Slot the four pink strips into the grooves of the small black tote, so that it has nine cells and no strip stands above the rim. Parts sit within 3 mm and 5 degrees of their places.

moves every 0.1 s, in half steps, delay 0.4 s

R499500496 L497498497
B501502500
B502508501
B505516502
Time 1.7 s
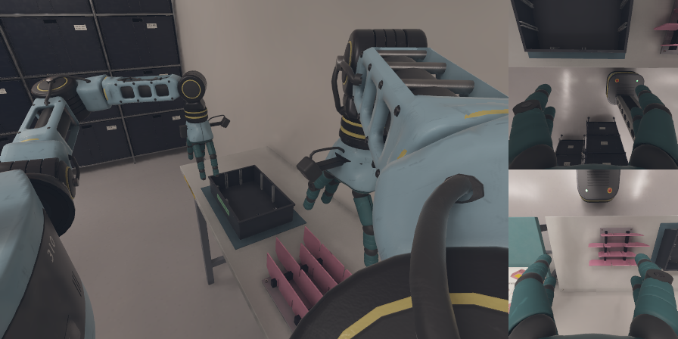C530 R534566324500600500456500590112t519434631i519566631m481566631r481434631e514523251 L462592418500600500545500410112t519566631i519434631m481434631r481566631e386541404

B508524504
B511531505
B512538506
R497498503 B514545506
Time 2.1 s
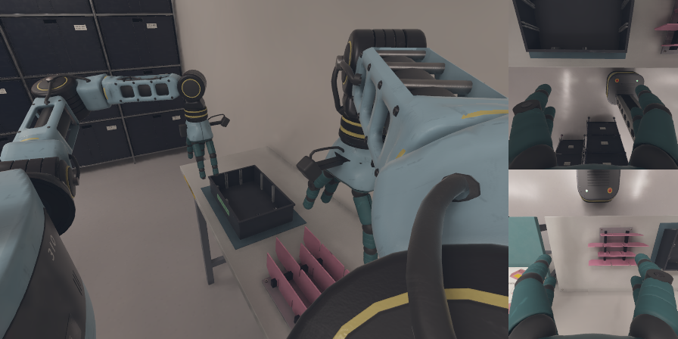C530 R534567325500600500455500590112t519434631i519566631m481566631r481434631e514523252 L461592419500600500545500410112t519566631i519434631m481434631r481566631e386542405

B516551507
B518555508
B519559509
B520562509
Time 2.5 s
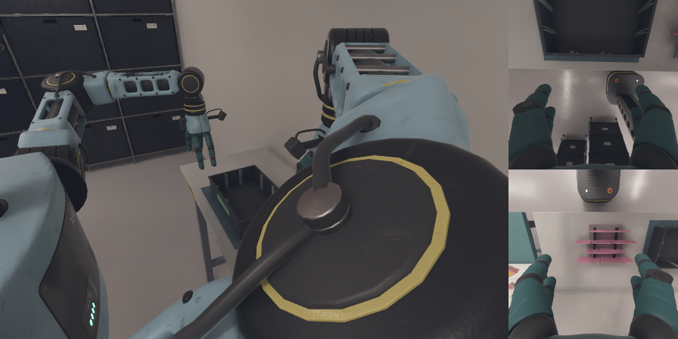C530 R532567339500600500454500589112t519434631i519566631m481566631r481434631e513523266 L458592433500600500546500411112t519566631i519434631m481434631r481566631e383541418

B520564509
B520564509
B520563509
B520562509
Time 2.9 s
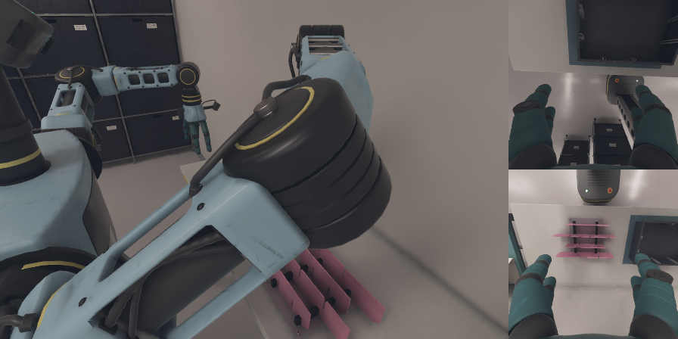C530 R526566369500600500452500588112t519434631i519566631m481566631r481434631e509523291 L450592460500600500548500412112t519566631i519434631m481434631r481566631e376542440

B519560509
B518556508
B516551507
B515545507
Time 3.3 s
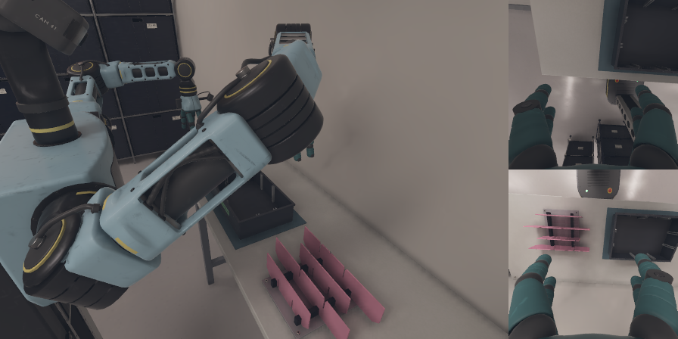C530 R520566396500600500450500587112t519434631i519566631m481566631r481434631e505523321 L441592485500600500550500413112t519566631i519434631m481434631r481566631e367542466

B513539506
B511533505
B508525503
B505517502
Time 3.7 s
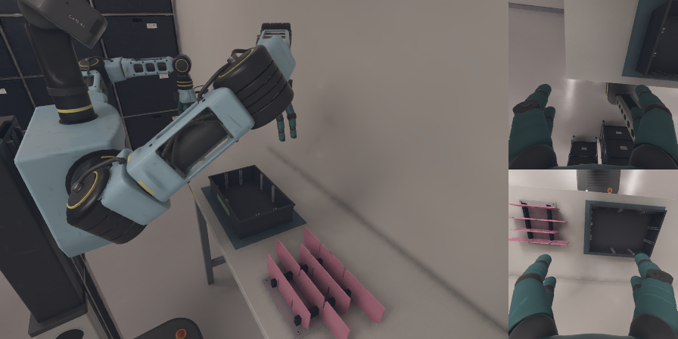C530 R512567425500600500448500585112t519434631i519566631m481566631r481434631e500523347 L432593513500600500552500415112t519566631i519434631m481434631r481566631e359542489

B503509502
hold
hold
hold
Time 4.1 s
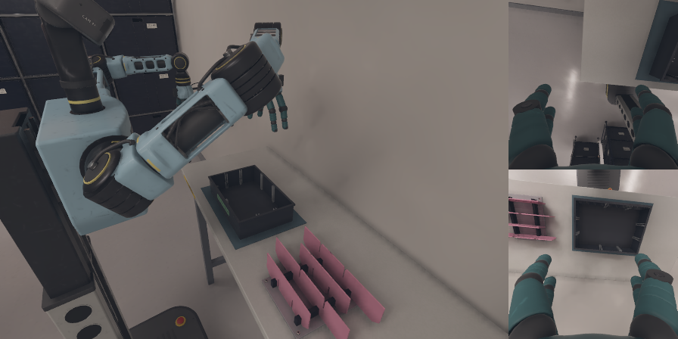C530 R509566438500600500447500585112t519434631i519566631m481566631r481434631e497523363 L427592525500600500553500415112t519566631i519434631m481434631r481566631e354541503

hold
hold
R509506482500498500500t500507500i500493500m500493500r500507500
R523516459500494500500t500512500i500488500m500488500r500512500
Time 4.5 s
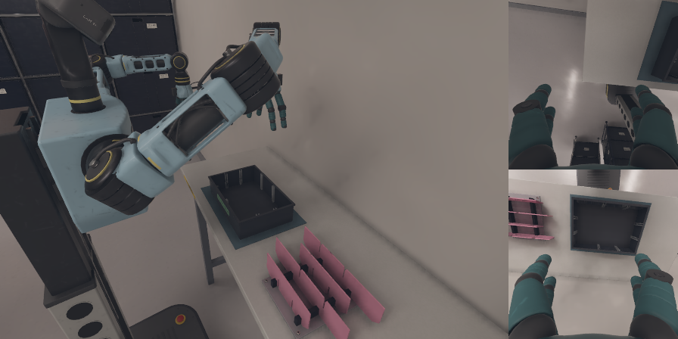C530 R508566440500600500446500584112t519434631i519566631m481566631r481434631e496523365 L427592527500600500554500416112t519566631i519434631m481434631r481566631e353541505

R545530426500480500500t500511500
R561542399500464500500t500511499i500489499m500489499r500511499
R574550380500448500500t500511500i500489500m500489500r500511500
R579556370500436500500t500511500i500489500m500489500r500511500
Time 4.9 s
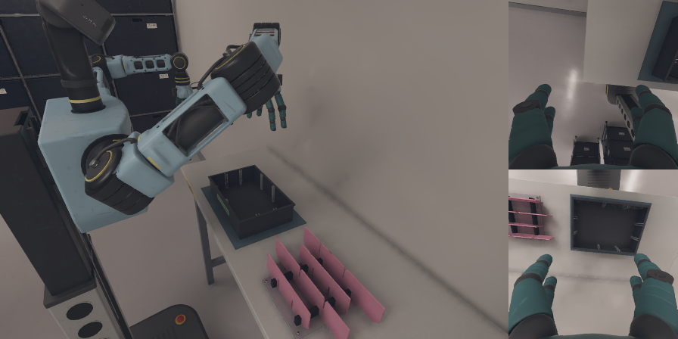C530 R509567440500600500446500584108t519438631i519563632m481563632r481437632e496523365 L426593527500600500554500416112t519566631i519434631m481434631r481566631e353542505

R582558365500430500500t500512500i500488500m500488500r500512500
R583560362500426500500t500512500i500489500m500489500r500511500
R584560361497426500500t500512500i500489500m500489500r500511500
R584560361497426500500t500510500i500488500m500488500r500512500e500550403
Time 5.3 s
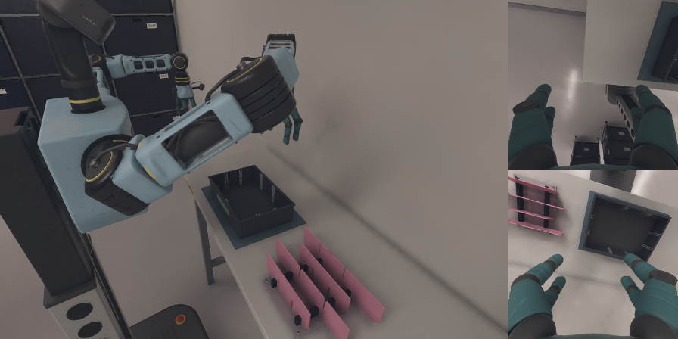C530 R518574425500600500431500572079t519453631i519549631m481549631r481451631e502527353 L427592527500600500554500416112t519566631i519434631m481434631r481566631e353542505

R584566364497426500500t500505500i500494500m500494500r500505500e493548411
R582574368499424498500t500503500i500495500m500495500r500505500
R577586375499424498500t500503499i500496499m500496499r500504499
R573600381499426498500t500509498i500487497m500487497r500514497
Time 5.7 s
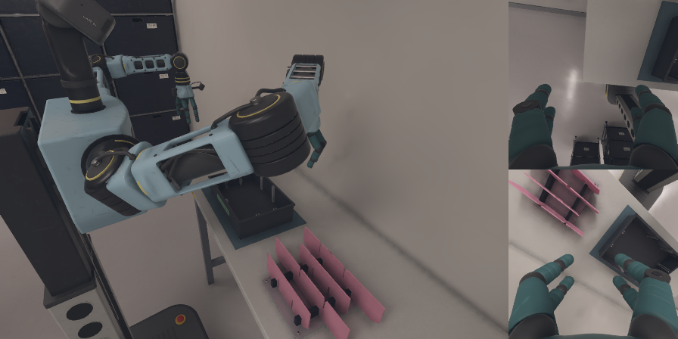C530 R532583404500600501408500539052t519467631i519536631m481536631r481464631e505535334 L426592527500600500554500416112t519566631i519434631m481434631r481566631e353542505

R563614397499428498500t500503499i500495499m500495499r500505499
R551624412499430498500t500498501i500501501m500501501r500499501
R538622437499442498500r500495501
R524612457499456498500i500504501
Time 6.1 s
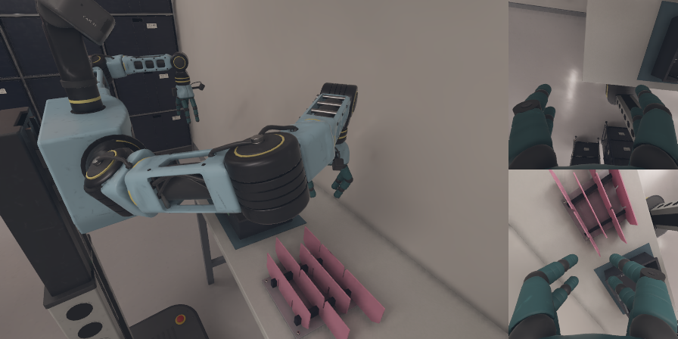C530 R543593386500600501400500504042t519472631i519530631m481530631r481470631e504543320 L426592527500600500554500416112t519566631i519434631m481434631r481566631e353542505

R513590476500472497500t500499500
R505568488e503510503
R500540494500494497500e503506503
R499520498e501498504
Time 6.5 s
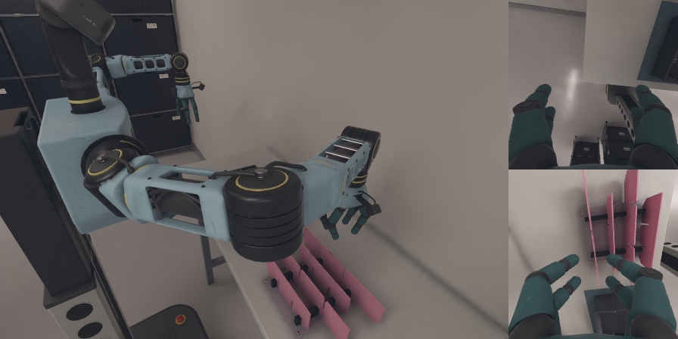C530 R552612372499600500406499467037t519473631i519526631m481527631r481473631e503552313 L427592527500600500554500416112t519566631i519434631m481434631r481566631e353542505

R499506498e501502502
Re501502502
hold
hold
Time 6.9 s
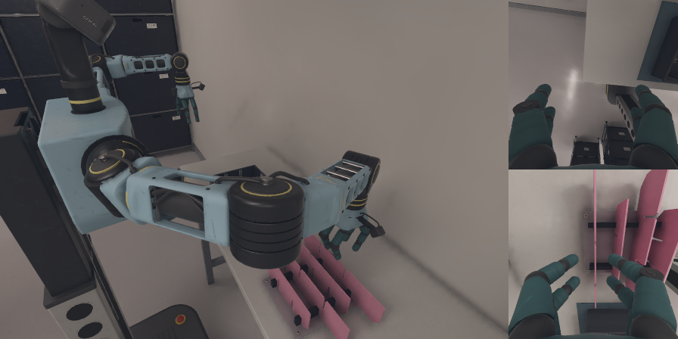C530 R554625369500600500410500456040t519472631i519528631m481528632r481472631e503555313 L427592527500600500554500416112t519566631i519434631m481434631r481566631e353542505

hold
hold
hold
hold
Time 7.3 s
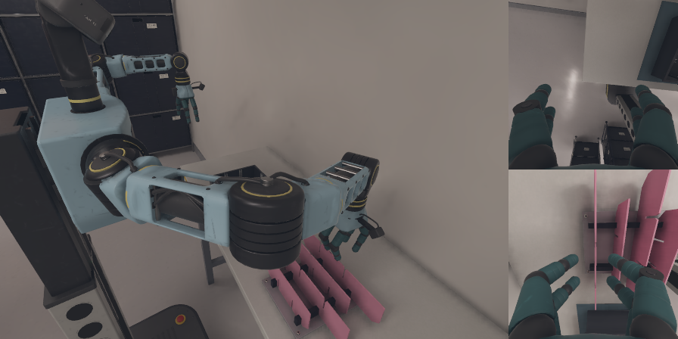C530 R554625369500600500410500456040t519472631i519528631m481528632r481472631e503555313 L427592527500600500554500416112t519566631i519434631m481434631r481566631e353541505

R497498497
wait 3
R493516501t500505500i500495500m500494500r500505500
R491536502
R488554502t500505500i500495500m500494500
R491560502t500505500i500495500m500494500r500505500
R493558501t500505500i500495500m500494500r500504500
R494550500t500505500i500495500m500494500r500504500
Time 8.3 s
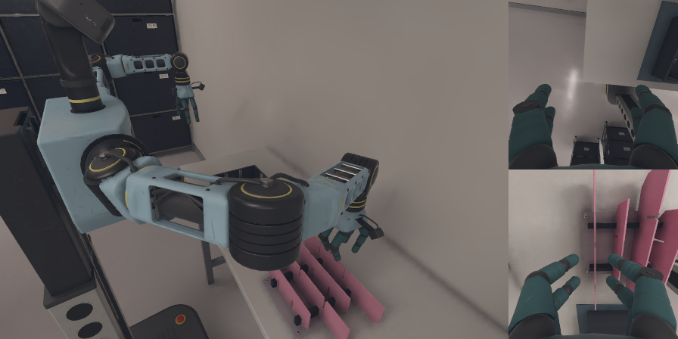C530 R554626368500600500410500456038t519473631i519528631m481527632r481472631e503555313 L427592527500600500554500416112t519566631i519434631m481434631r481566631e353541505

R496532498t500505500i500495500m500494500r500504500
Rt500505500i500495500m500494500r500504500
Rt500505500i500495500m500494499r500504500
Rt500505500i500495500m500494499r500504500
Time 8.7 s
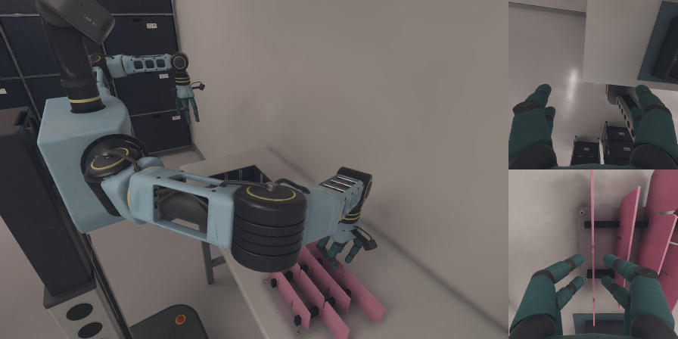C530 R553636369500600500410500456024t519481631i519521631m481519632r481479631e504558314 L427592527500600500554500416112t519566631i519434631m481434631r481566631e353541505

Rt500505500i500495500m500494500r500504500
Rt500505500i500495500m500495500r500504500
Rt500505500i500495500m500495500r500504500
Rt500505500i500495500m500496500r500504500
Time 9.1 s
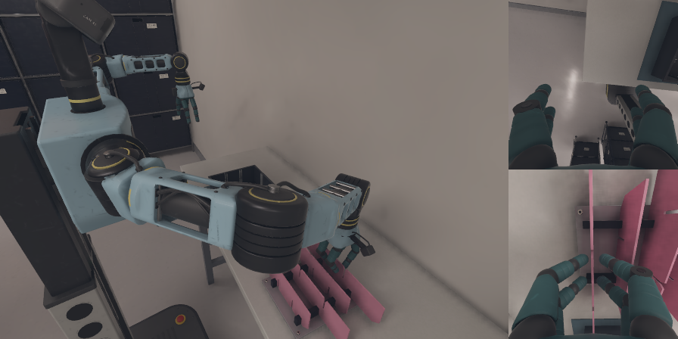C530 R553639369500600500410500456012t519487631i519515631m481512631r481483631e504559314 L427592527500600500554500416112t519566631i519434631m481434631r481566631e353541505

Rt500500499i500495500m500500499r500504500
R499500498t500506497i500493497m500491496r500506498
Rt500517491i500478487m500475486r500521489
R499498498t500527484i500466474m500464473r500533476
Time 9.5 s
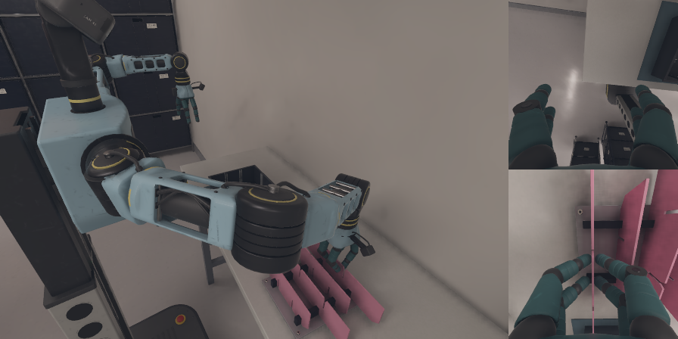C530 R553639369500600500410500456002t519491632i519510631m481508632r481488631e504559314 L427592527500600500554500416112t519566631i519434631m481434631r481566631e353541505

R499482498t500529481i500463470m500461468r500536472
R497462500500500500500m500462468
R497428500
R497398503r500534473e492470491
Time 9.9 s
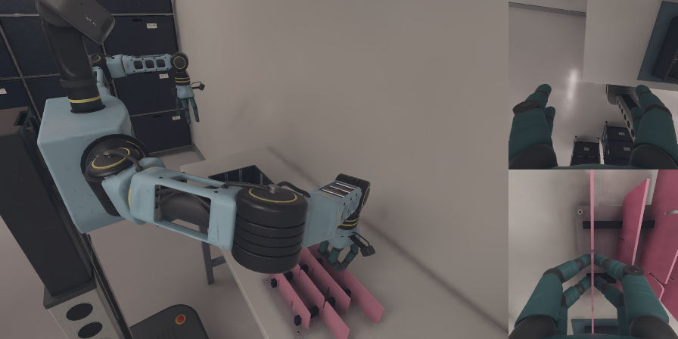C530 R553639369500600500410500456000t519492631i519506631m481506631r481492630e504559314 L427592527500600500554500416112t519566631i519434631m481434631r481566631e353541505

R486376520e495464497
R469372544e499460508
R448398581e510462531
R428432610e521464556
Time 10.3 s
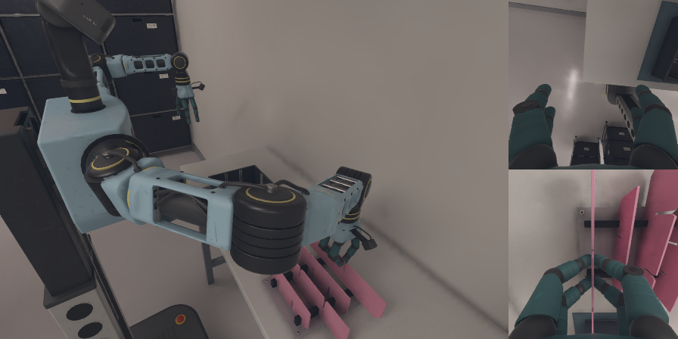C530 R553632369500600500411500455000t519494630i519506630m481505630r481493629e504558313 L427592527500600500554500416112t519566631i519434631m481434631r481566631e353541505

R415464629e528466576
R410484639497500500500
R407494641
R406498642497500500500
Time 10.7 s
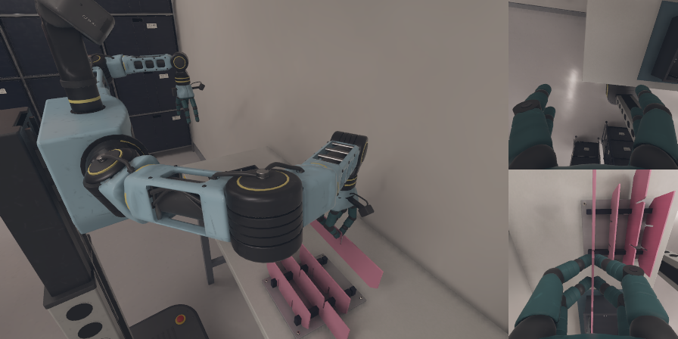C530 R548614377501600500410501456000t519494630i519506630m481505630r481493629e503552313 L426592527500600500554500416112t519566631i519434631m481434631r481566631e353541505

R406500642
R406500642
R406500642500500500500
R406500642e491490638
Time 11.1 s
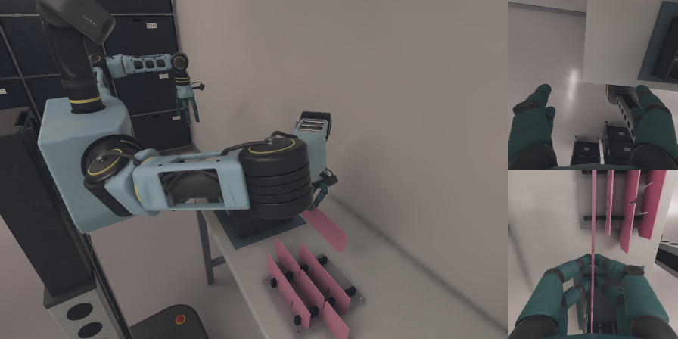C530 R536611396501600498410500456000t519494630i519506630m481505630r481493629e507547326 L427592527500600500554500416112t519566631i519434631m481434631r481566631e353541505

R409500637500500500500
R412502632
R420506620
R428512607502500499500
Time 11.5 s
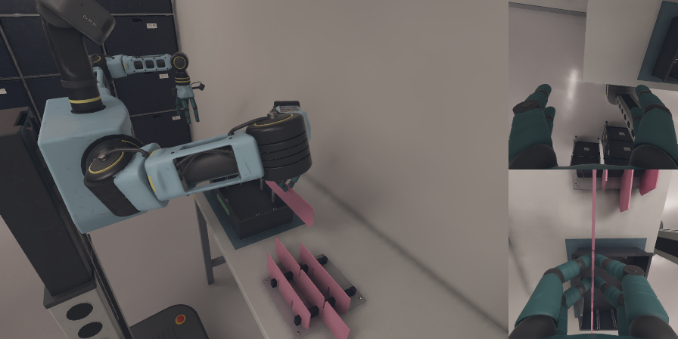C530 R522611418501600497410500456000t519494630i519506630m481505630r481493629e510545345 L427592527500600500554500416112t519566631i519434631m481434631r481566631e353541505

R440518587
R451524570
R467528548
R480528530
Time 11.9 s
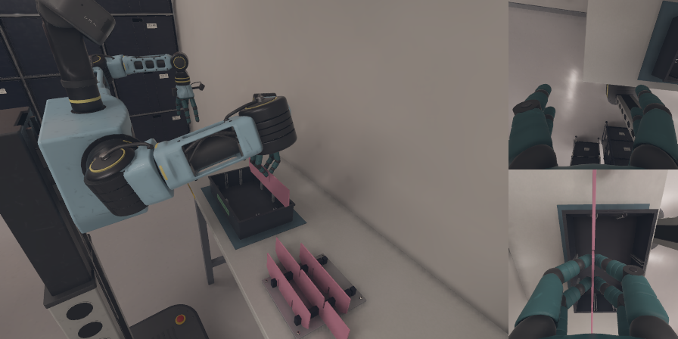C530 R508611440501600496410499456000t519494630i519506630m481505630r481493629e506544366 L426592527500600500554500416112t519566631i519434631m481434631r481566631e353542505

R490522513
hold
hold
hold
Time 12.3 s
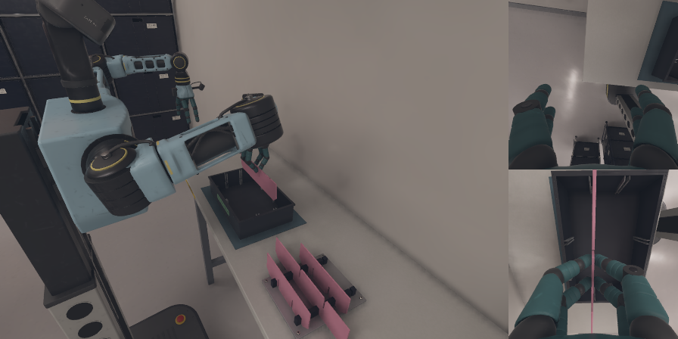C530 R500616453502600495410500456000t519494630i519506630m481505630r481493629e501547379 L426592527500600500554500416112t519566631i519434631m481434631r481566631e353541505

hold
hold
hold
hold
R500498494
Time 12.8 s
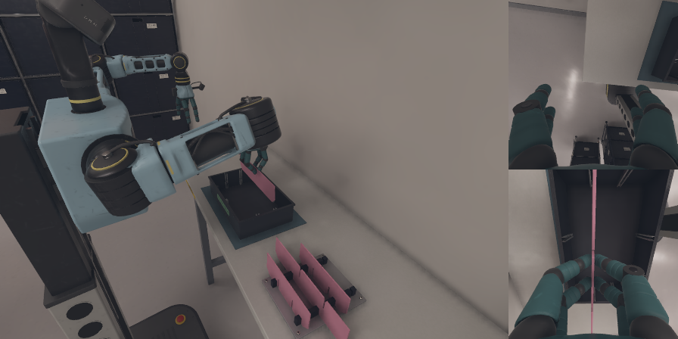C530 R499618455502600496410500456000t519494630i519506630m481505630r481493629e500549381 L426592527500600500554500416112t519566631i519434631m481434631r481566631e353542505

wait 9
R499502498498498501500
R500506497498496501500
R500510497
R499512496497496500500t500527482i500463469
R499514496497496500500
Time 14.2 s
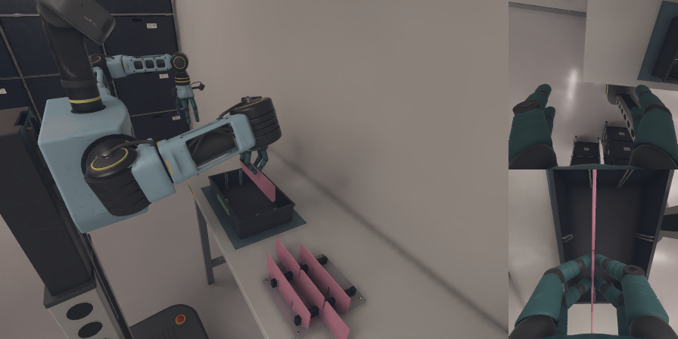C530 R499618455502600496410500456000t519494630i519506630m481505630r481493629e501549381 L426592527500600500554500416112t519566631i519434631m481434631r481566631e353542505

R499514496
R497514497
R499514498
R499516498
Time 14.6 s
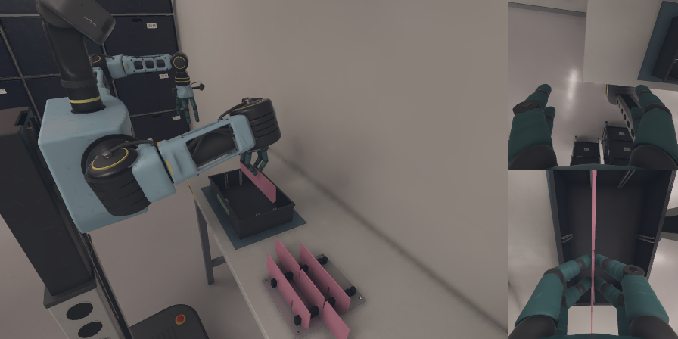C530 R499619455501600495411499454000t519494630i519506630m481505630r481493629e500550382 L426592527500600500554500416112t519566631i519434631m481434631r481566631e353542505

R500514497
R499514496
R500510497
R499510498503500500500
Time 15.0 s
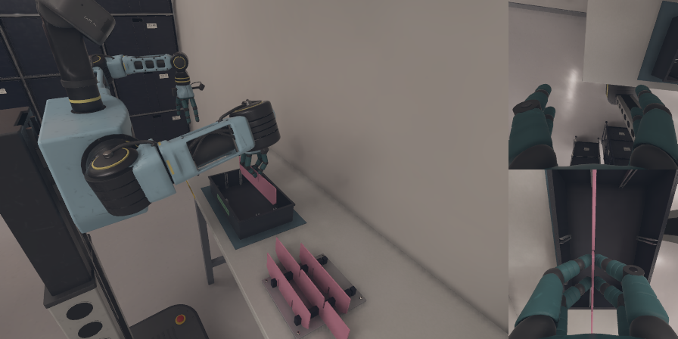C530 R499621455502600494412499453000t519494630i519506630m481505630r481493629e500551382 L426592527500600500554500416112t519566631i519434631m481434631r481566631e353542505

R497508500
R497508500
R497508497504500502500
R497508497
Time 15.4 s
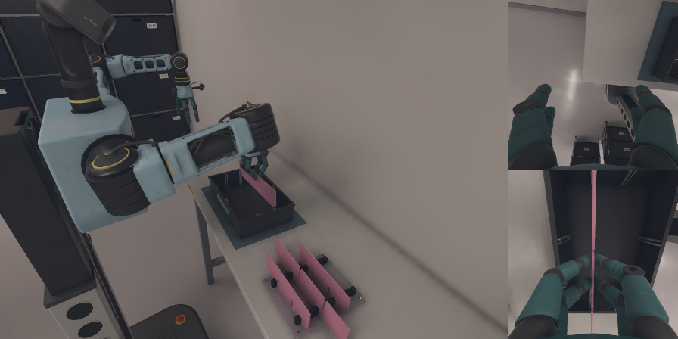C530 R499624455502600494412499453000t519494630i519506630m481505630r481493629e500552383 L426592527500600500554500416112t519566631i519434631m481434631r481566631e353542505

R497508497
R499508498503500503500
R500512497
R500512497504500502500
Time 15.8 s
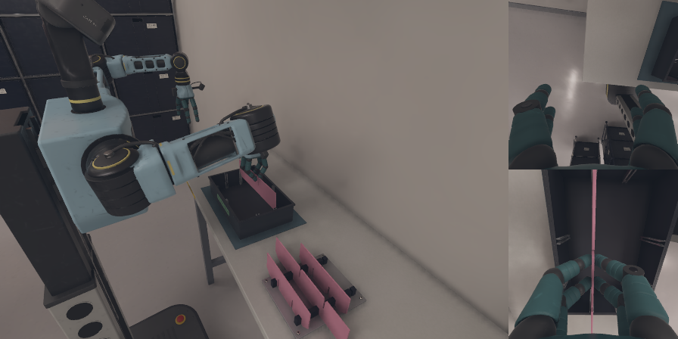C530 R499625455501600495412499453000t519494630i519506630m481505630r481493629e500553383 L426592527500600500554500416112t519566631i519434631m481434631r481566631e353542505

R499514496
R499514496
R499514496
R500514497
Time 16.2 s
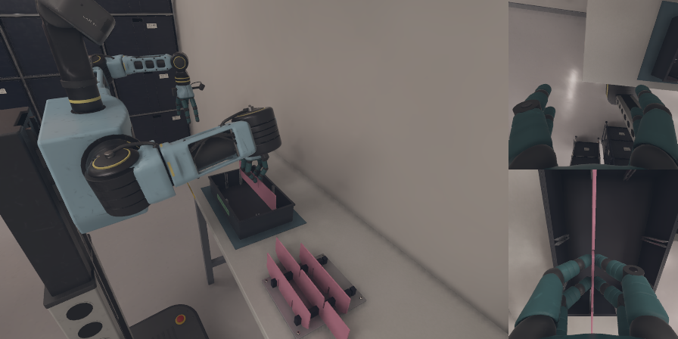C530 R499627455500600497412498453000t519494630i519506630m481505630r481493629e501554382 L426592527500600500554500416112t519566631i519434631m481434631r481566631e353542505

R500514497
R499514496
R499514496
R499514496
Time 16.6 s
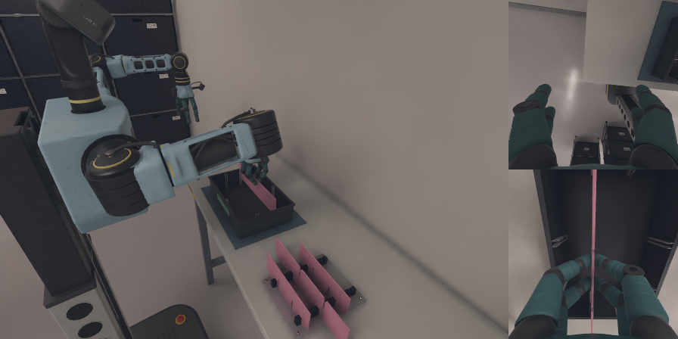C530 R499629454500600498412499453000t519494630i519506630m481505630r481493629e502555381 L426592527500600500554500416112t519566631i519434631m481434631r481566631e353542505

R500514497
R500514497
R499514496
R497514497
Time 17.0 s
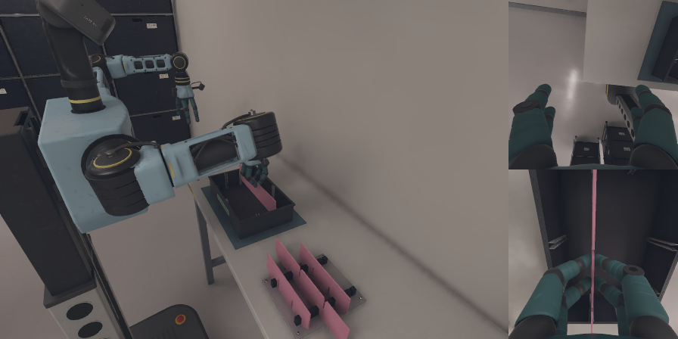C530 R499631454500600498412499453000t519494630i519506630m481505630r481493629e502556381 L426592527500600500554500416112t519566631i519434631m481434631r481566631e353542505

R497514497
R499514498
R500514497
R499514496
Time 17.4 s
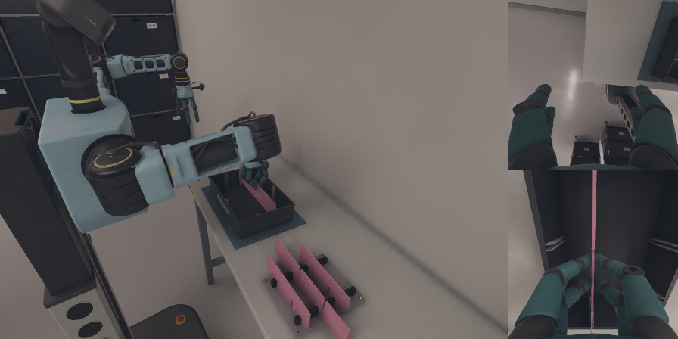C530 R499634454500600498412499453000t519494630i519506630m481505630r481493629e502557382 L426592527500600500554500416112t519566631i519434631m481434631r481566631e353542505

R499514496
R499512496
hold
hold
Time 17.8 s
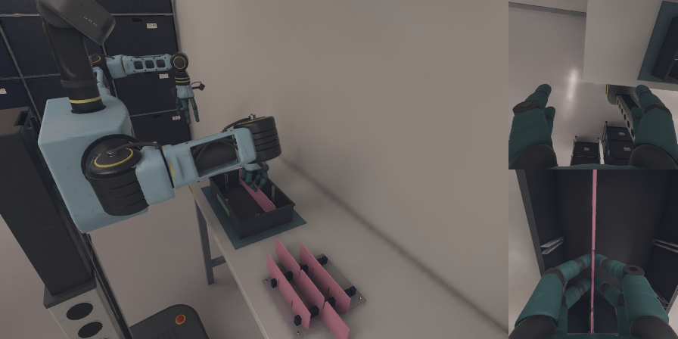C530 R499636454500600498412499453000t519494630i519506630m481505630r481493629e501558382 L426592527500600500554500416112t519566631i519434631m481434631r481566631e353542505

hold
Rt500523486i500467475m500467475r500530479
Rt500510495i500484492m500484492r500514493
R499498498t500499500i500501500m500501500r500499500
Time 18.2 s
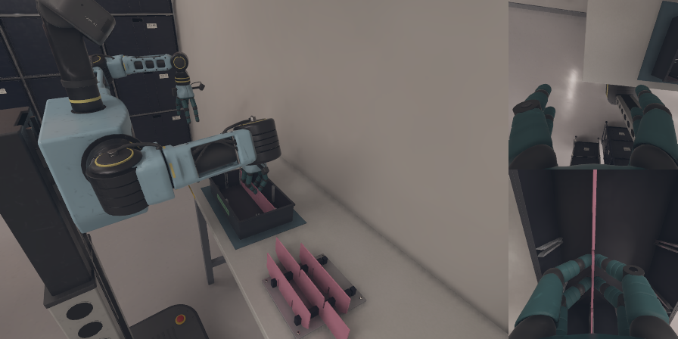C530 R499639454500600498412499453000t519494630i519506630m481505630r481493629e501559382 L426592527500600500554500416112t519566631i519434631m481434631r481566631e353542505

R499494498t500497500i500503500m500503500r500497500
R499474498t500496500i500505500m500505500r500496500
R499448493t500486500i500515500m500517500r500485501
R508416472t500485500i500516500m500518500r500483501
R516398445i500512500m500513500r500489501
R531412403t500495500r500496500e535438405
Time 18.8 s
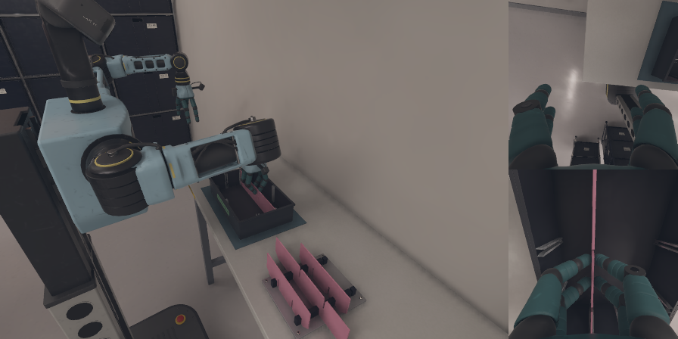C530 R499638454500600498412499453002t519491631i519509631m481507631r481490630e501559382 L426592527500600500554500416112t519566631i519434631m481434631r481566631e353542505

R543438367501502502500
R552468341
R554486329
R555496326
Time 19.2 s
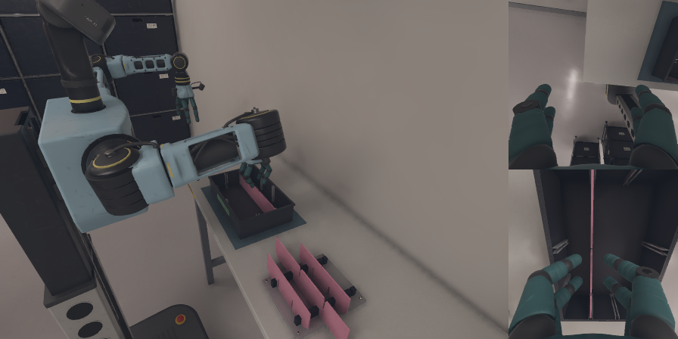C530 R501626450500600499412500453030t519476631i519523631m481523631r481475631e503554378 L426592527500600500554500416112t519566631i519434631m481434631r481566631e353542505

R555498326
R555500326497502503500
R555500326e470516340
R553502324498502501500e454522343
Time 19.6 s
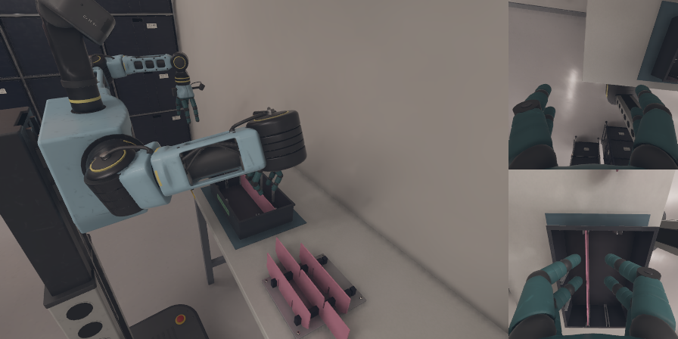C530 R508621430500600500411500454032t519475631i519524631m481524631r481476631e510547355 L426592527500600500554500416112t519566631i519434631m481434631r481566631e353542505

R555502326
R553502327498502501500
R553504327
R550512335
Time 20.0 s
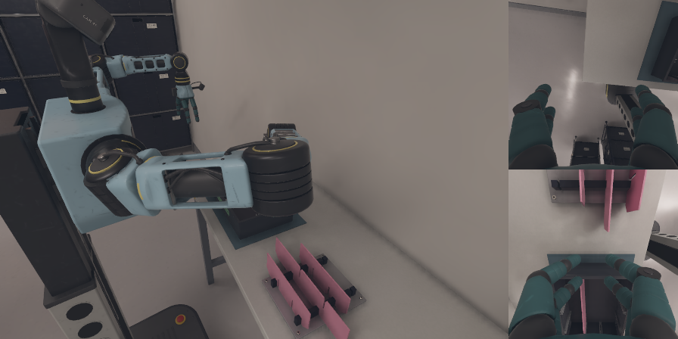C530 R518620399499600500411499454032t519475631i519524631m481524631r481476631e508548328 L426592527500600500554500416112t519566631i519434631m481434631r481566631e353542505

R545522352497502500500
R534532388
R522538424
R511530457
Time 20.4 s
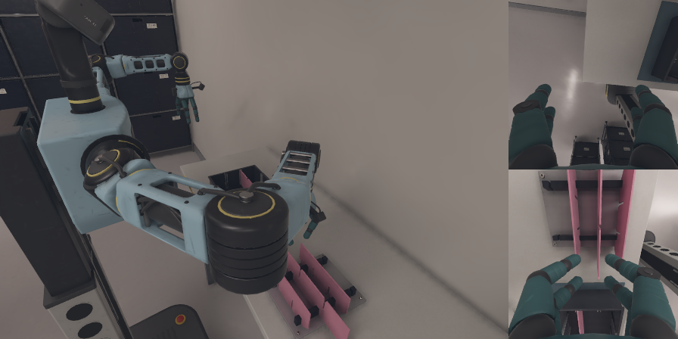C530 R526621373499600501411499455032t519475631i519524631m481524631r481476631e498554305 L426592527500600500554500416112t519566631i519434631m481434631r481566631e353542505

hold
hold
hold
hold
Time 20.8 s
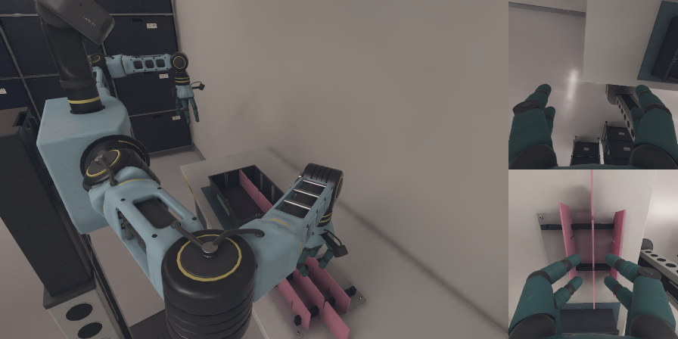C530 R531625356499600501410499456032t519475631i519524631m481524631r481476631e488561294 L426592527500600500554500416112t519566631i519434631m481434631r481566631e353541505

hold
hold
hold
R498500501
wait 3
R497514500t500504500i500496500m500495500r500504500
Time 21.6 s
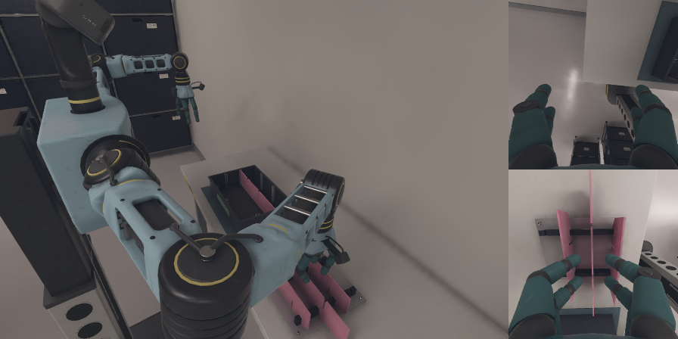C530 R532627354499600500410499456032t519475631i519524631m481524631r481476631e487562293 L427592527500600500554500416112t519566631i519434631m481434631r481566631e353541505

R497532500
R498548501t500504500i500496500r500504500
R500554500500498497500t500504500i500496500m500496500r500504500
R499550498t500504500i500496500m500496500r500504500
R497542500t500504500i500496500m500496500r500504500
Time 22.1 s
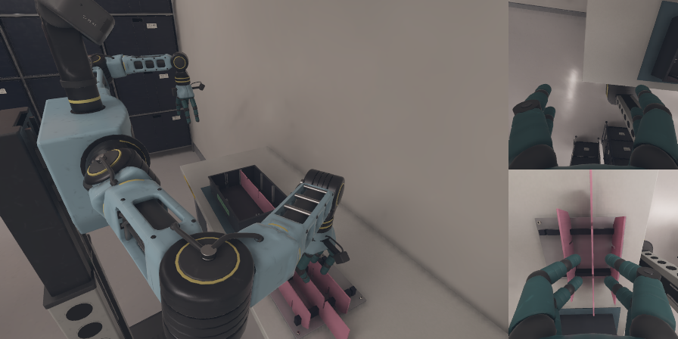C530 R532627354499600500410499456032t519476631i519524631m481524631r481476631e488562293 L427592527500600500554500416112t519566631i519434631m481434631r481566631e353541505

R496526498502500499500t500504500i500496500m500496500r500504500
Rt500504500i500496500m500496500r500504500
R499504498t500504500i500496500m500496500r500504500
Rt500504500i500496500m500496500r500504500
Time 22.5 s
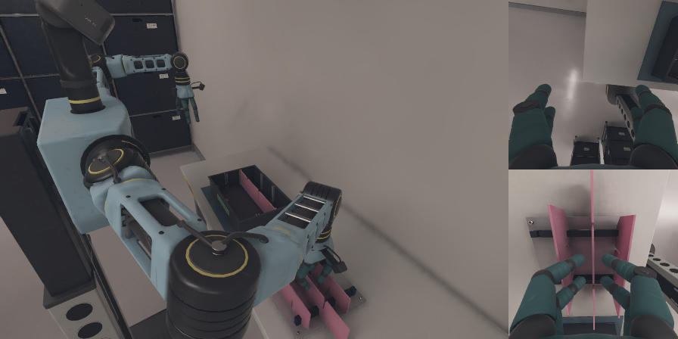C530 R532635354499600499411499455020t519482631i519519631m481518631r481481631e489562294 L427592527500600500554500416112t519566631i519434631m481434631r481566631e353541505

R499500498t500504500i500496500m500496500r500504500
Rt500504500i500496500m500496500r500504500
Rt500504500i500496500m500498500r500504500
R499496498t500504500i500496500m500501500r500504500
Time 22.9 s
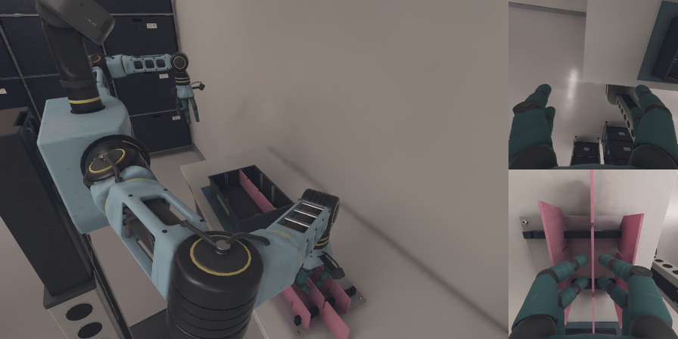C530 R532639354500600500411500455011t519486631i519514631m481514631r481486631e489562295 L427592527500600500554500416112t519566631i519434631m481434631r481566631e353541505

R499482498t500504500i500496500r500504500
R499464498t500501500i500499500m500499500r500501500
R497430500t500510495i500483491m500482492r500516492
R497400503t500520487i500468478m500468480r500529480
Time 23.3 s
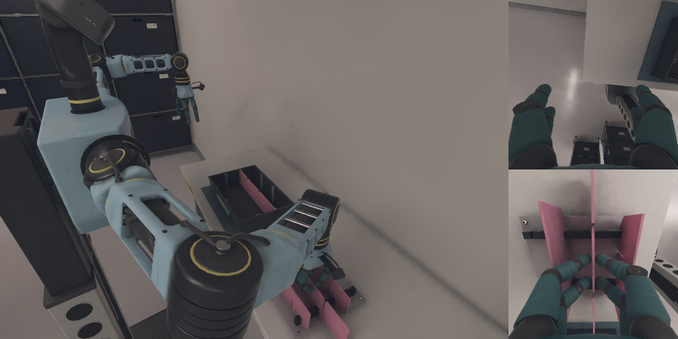C530 R532639354500600500411500455002t519491631i519510631m481510631r481490631e489562295 L427592527500600500554500416112t519566631i519434631m481434631r481566631e353541505

R489380517500496500500t500526481i500461467m500462470r500537469
R478376536498486501500t500525482i500462469r500536470
R466400562498464501500t500524483m500464471
R458430580498440501500t500524484r500535471
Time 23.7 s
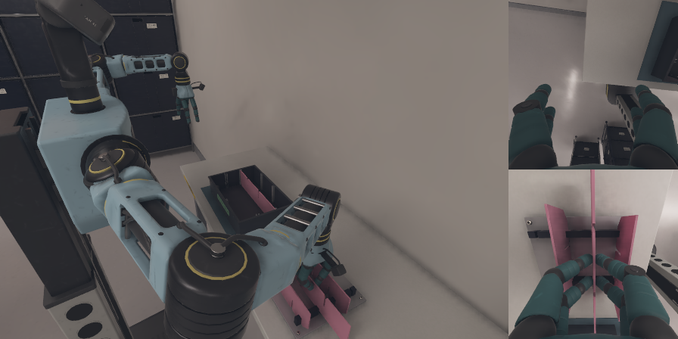C530 R532634354500600500410500455000t519493631i519508631m481509631r481493631e488562294 L427592527500600500554500416112t519566631i519434631m481434631r481566631e353541505

R452462592501418502500
R451482594501404502500e545464554
R448492594501398502500
R450496592503396500500
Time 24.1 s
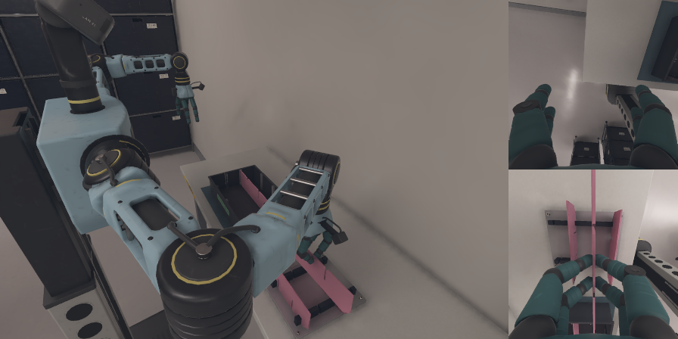C530 R530616359500600500413500450000t519495629i519507630m481507630r481495630e489560294 L426592527500600500554500416112t519566631i519434631m481434631r481566631e353541505

R450498592503396500500
R450500592503396500500
R450500592504396502500
R450500592504396502500
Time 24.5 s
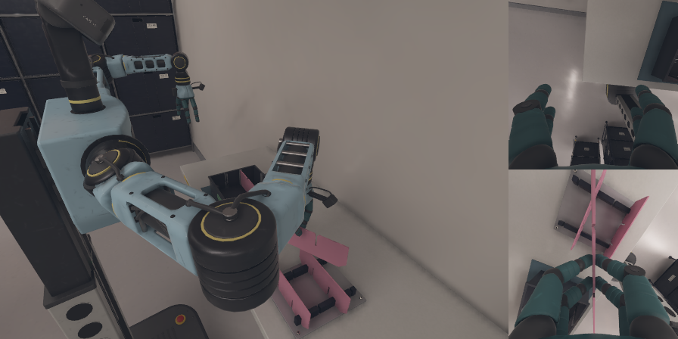C530 R523611374500600500446500416000t519495629i519507630m481507630r481495630e496555302 L427592527500600500554500416112t519566631i519434631m481434631r481566631e353541505

R450500592506396500500e532478585
R448500594504396499500
R450500592504396499500
R451500594504396499500
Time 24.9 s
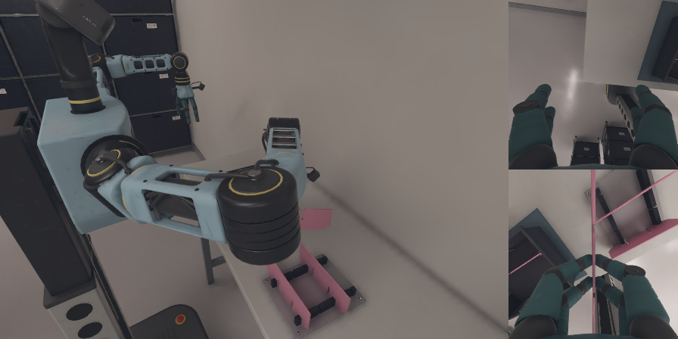C530 R515611388500600500500500400000t519495629i519507630m481507630r481495630e503551313 L426592527500600500554500416112t519566631i519434631m481434631r481566631e353541505

R450500592504396499500
R451500594504396499500
R450500592504396499500e506494597
R450500592506396500500
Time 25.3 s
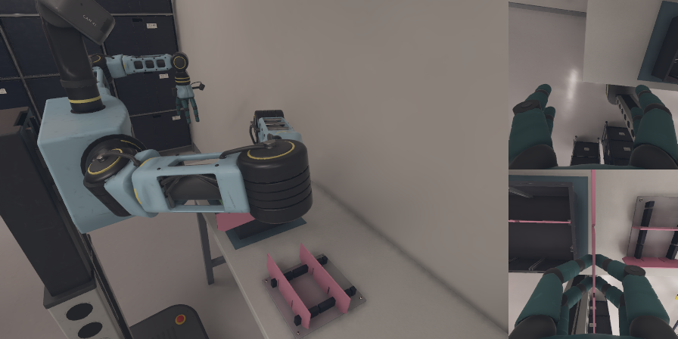C530 R507611403499600501553501415000t519495629i519507630m481507630r481495630e508547327 L426592527500600500554500416112t519566631i519434631m481434631r481566631e353541505

R450500592506396500500
R450502592506396498500
R450506592506400498500
R451510591506408498500
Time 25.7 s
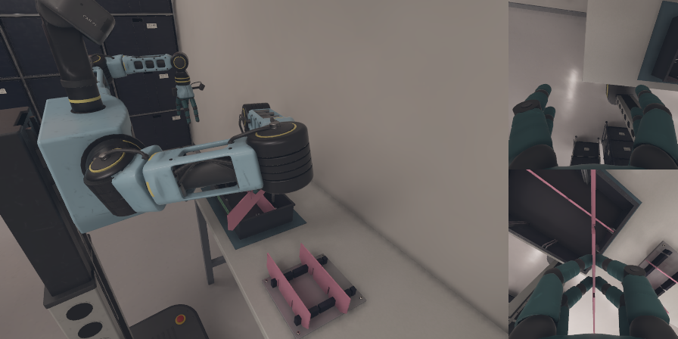C530 R500611418499600501590501457000t519495629i519507630m481507630r481495630e510547342 L426592527500600500554500416112t519566631i519434631m481434631r481566631e353541505

R456518581504430499500
R463522571504454499500
R472528550504476499500
R482528531
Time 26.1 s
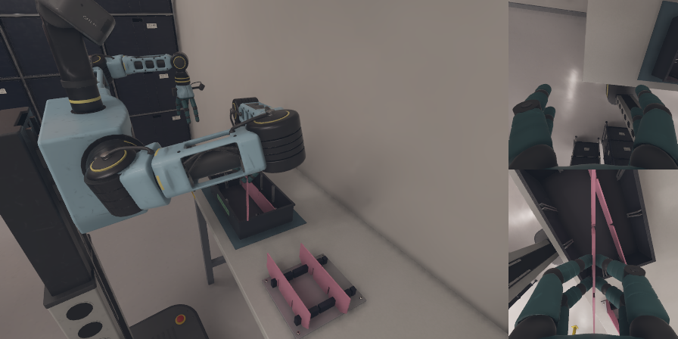C530 R492612433498600502599501512000t519495629i519507630m481507630r481495630e509547357 L426592527500600500554500416112t519566631i519434631m481434631r481566631e353542505

R492522515
R497512505502498499500
hold
hold
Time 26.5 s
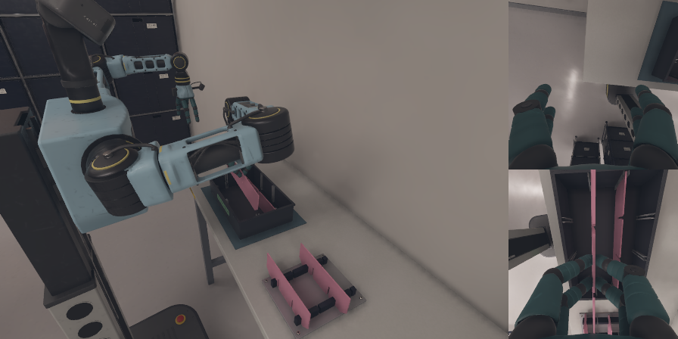C530 R486615445498600503590501543000t519495629i519507630m481507630r481495630e506550370 L426592527500600500554500416112t519566631i519434631m481434631r481566631e353542505

hold
hold
hold
R500498494
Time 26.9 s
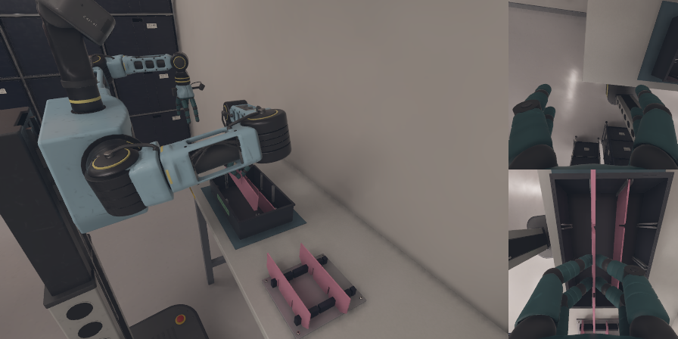C530 R485618448498600504590500544000t519495629i519507630m481507630r481495630e506552372 L426592527500600500554500416112t519566631i519434631m481434631r481566631e353542505

hold
hold
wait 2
Rt500523485i500462468
hold
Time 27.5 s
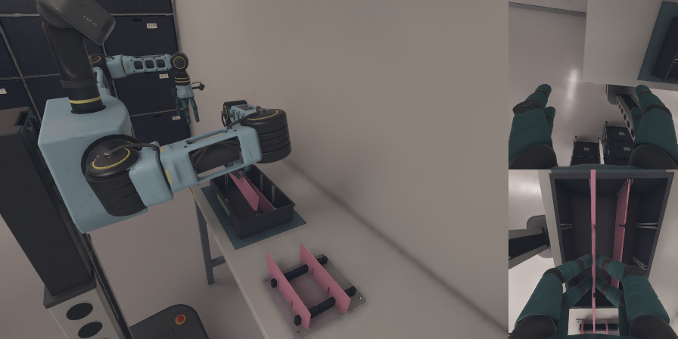C530 R485618448498600504590500545000t519495629i519507630m481507630r481495630e506552372 L426592527500600500554500416112t519566631i519434631m481434631r481566631e353542505

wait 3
R499500496
R499504496
R499508496502500499500
R499512496
R499514496
R499514496
R499514496
R499514496
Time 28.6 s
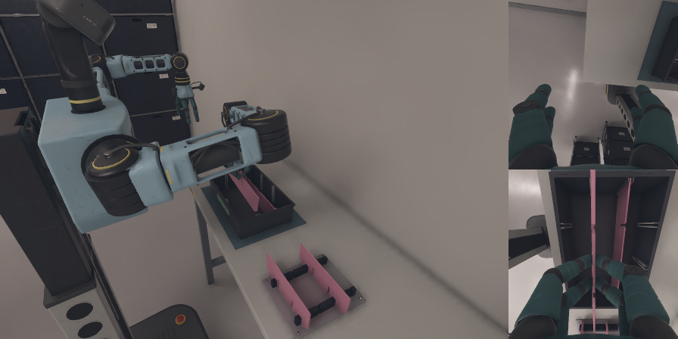C530 R485618447499600504590499545000t519495629i519507630m481507630r481495630e506552372 L426592527500600500554500416112t519566631i519434631m481434631r481566631e353542505

R500514497
R500514497
R500512497
R499510496
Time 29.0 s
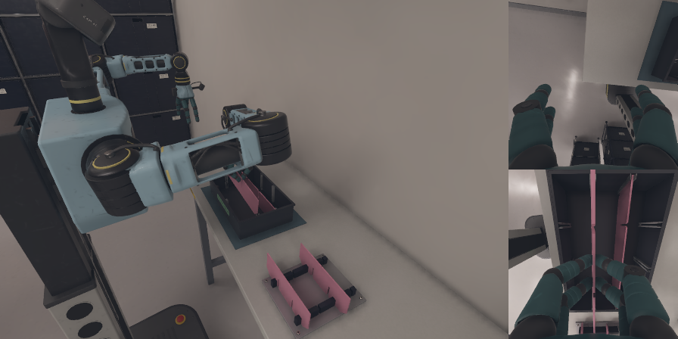C530 R485621447499600504589499545000t519495629i519507630m481507630r481495630e506553372 L426592527500600500554500416112t519566631i519434631m481434631r481566631e353542505

R499510496499500498500
R500510494
R500508494
R499508496499500498500
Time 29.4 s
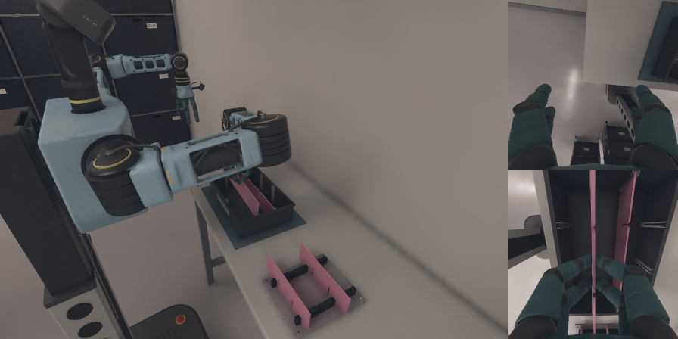C530 R485623447499600504589499545000t519495629i519507630m481507630r481495630e506554372 L426592527500600500554500416112t519566631i519434631m481434631r481566631e353542505

R497508497497500497500
R499510498
R499510498496500498500
R497510500
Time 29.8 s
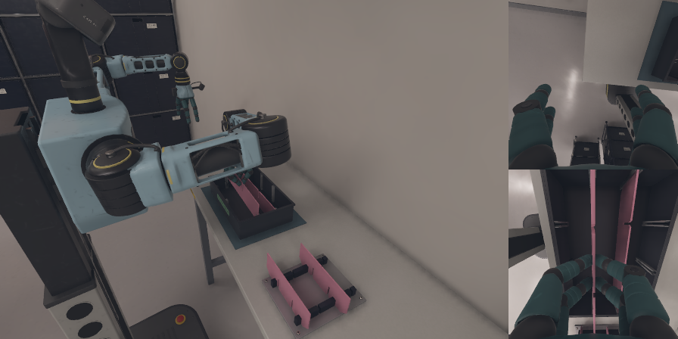C530 R485625447500600504589499545000t519495629i519507630m481507630r481495630e506555372 L426592527500600500554500416112t519566631i519434631m481434631r481566631e353542505

R497512500
R497514500499500498500e495502512
R499514498e495500512
R499514498499500498500
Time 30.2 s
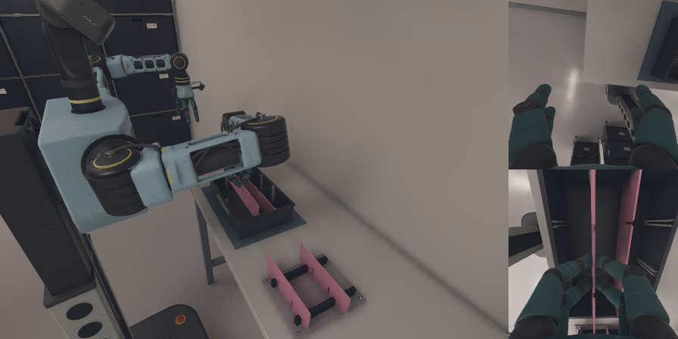C530 R485626447501600502589498545000t519495629i519507630m481507630r481495630e506555373 L426592527500600500554500416112t519566631i519434631m481434631r481566631e353542505

R497514497
R497514497
R499514496
R500514497
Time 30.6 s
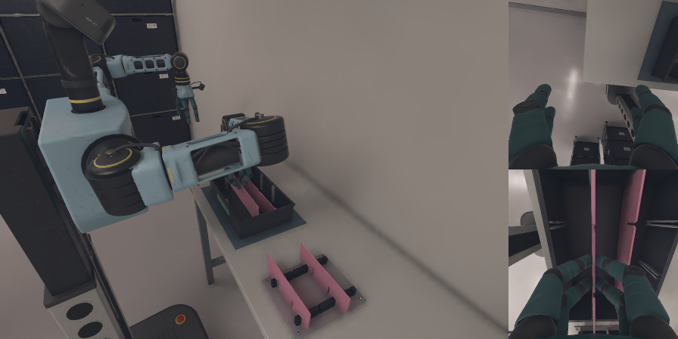C530 R485629447501600501590498545000t519495629i519507630m481507630r481495630e505556375 L426592527500600500554500416112t519566631i519434631m481434631r481566631e353542505

R499514496
R497514497
R497514497
R499514498
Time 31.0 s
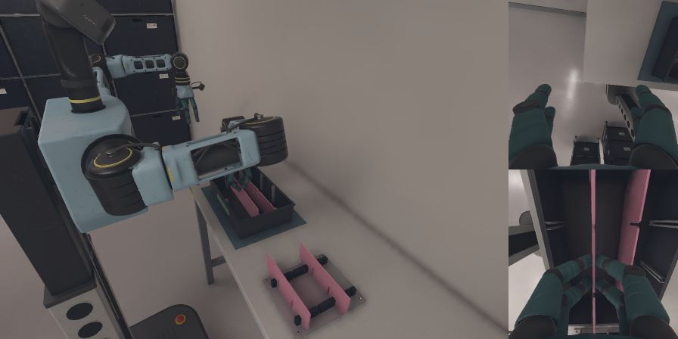C530 R485631447502600500590498545000t519495629i519507630m481507630r481495630e505556376 L426592527500600500554500416112t519566631i519434631m481434631r481566631e353541505

R500514497
R500514497
R499514496
R499514496
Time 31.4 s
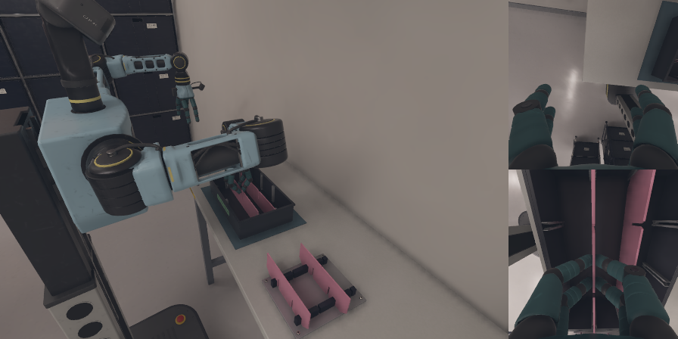C530 R485634447502600500590498545000t519495629i519507630m481507630r481495630e505557376 L426592527500600500554500416112t519566631i519434631m481434631r481566631e353541505

R499514496
R499516496
R499514496
hold
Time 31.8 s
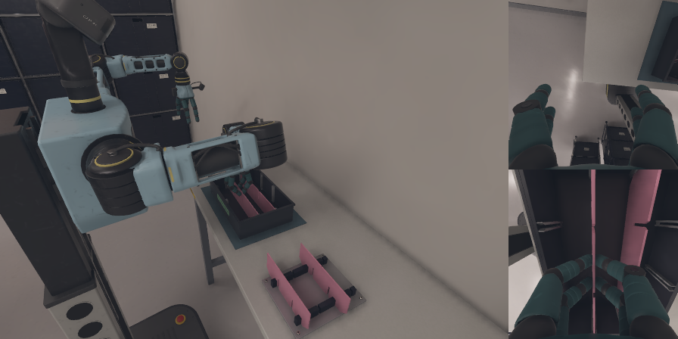C530 R485636447502600500589498545000t519495629i519507630m481507630r481495630e505559376 L426592527500600500554500416112t519566631i519434631m481434631r481566631e353541505

Rt500523486i500462467m500464471r500535472
hold
hold
Rt500514492i500474483m500476485r500523485
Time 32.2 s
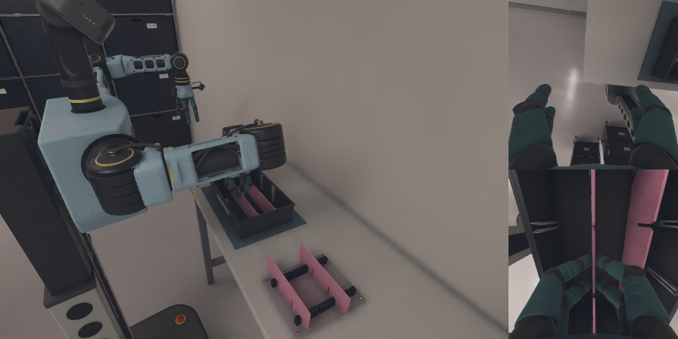C530 R485638447502600500590498545000t519495629i519507630m481507630r481495630e504560377 L426592527500600500554500416112t519566631i519434631m481434631r481566631e353541505

R500498497t500503499i500495498m500496498r500504498
Rt500498500i500502500m500502500r500498500
R499492496t500497500i500504500m500504500r500497500
R499474496t500492500i500508500m500508500r500492500
R500450494t500483500i500516499m500517500r500482500
R506420476t500486501i500514500m500514501r500485501
R517404452i500509501m500509501r500490501
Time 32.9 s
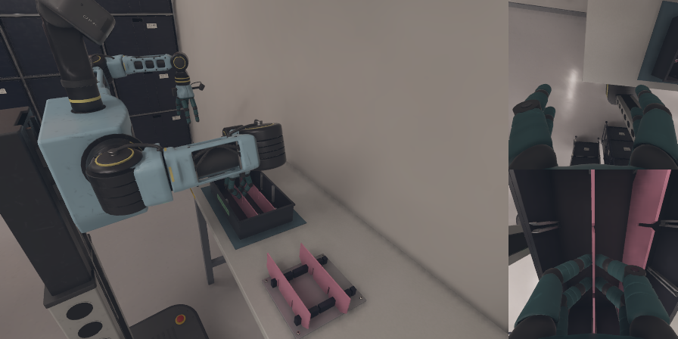C530 R485639447502600500589498545000t519493630i519508631m481508630r481493630e504560377 L426592527500600500554500416112t519566631i519434631m481434631r481566631e353541505

R530414412
R545438376
R552468351498500501500
R558486339e517488340
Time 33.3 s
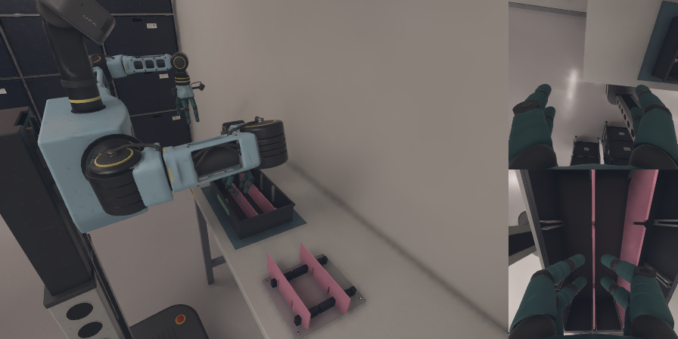C530 R485632446502600500589498545026t519479630i519521630m481521630r481479630e505557375 L426592527500600500554500416112t519566631i519434631m481434631r481566631e353541505

R557496335
R557500335
R557500335497500503500
R557502335
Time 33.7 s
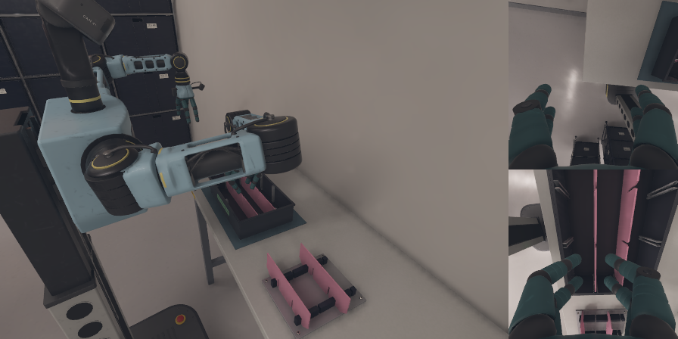C530 R491621431502600502589498545032t519476631i519524631m481524631r481476631e510551357 L426592527500600500554500416112t519566631i519434631m481434631r481566631e353541505

R557502335
R557502335
R555504333
R555506336
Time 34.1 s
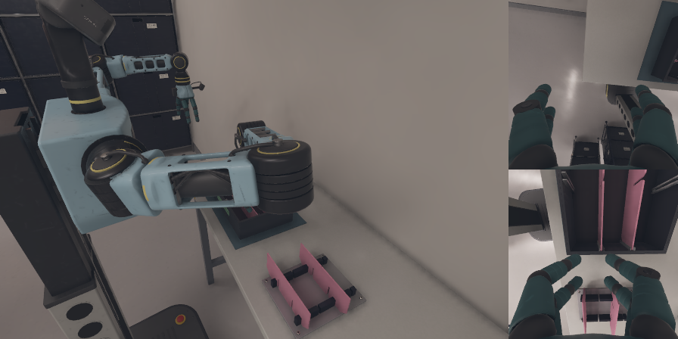C530 R500621405501600502589498545032t519476631i519524631m481524631r481476631e509552329 L426592527500600500554500416112t519566631i519434631m481434631r481566631e353542505

R552514344
R546524362
R534534395498500501500
R523536428
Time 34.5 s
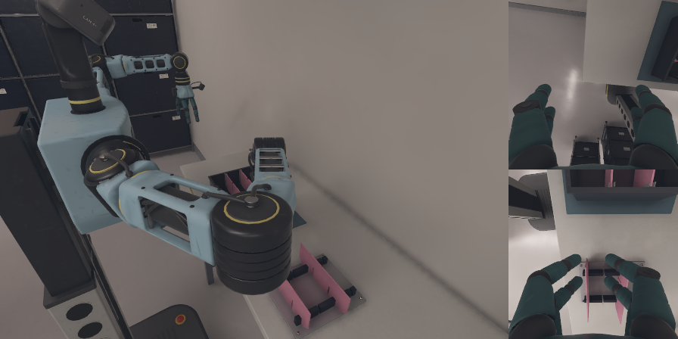C530 R510621380501600502589499545032t519476631i519524631m481524631r481476631e497558303 L426592527500600500554500416112t519566631i519434631m481434631r481566631e353542505

R512528461
R505516481497500500500
hold
hold
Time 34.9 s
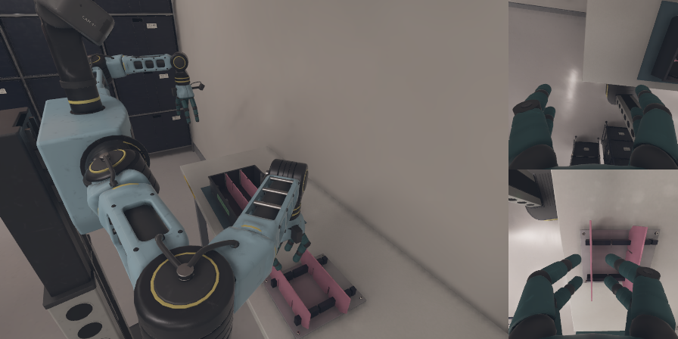C530 R517624358500600502589499545032t519476631i519524631m481524631r481476631e482564289 L426592527500600500554500416112t519566631i519434631m481434631r481566631e353542505

hold
hold
hold
hold
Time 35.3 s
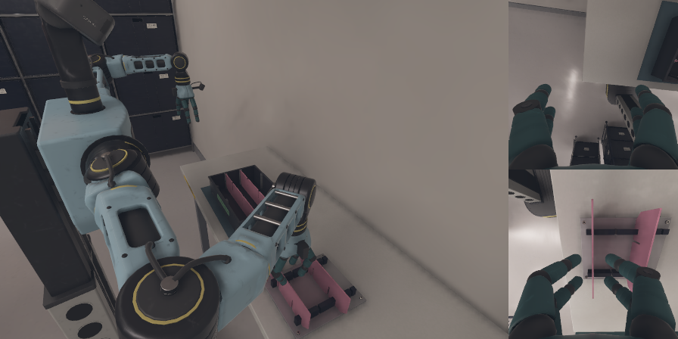C530 R519627353500600501589500545032t519476631i519524631m481524631r481476631e479565287 L427592527500600500554500416112t519566631i519434631m481434631r481566631e353541505

R498500501
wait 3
R496524501t500505500i500494500m500495500r500505500
R496548501499502498500
R496566501i500494500m500495500r500505500
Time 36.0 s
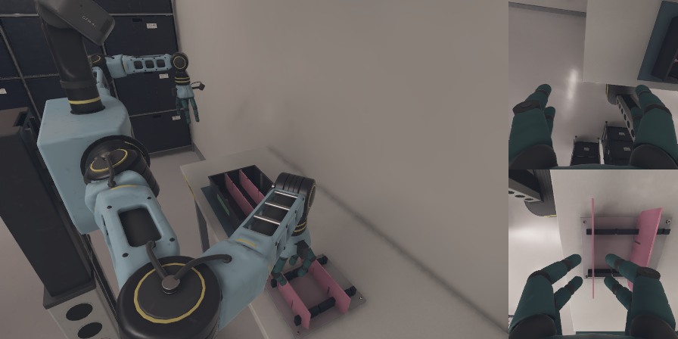C530 R519627353500600501589500545032t519476631i519524631m481524631r481476631e480565287 L426592527500600500554500416112t519566631i519434631m481434631r481566631e353541505

R498564501t500505500i500494500m500495500r500505500
R497546500i500494500m500495500r500505500
Rt500504500i500494500m500495500r500505500
Rt500505500i500494500m500495500r500505500
R499502498i500494500m500495500r500505500
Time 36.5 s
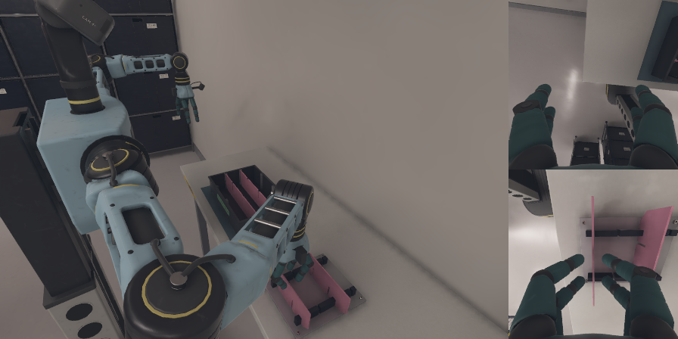C530 R519633353500600500590500544022t519481631i519519631m481520631r481480631e481564288 L426592527500600500554500416112t519566631i519434631m481434631r481566631e353541505

Rt500505500i500494500m500495500r500505500
Rt500505500i500494500m500495500r500505500
Rt500505500i500495499m500495500r500505500
Rt500505500i500499499m500495500r500505500
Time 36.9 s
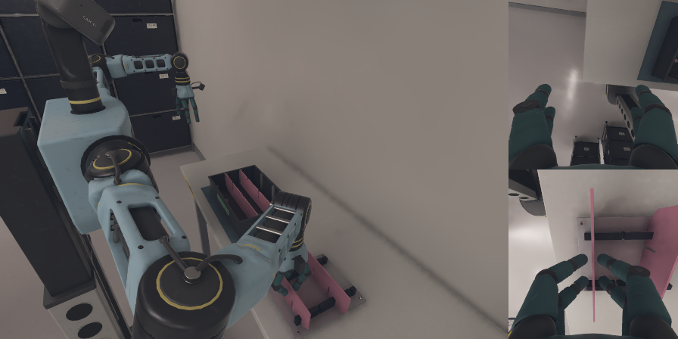C530 R518639353500600500590500544011t519486631i519513631m481515631r481486631e482565289 L427592527500600500554500416112t519566631i519434631m481434631r481566631e353542505

Rt500501500i500497499m500497500r500501500
R497496500t500511494i500481490m500484491r500516491
R497482500t500520487i500466477m500469479r500530479
R499460498t500527481i500459466m500462468r500539468
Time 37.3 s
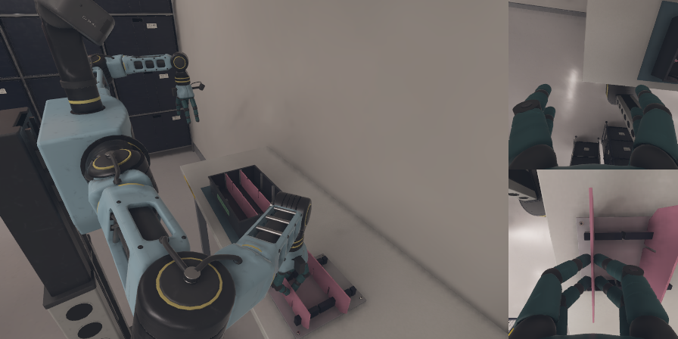C530 R519639353500600500590500544001t519491631i519508632m481510631r481490631e482565289 L427592527500600500554500416112t519566631i519434631m481434631r481566631e353541505

R499424498m500463469r500537469
R497394503t500525483r500537470
R490374529500506500500
R481374561500516500500
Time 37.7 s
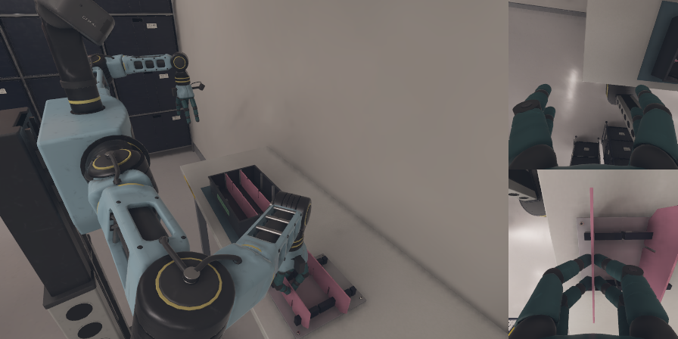C530 R519639354500600500590500544000t519493630i519506631m481506631r481493630e482565289 L427592527500600500554500416112t519566631i519434631m481434631r481566631e353541505

R471402603502540499500
R464438635502564499500e595450585 Le500498500
R457470657503584497500e605442613
R456486665503594497500e602436631
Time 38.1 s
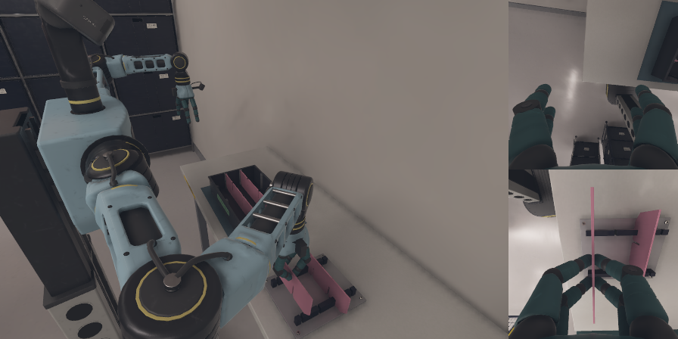C530 R518627354501600500590499544000t519494630i519506631m481506630r481494630e480564288 L426592527500600500554500416112t519566631i519434631m481434631r481566631e353541505

R453494668506598498500e591440651
R452498669507598499500e576446658
R450498670509598498500
R450500670509598498500
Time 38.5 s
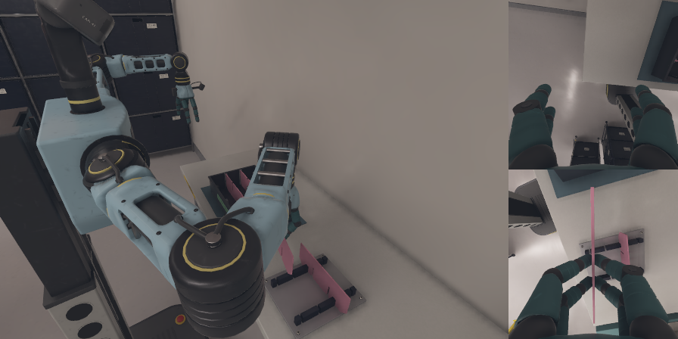C530 R515613370501600501597498523000t519494630i519506631m481506630r481494630e493558299 L426592527500600500554500416112t519566631i519434631m481434631r481566631e353541505

R453500668509596498500
R454502662509592498500
R458506648509582498500
R461510630509570498500e486494632
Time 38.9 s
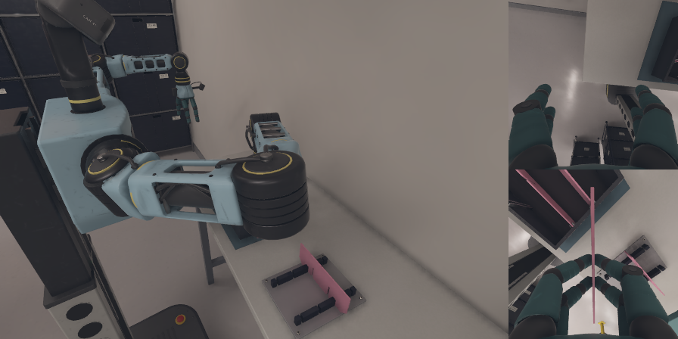C530 R507611399504600500594497465000t519494630i519506631m481506630r481494630e507549323 L427592527500600500554500416112t519566631i519434631m481434631r481566631e353541505

R468518608509552498500
R474524587507536499500
R482528560
R488530539
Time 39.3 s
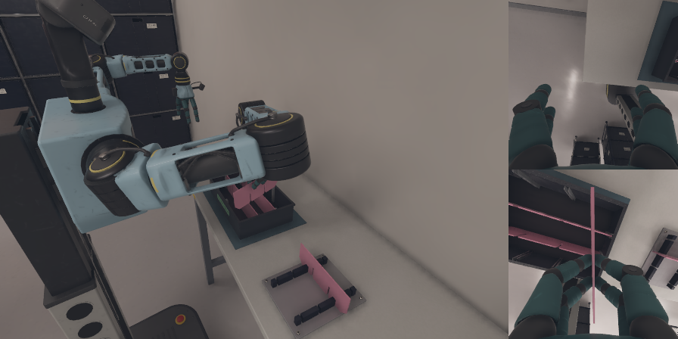C530 R501612422505600501569497428000t519494630i519506631m481506630r481494630e510546350 L426592527500600500554500416112t519566631i519434631m481434631r481566631e353541505

R494522518
hold
hold
hold
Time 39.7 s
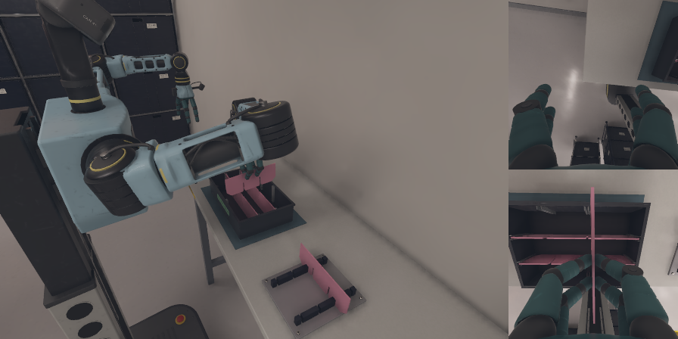C530 R496615441506600502545499411000t519494630i519506631m481506630r481494630e507546365 L426592527500600500554500416112t519566631i519434631m481434631r481566631e353541505

hold
R499500498
hold
hold
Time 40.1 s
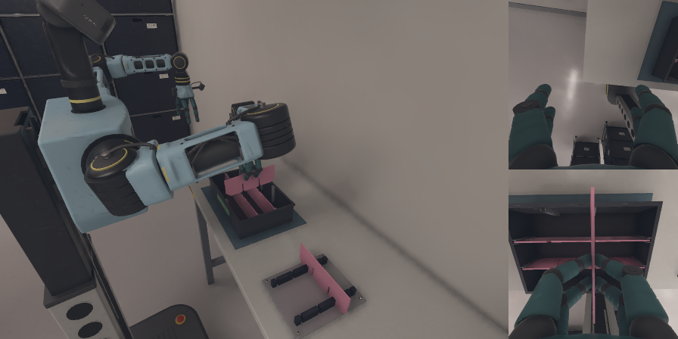C530 R496618444506600503544500410000t519494630i519506631m481506630r481494630e507548368 L426592527500600500554500416112t519566631i519434631m481434631r481566631e353541505

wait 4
R499502496499500498500
R500506494496500498500
R500512494t500524484i500460466m500463469
R499514496496500498500
R499516496
R499514496
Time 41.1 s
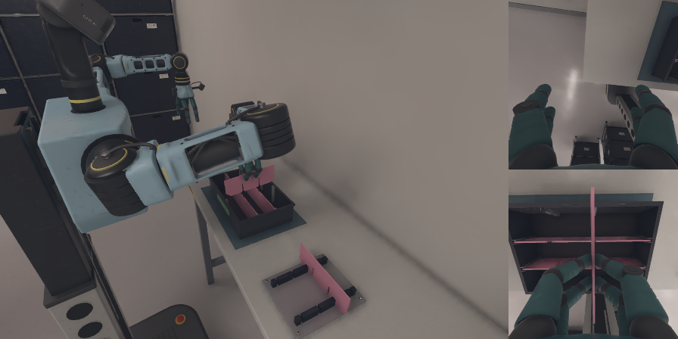C530 R495618444507600503544500410000t519494630i519506631m481506630r481494630e507548368 L426592527500600500554500416112t519566631i519434631m481434631r481566631e353541505

R499514496
R499514496
R499514496
R500514497
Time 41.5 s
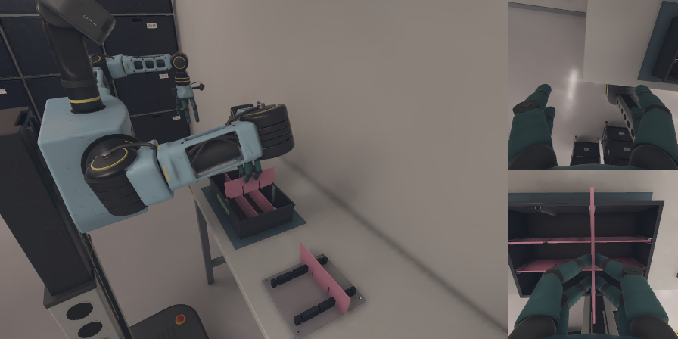C530 R496620443507600501544497410000t519494630i519506631m481506630r481494630e506548369 L426592527500600500554500416112t519566631i519434631m481434631r481566631e353541505

R499512498500500500500
R497512497
R497510497498500501500
R496508495500500503500
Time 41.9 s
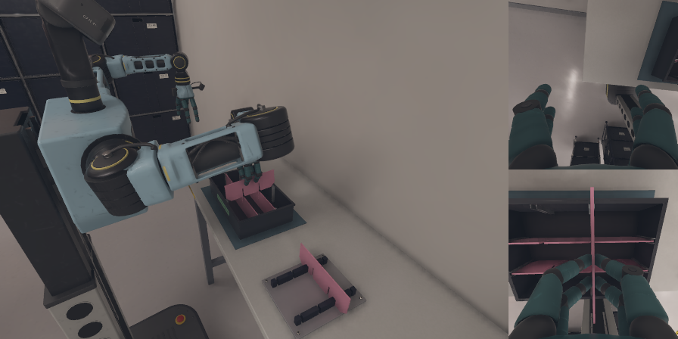C530 R496623443507600500544497410000t519494630i519506631m481506630r481494630e506550370 L426592527500600500554500416112t519566631i519434631m481434631r481566631e353541505

R499508496498500504500
R500508497498500504500
R502508499497500505500
R502508499
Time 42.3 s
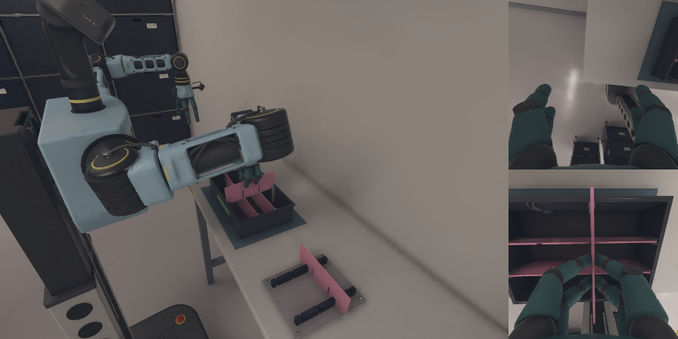C530 R495625443507600500544497410000t519494630i519506631m481506630r481494630e506551370 L426592527500600500554500416112t519566631i519434631m481434631r481566631e353541505

R502510499498500504500
R502512499498500504500
R502514499
R502514499500500503500
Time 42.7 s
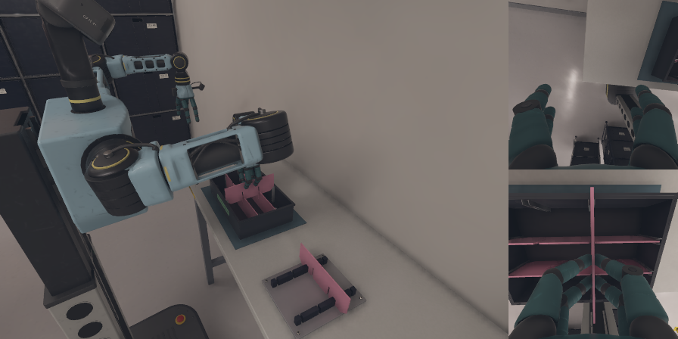C530 R495626443505600499544497410000t519494630i519506631m481506630r481494630e506552371 L426592527500600500554500416112t519566631i519434631m481434631r481566631e353541505

R502514499500500503500
R500514497
R500514497
R499514496
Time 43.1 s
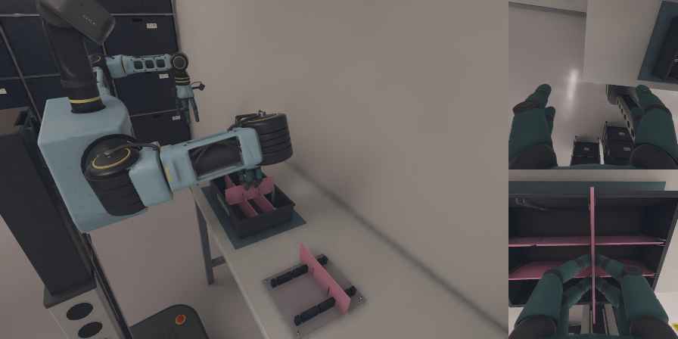C530 R496628443503600497544497411000t519494630i519506631m481506630r481494630e506553371 L426592527500600500554500416112t519566631i519434631m481434631r481566631e353541505

R499514496
R499514496
R500514497
R500514497
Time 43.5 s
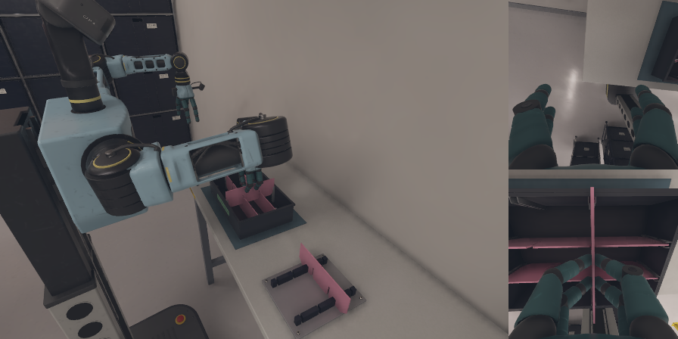C530 R496631444501600497544497410000t519494630i519506631m481506630r481494630e506555372 L426592527500600500554500416112t519566631i519434631m481434631r481566631e353541505

R500514497
R500514497
R500514497t500524485m500463468
R500514497
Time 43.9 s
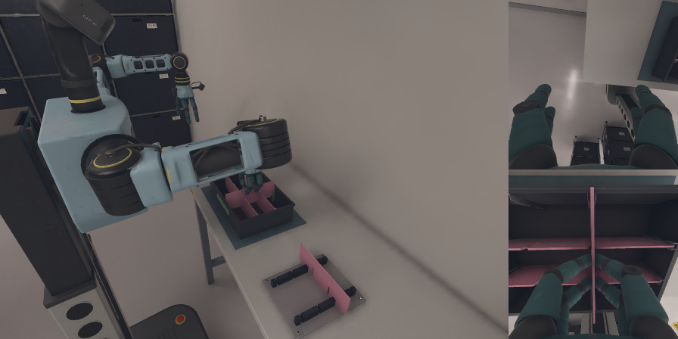C530 R496633443501600497545497411000t519494630i519506631m481506630r481494630e506556372 L426592527500600500554500416112t519566631i519434631m481434631r481566631e353541505

R499514496
R499514496
R497514497
R499514498
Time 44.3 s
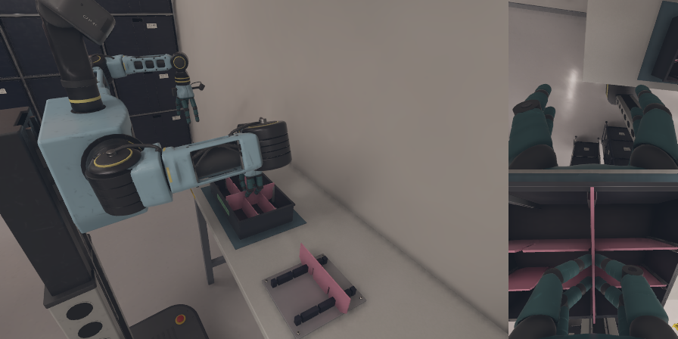C530 R496635443501600497544497410000t519494630i519506631m481506630r481494630e506557372 L426592527500600500554500416112t519566631i519434631m481434631r481566631e353541505

R500512497
R500506497
hold
hold
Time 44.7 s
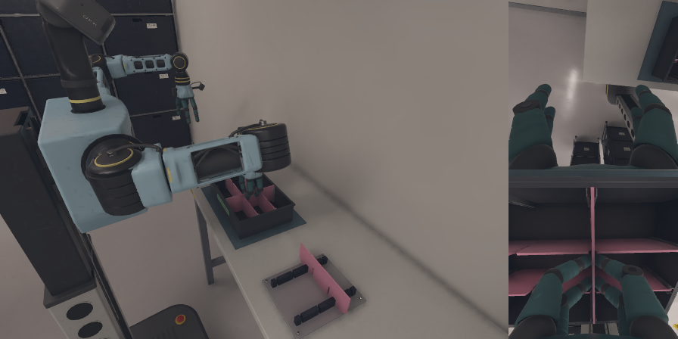C530 R496638443501600497544497410000t519494630i519506631m481506630r481494630e506558373 L426592527500600500554500416112t519566631i519434631m481434631r481566631e353541505

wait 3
R499498496
hold
hold
Rt500522487i500463470m500465472r500535473
R499498496t500510495i500481489m500482490r500518490
R499496496t500499500i500501500m500501500r500499500
R499492496t500497500i500503500m500503500r500497500
R500474497t500496500i500504500m500504500r500496500
R500452494t500487500i500515499m500514500r500487500
R509422482500504500500t500483501i500517500m500516501r500484500
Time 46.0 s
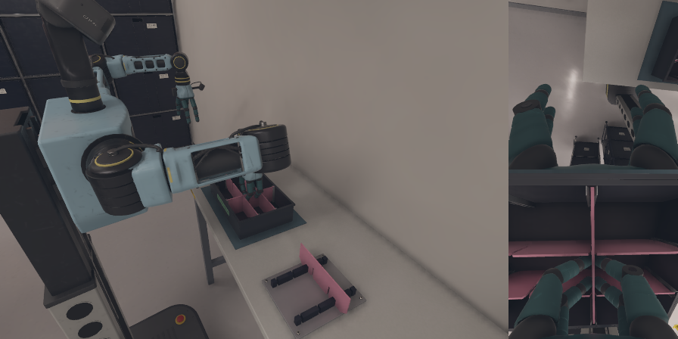C530 R496639443501600497544497410000t519493630i519506631m481506630r481493630e506559373 L426592527500600500554500416112t519566631i519434631m481434631r481566631e353541505

R519404463500510500500t500488501i500513500m500513500r500488500
R539410431500528500500t500495500e518450425
R557432397500548500500r500498500e520456394
R570460373500568500500m500501500
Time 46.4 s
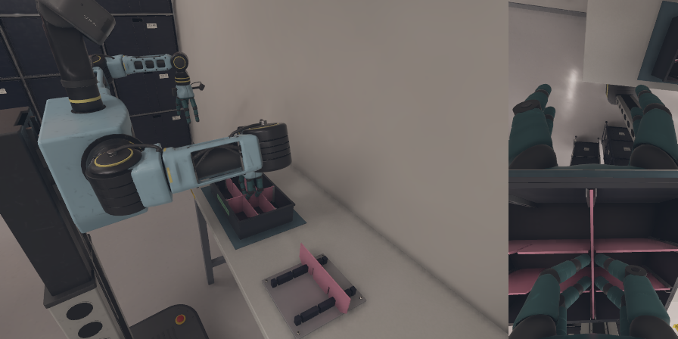C530 R496636443501600497545497411008t519487630i519511631m481511631r481488631e506558372 L426592527500600500554500416112t519566631i519434631m481434631r481566631e353541505

R577482359500580500500
R579494352500584500500
R579498352500586500500
R581500351500588500500
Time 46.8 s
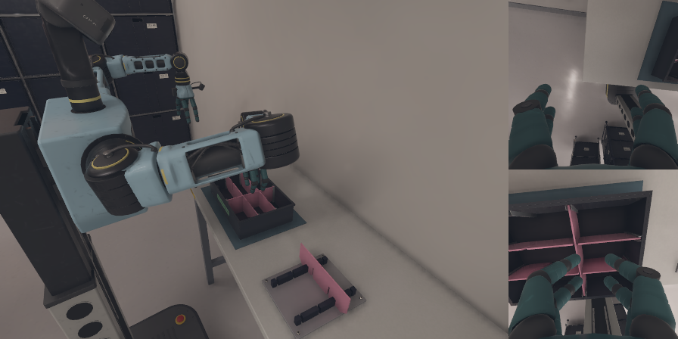C530 R501623435502600498534497406032t519475631i519524631m481524631r481476631e509550362 L426592527500600500554500416112t519566631i519434631m481434631r481566631e353541505

R581500351500588500500e473510371
R581500351498588501500
R579500352500588500500
R581502354500588500500
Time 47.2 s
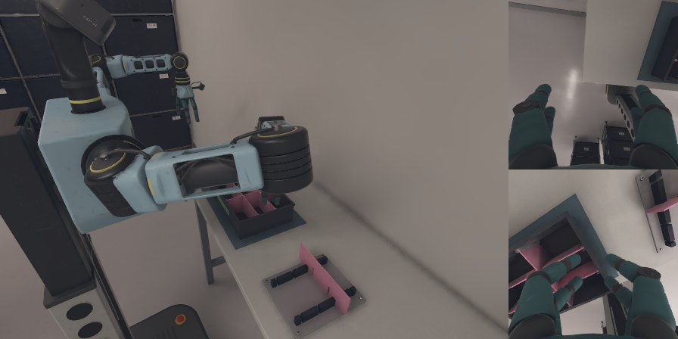C530 R513620413501600499491499400033t519475631i519524631m481524631r481476631e510549339 L427592527500600500554500416112t519566631i519434631m481434631r481566631e353542505

R579506355500586500500
R574514364500576500500
R564522378500562500500
R548532408499542498500
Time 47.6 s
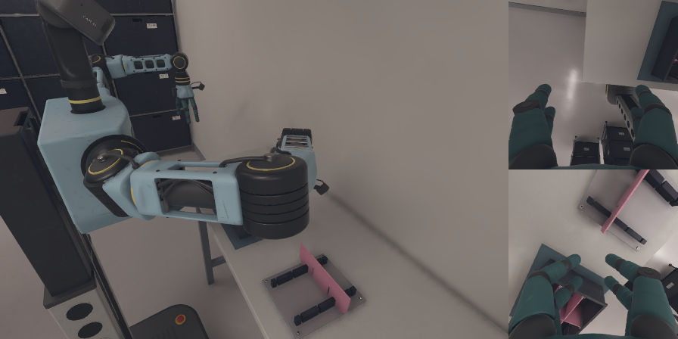C530 R526620390500600499446499416033t519475631i519524631m481524631r481476631e505551318 L426592527500600500554500416112t519566631i519434631m481434631r481566631e353542505

R532536439499526498500
R517528467
R506516485
hold
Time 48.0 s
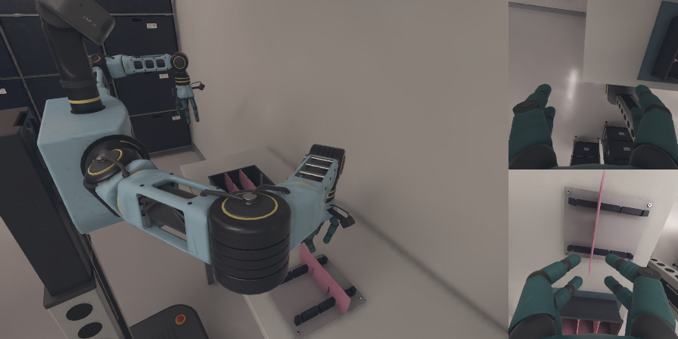C530 R537621371499600501418500442033t519475631i519524631m481524631r481476631e498556305 L426592527500600500554500416112t519566631i519434631m481434631r481566631e353542505

hold
hold
hold
hold
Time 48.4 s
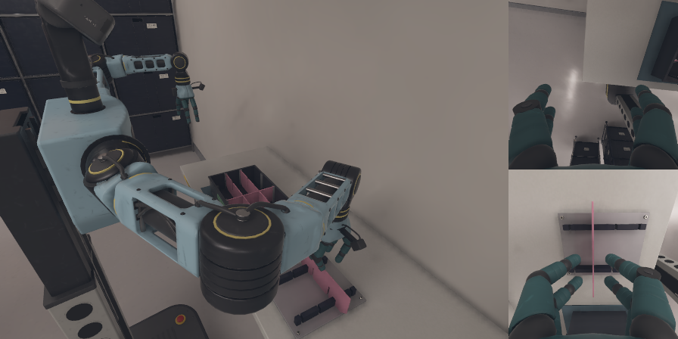C530 R543626362500600500410500455033t519475631i519524631m481524631r481476631e496558302 L427592527500600500554500416112t519566631i519434631m481434631r481566631e353541505

hold
R498500501
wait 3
R497516500t500504500i500495500m500496500r500504500
R497532500
R497548500t500504500i500495500m500496500r500504500
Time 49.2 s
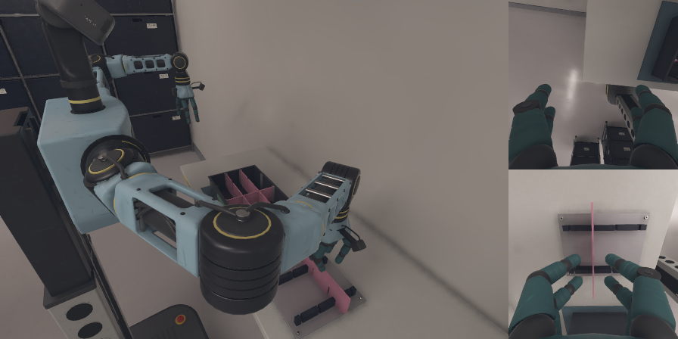C530 R543627362500600500410500456033t519475631i519524631m481524631r481476631e496558302 L427592527500600500554500416112t519566631i519434631m481434631r481566631e353541505

R498554501500500500500t500504500i500495500m500496500r500504500e510498515
R497552500t500504500i500495500m500496500r500504500e510502512
R497544500t500504500i500495500m500496500r500504500
R499528498t500504500i500495500m500496500r500504500
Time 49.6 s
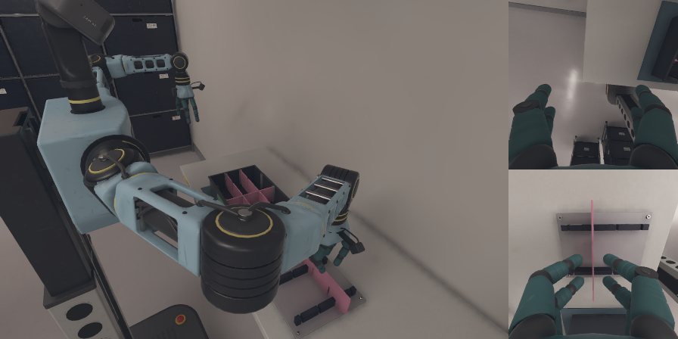C530 R542630362500600500410500456026t519479631i519521631m481521631r481479631e496558302 L426592527500600500554500416112t519566631i519434631m481434631r481566631e353541505

Rt500504500i500495500m500496500r500504500
R499504498t500504500i500495500m500496500r500504500
Rt500504500i500495500m500496500r500504500
Rt500504500i500495500m500496500r500504500
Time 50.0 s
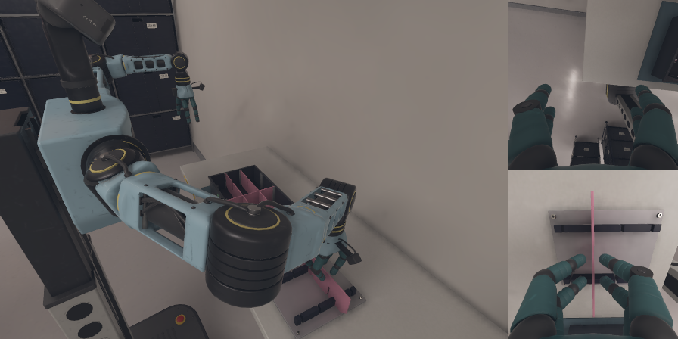C530 R542637362500600500410499455017t519483631i519516631m481518631r481483631e498559304 L427592527500600500554500416112t519566631i519434631m481434631r481566631e353541505

Rt500504500i500495500m500496500r500504500
Rt500504500i500495500m500496500r500504500
R499496498t500504500m500496500r500504500
R499482498t500499500i500500499m500496500r500504500
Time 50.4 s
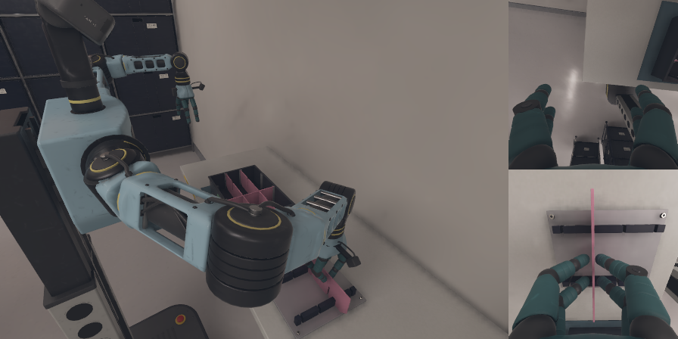C530 R542639362500600500410500455005t519488631i519510631m481513631r481488631e498559304 L427592527500600500554500416112t519566631i519434631m481434631r481566631e353541505

R499462498t500501500i500497499m500499500r500501500
R497426500t500511495i500480490m500485492r500516492
R495396504t500522488i500467478m500470480r500530480
R484376524500496500500t500528481i500460466m500462469r500539468
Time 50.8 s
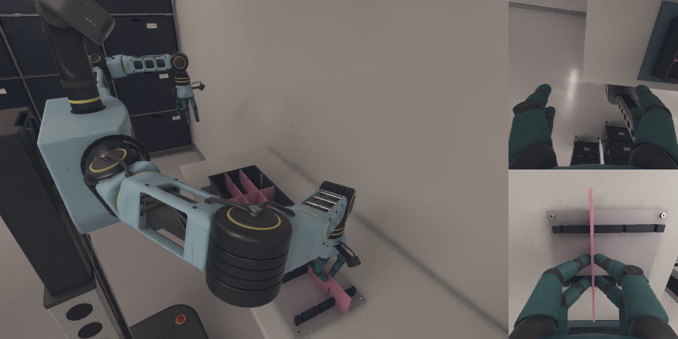C530 R542639362500600500410500456000t519491631i519507632m481509631r481491631e498559304 L427592527500600500554500416112t519566631i519434631m481434631r481566631e353541505

R470372551500490500500i500461467m500464471r500537470
R449400588500472500500t500526482e524462538
R432434618499454498500t500526483e537454563
R420466638499440498500
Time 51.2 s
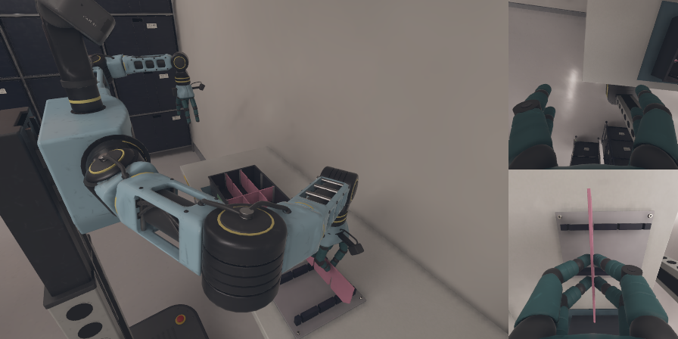C530 R542627362500600500410500456000t519492630i519505631m481506630r481493630e497558302 L427592527500600500554500416112t519566631i519434631m481434631r481566631e353541505

R414486646499430498500
R412494650502426499500
R411500649502424499500
R412500650503424497500
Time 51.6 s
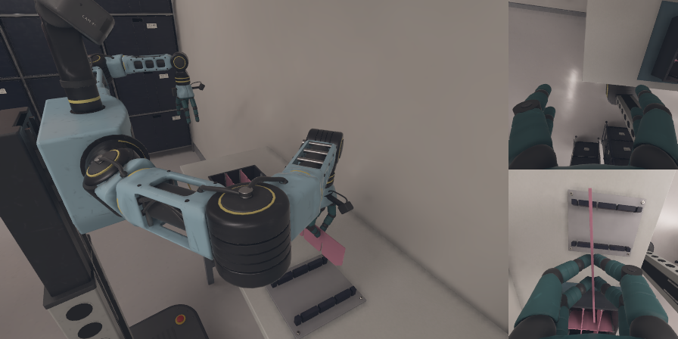C530 R535612376501600500418501442000t519493630i519505631m481506630r481494630e499553306 L427592527500600500554500416112t519566631i519434631m481434631r481566631e353541505

R410500651502424499500e527478637
R410500651502424499500e516480646
R409500653502424499500
R409500650502424496500
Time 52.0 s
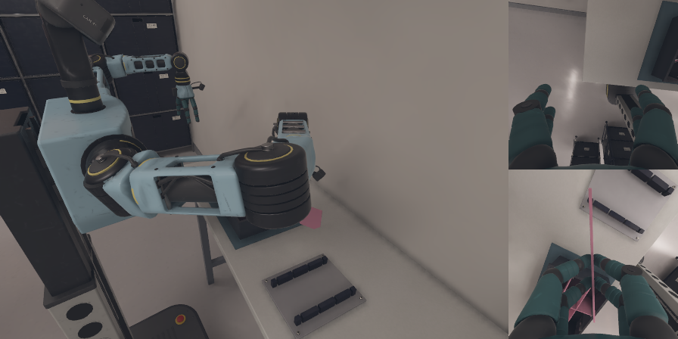C530 R522611399502600500447501415000t519493630i519505631m481506630r481494630e506548322 L427592527500600500554500416112t519566631i519434631m481434631r481566631e353541505

R409500650502424496500
R411500646502426496500
R414504640502428496500
R422506628502438496500
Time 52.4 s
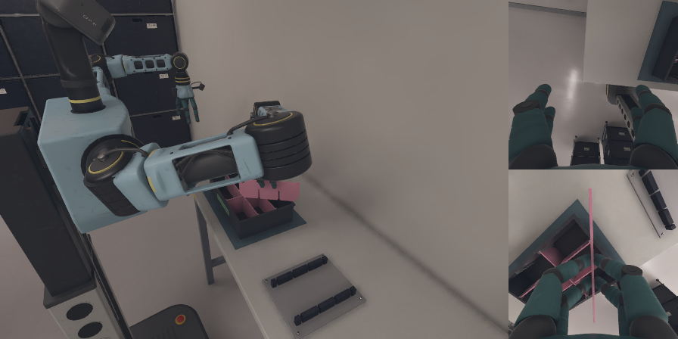C530 R509611423503600500485501401000t519493630i519505631m481506630r481494630e510544344 L426592527500600500554500416112t519566631i519434631m481434631r481566631e353541505

R431512613502448499500
R442518593502464499500
R453524574502476499500
R467528551i500461466
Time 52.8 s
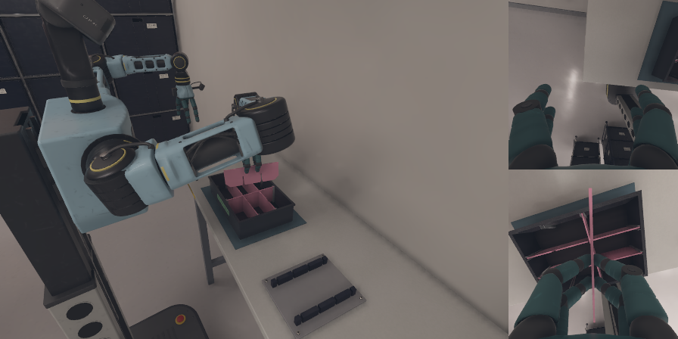C530 R495612446505600501525500403000t519493630i519505631m481506630r481494630e506545368 L426592527500600500554500416112t519566631i519434631m481434631r481566631e353541505

R477528532
R487522516
hold
hold
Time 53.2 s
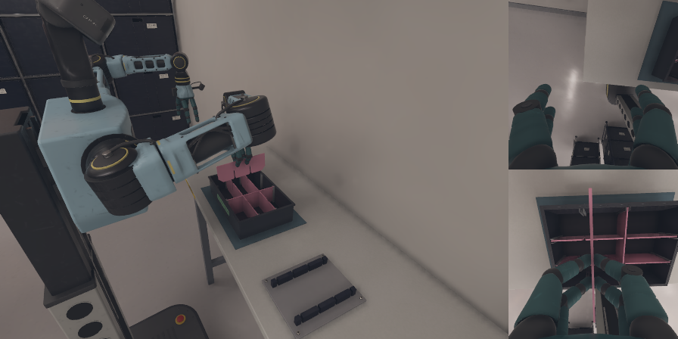C530 R487614462506600501543499410000t519493630i519505631m481506630r481494630e498549384 L426592527500600500554500416112t519566631i519434631m481434631r481566631e353541505

R500500497503500500500
hold
R500498497
hold
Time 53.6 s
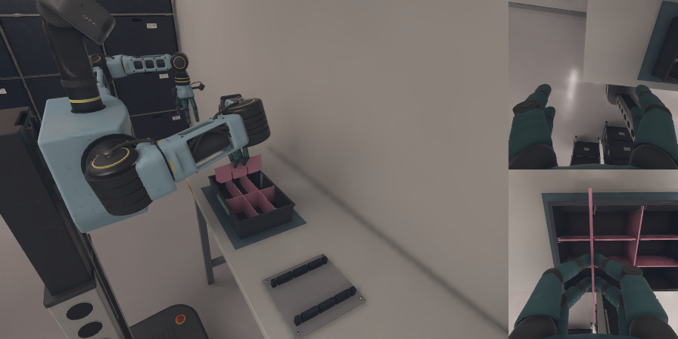C530 R485618465506600502545499410000t519493630i519505631m481506630r481494630e495551389 L426592527500600500554500416112t519566631i519434631m481434631r481566631e353541505

hold
hold
R499498496
R500498494
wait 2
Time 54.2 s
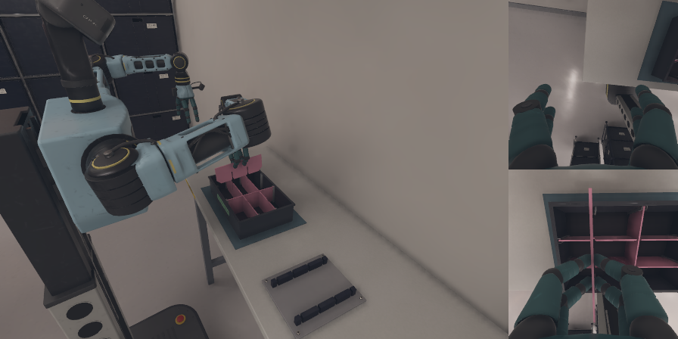C530 R485618465506600503545500410000t519493630i519505631m481506630r481494630e496551389 L426592527500600500554500416112t519566631i519434631m481434631r481566631e353541505

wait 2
R499502496
R499506496497502500500
R499510496
R499512496
R499514496499502498500
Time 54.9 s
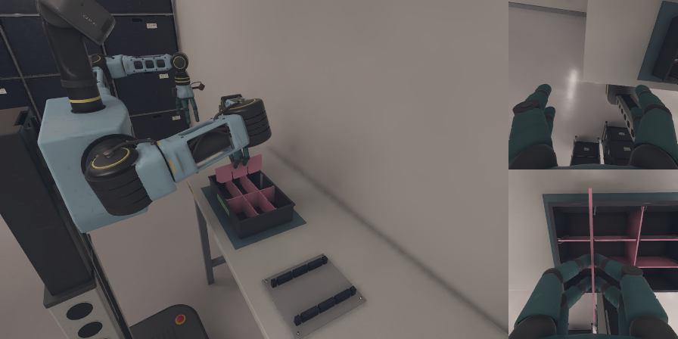C530 R485618465506600503545500410000t519493630i519505631m481506630r481494630e496551388 L426592527500600500554500416112t519566631i519434631m481434631r481566631e353541505

R499514496
R499514496i500460465m500465472r500536471
R499514496
R500514497
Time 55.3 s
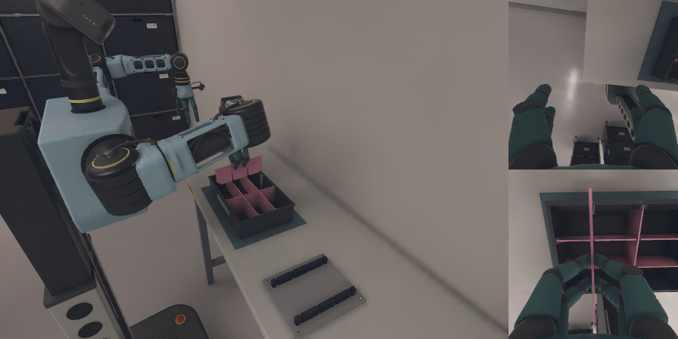C530 R485619464506600502544499410000t519493630i519505631m481506630r481494630e496552389 L426592527500600500554500416112t519566631i519434631m481434631r481566631e353541505

R500514497
R499512498
R497512497
R496510495501500502500
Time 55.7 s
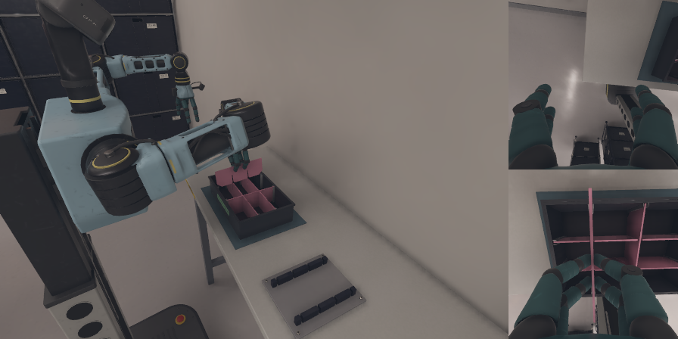C530 R485621464506600501543498410000t519493630i519505631m481506630r481494630e495553389 L426592527500600500554500416112t519566631i519434631m481434631r481566631e353541505

R496508495500500503500
R498508494498500504500
R499508496498500504500
R500508497498500504500
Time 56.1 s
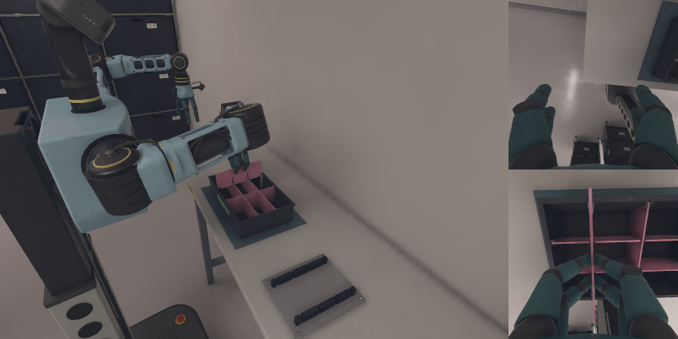C530 R485624464506600501543498410000t519493630i519505631m481506630r481494630e495554390 L426592527500600500554500416112t519566631i519434631m481434631r481566631e353541505

R499508498498500504500
R500508497498500504500
R500510497498500504500
R500512497498500504500
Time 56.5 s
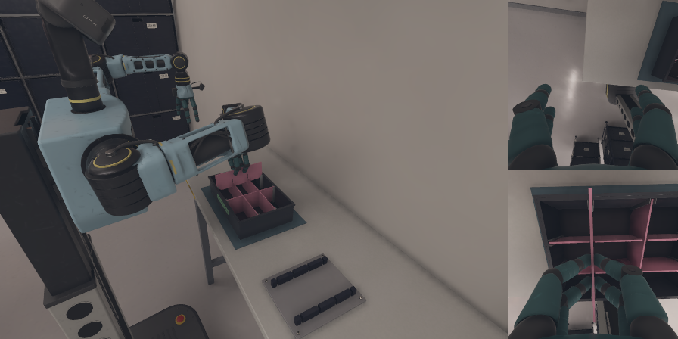C530 R485625464505600500543498410000t519493630i519505631m481506630r481494630e496555390 L426592527500600500554500416112t519566631i519434631m481434631r481566631e353541505

R502514499498500504500
R502514499
R500514497
R500514497
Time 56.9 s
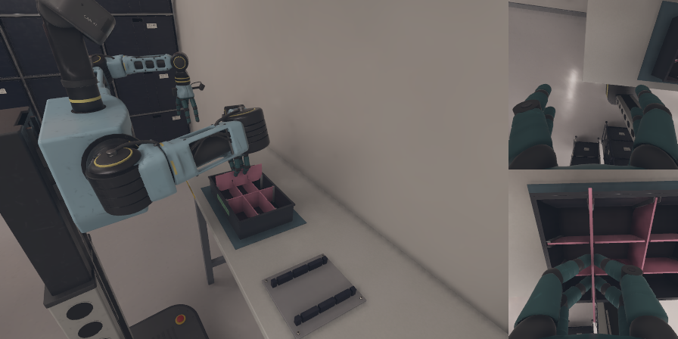C530 R485627464502600499543498410000t519493630i519505631m481506630r481494630e495556390 L426592527500600500554500416112t519566631i519434631m481434631r481566631e353541505

R500514497
R500514497
R500514497
R499514496
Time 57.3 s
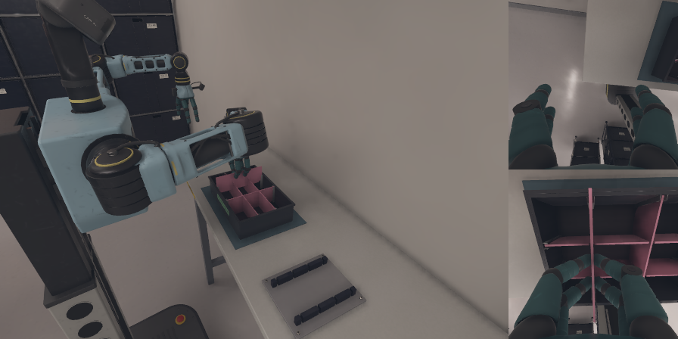C530 R485629465501600498543498410000t519493630i519505631m481506630r481494630e495558391 L426592527500600500554500416112t519566631i519434631m481434631r481566631e353541505

R499514496
R499514496
R499514496i500460463
R499514498
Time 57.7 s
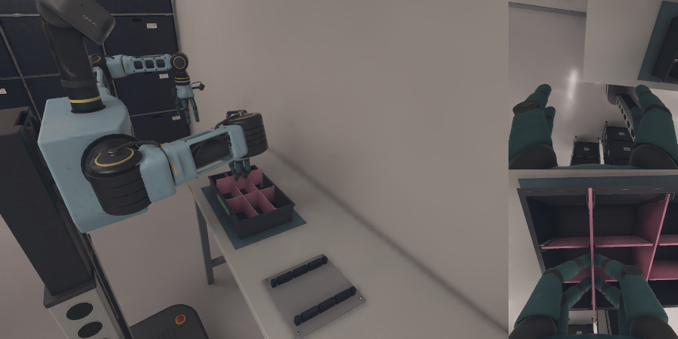C530 R485632465501600498543498410000t519493630i519505631m481506630r481494630e495559391 L426592527500600500554500416112t519566631i519434631m481434631r481566631e353541505

R499514498
R499514498
R499514496
R499514496
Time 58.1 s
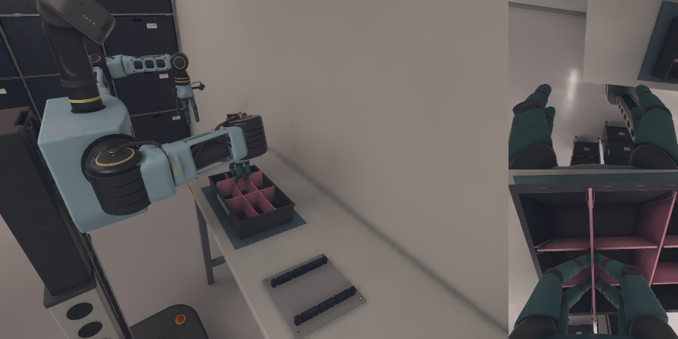C530 R485634464501600498543498410000t519493630i519505631m481506630r481494630e495561391 L426592527500600500554500416112t519566631i519434631m481434631r481566631e353541505

R499514496
R500512497
hold
hold
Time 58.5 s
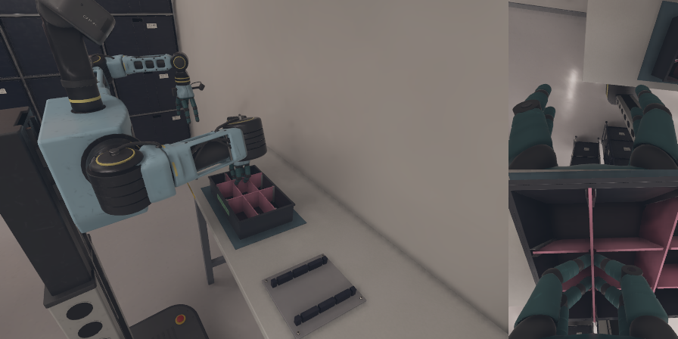C530 R485636465501600498543498410000t519493630i519505631m481506630r481494630e494562392 L426592527500600500554500416112t519566631i519434631m481434631r481566631e353541505

hold
Rt500521488i500465473m500471480r500530479
R497498497t500509496i500485492m500488494r500513494
R497496497t500499500i500501500m500501500r500499500
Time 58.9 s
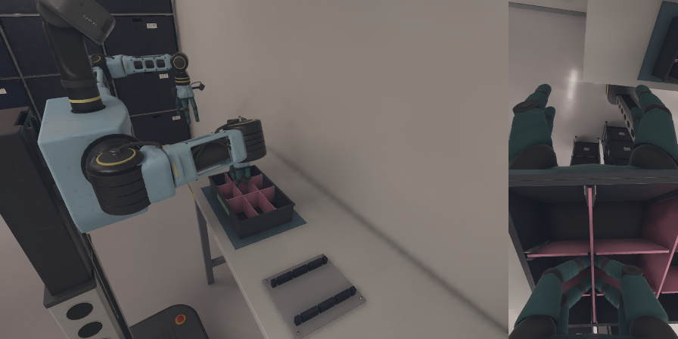C530 R485639465501600498543498410000t519493630i519505631m481506630r481494630e494563392 L426592527500600500554500416112t519566631i519434631m481434631r481566631e353541505

R497492497t500497500i500503500m500503500r500497500
R500474497t500495500i500504500m500504500r500495500
R500450497t500484500i500519499m500516500r500484500e500468500
R500414497t500481500i500522499m500520500r500481500e502450496
R499388496498500501500t500486500i500517499m500516500r500485500
R500372497t500494500i500508500m500508500r500492500
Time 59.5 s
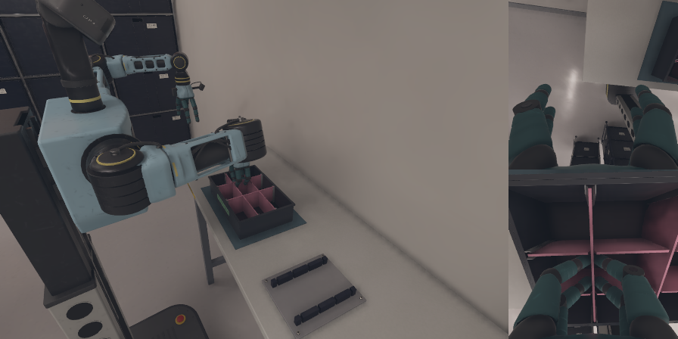C530 R485639465501600498543498410001t519491630i519508631m481508630r481491631e494563392 L426592527500600500554500416112t519566631i519434631m481434631r481566631e353541505

R500370497498500501500
R500390497
R499414496
R499448496
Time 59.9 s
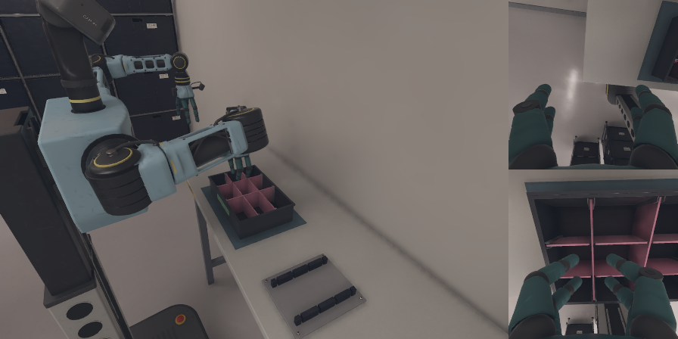C530 R485625465500600499543498410038t519472630i519527631m481526631r481474631e495556391 L426592527500600500554500416112t519566631i519434631m481434631r481566631e353541505

hold
hold
hold
hold
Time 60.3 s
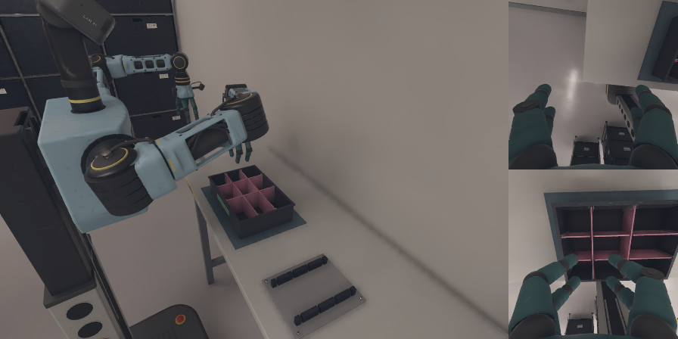C530 R485609465500600498543498410040t519472631i519528631m481527631r481472631e494548389 L426592527500600500554500416112t519566631i519434631m481434631r481566631e353541505

hold
hold
hold
hold
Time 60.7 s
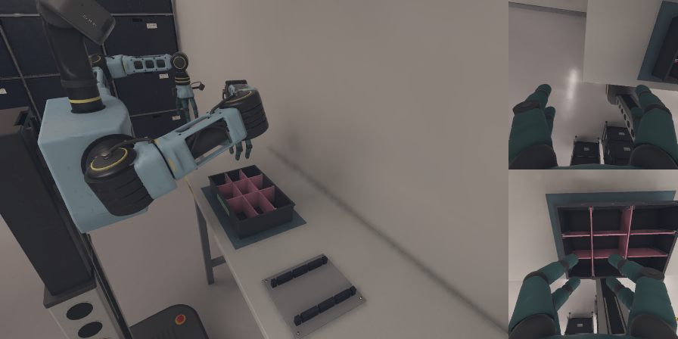C530 R485607465500600498543498410040t519472631i519528631m481527631r481472631e494547389 L426592527500600500554500416112t519566631i519434631m481434631r481566631e353541505

hold
hold
hold
hold
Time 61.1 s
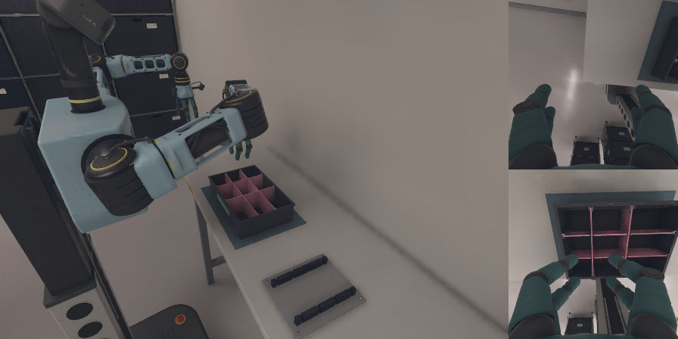C530 R485607465500600498543498410040t519472631i519528631m481527631r481472631e494547389 L426592527500600500554500416112t519566631i519434631m481434631r481566631e353541505

hold
hold
hold
hold
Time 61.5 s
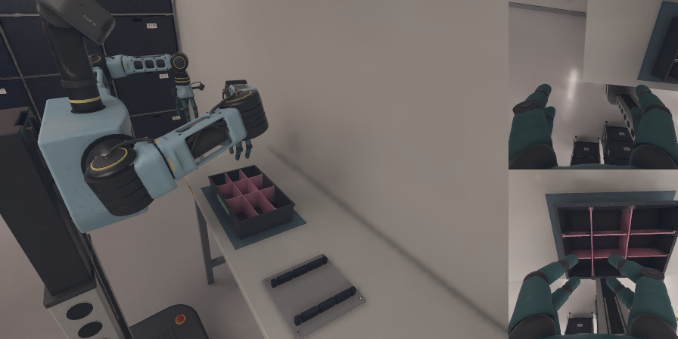C530 R485607465500600498543498410040t519472631i519528631m481527631r481472631e494547389 L426592527500600500554500416112t519566631i519434631m481434631r481566631e353541505

done
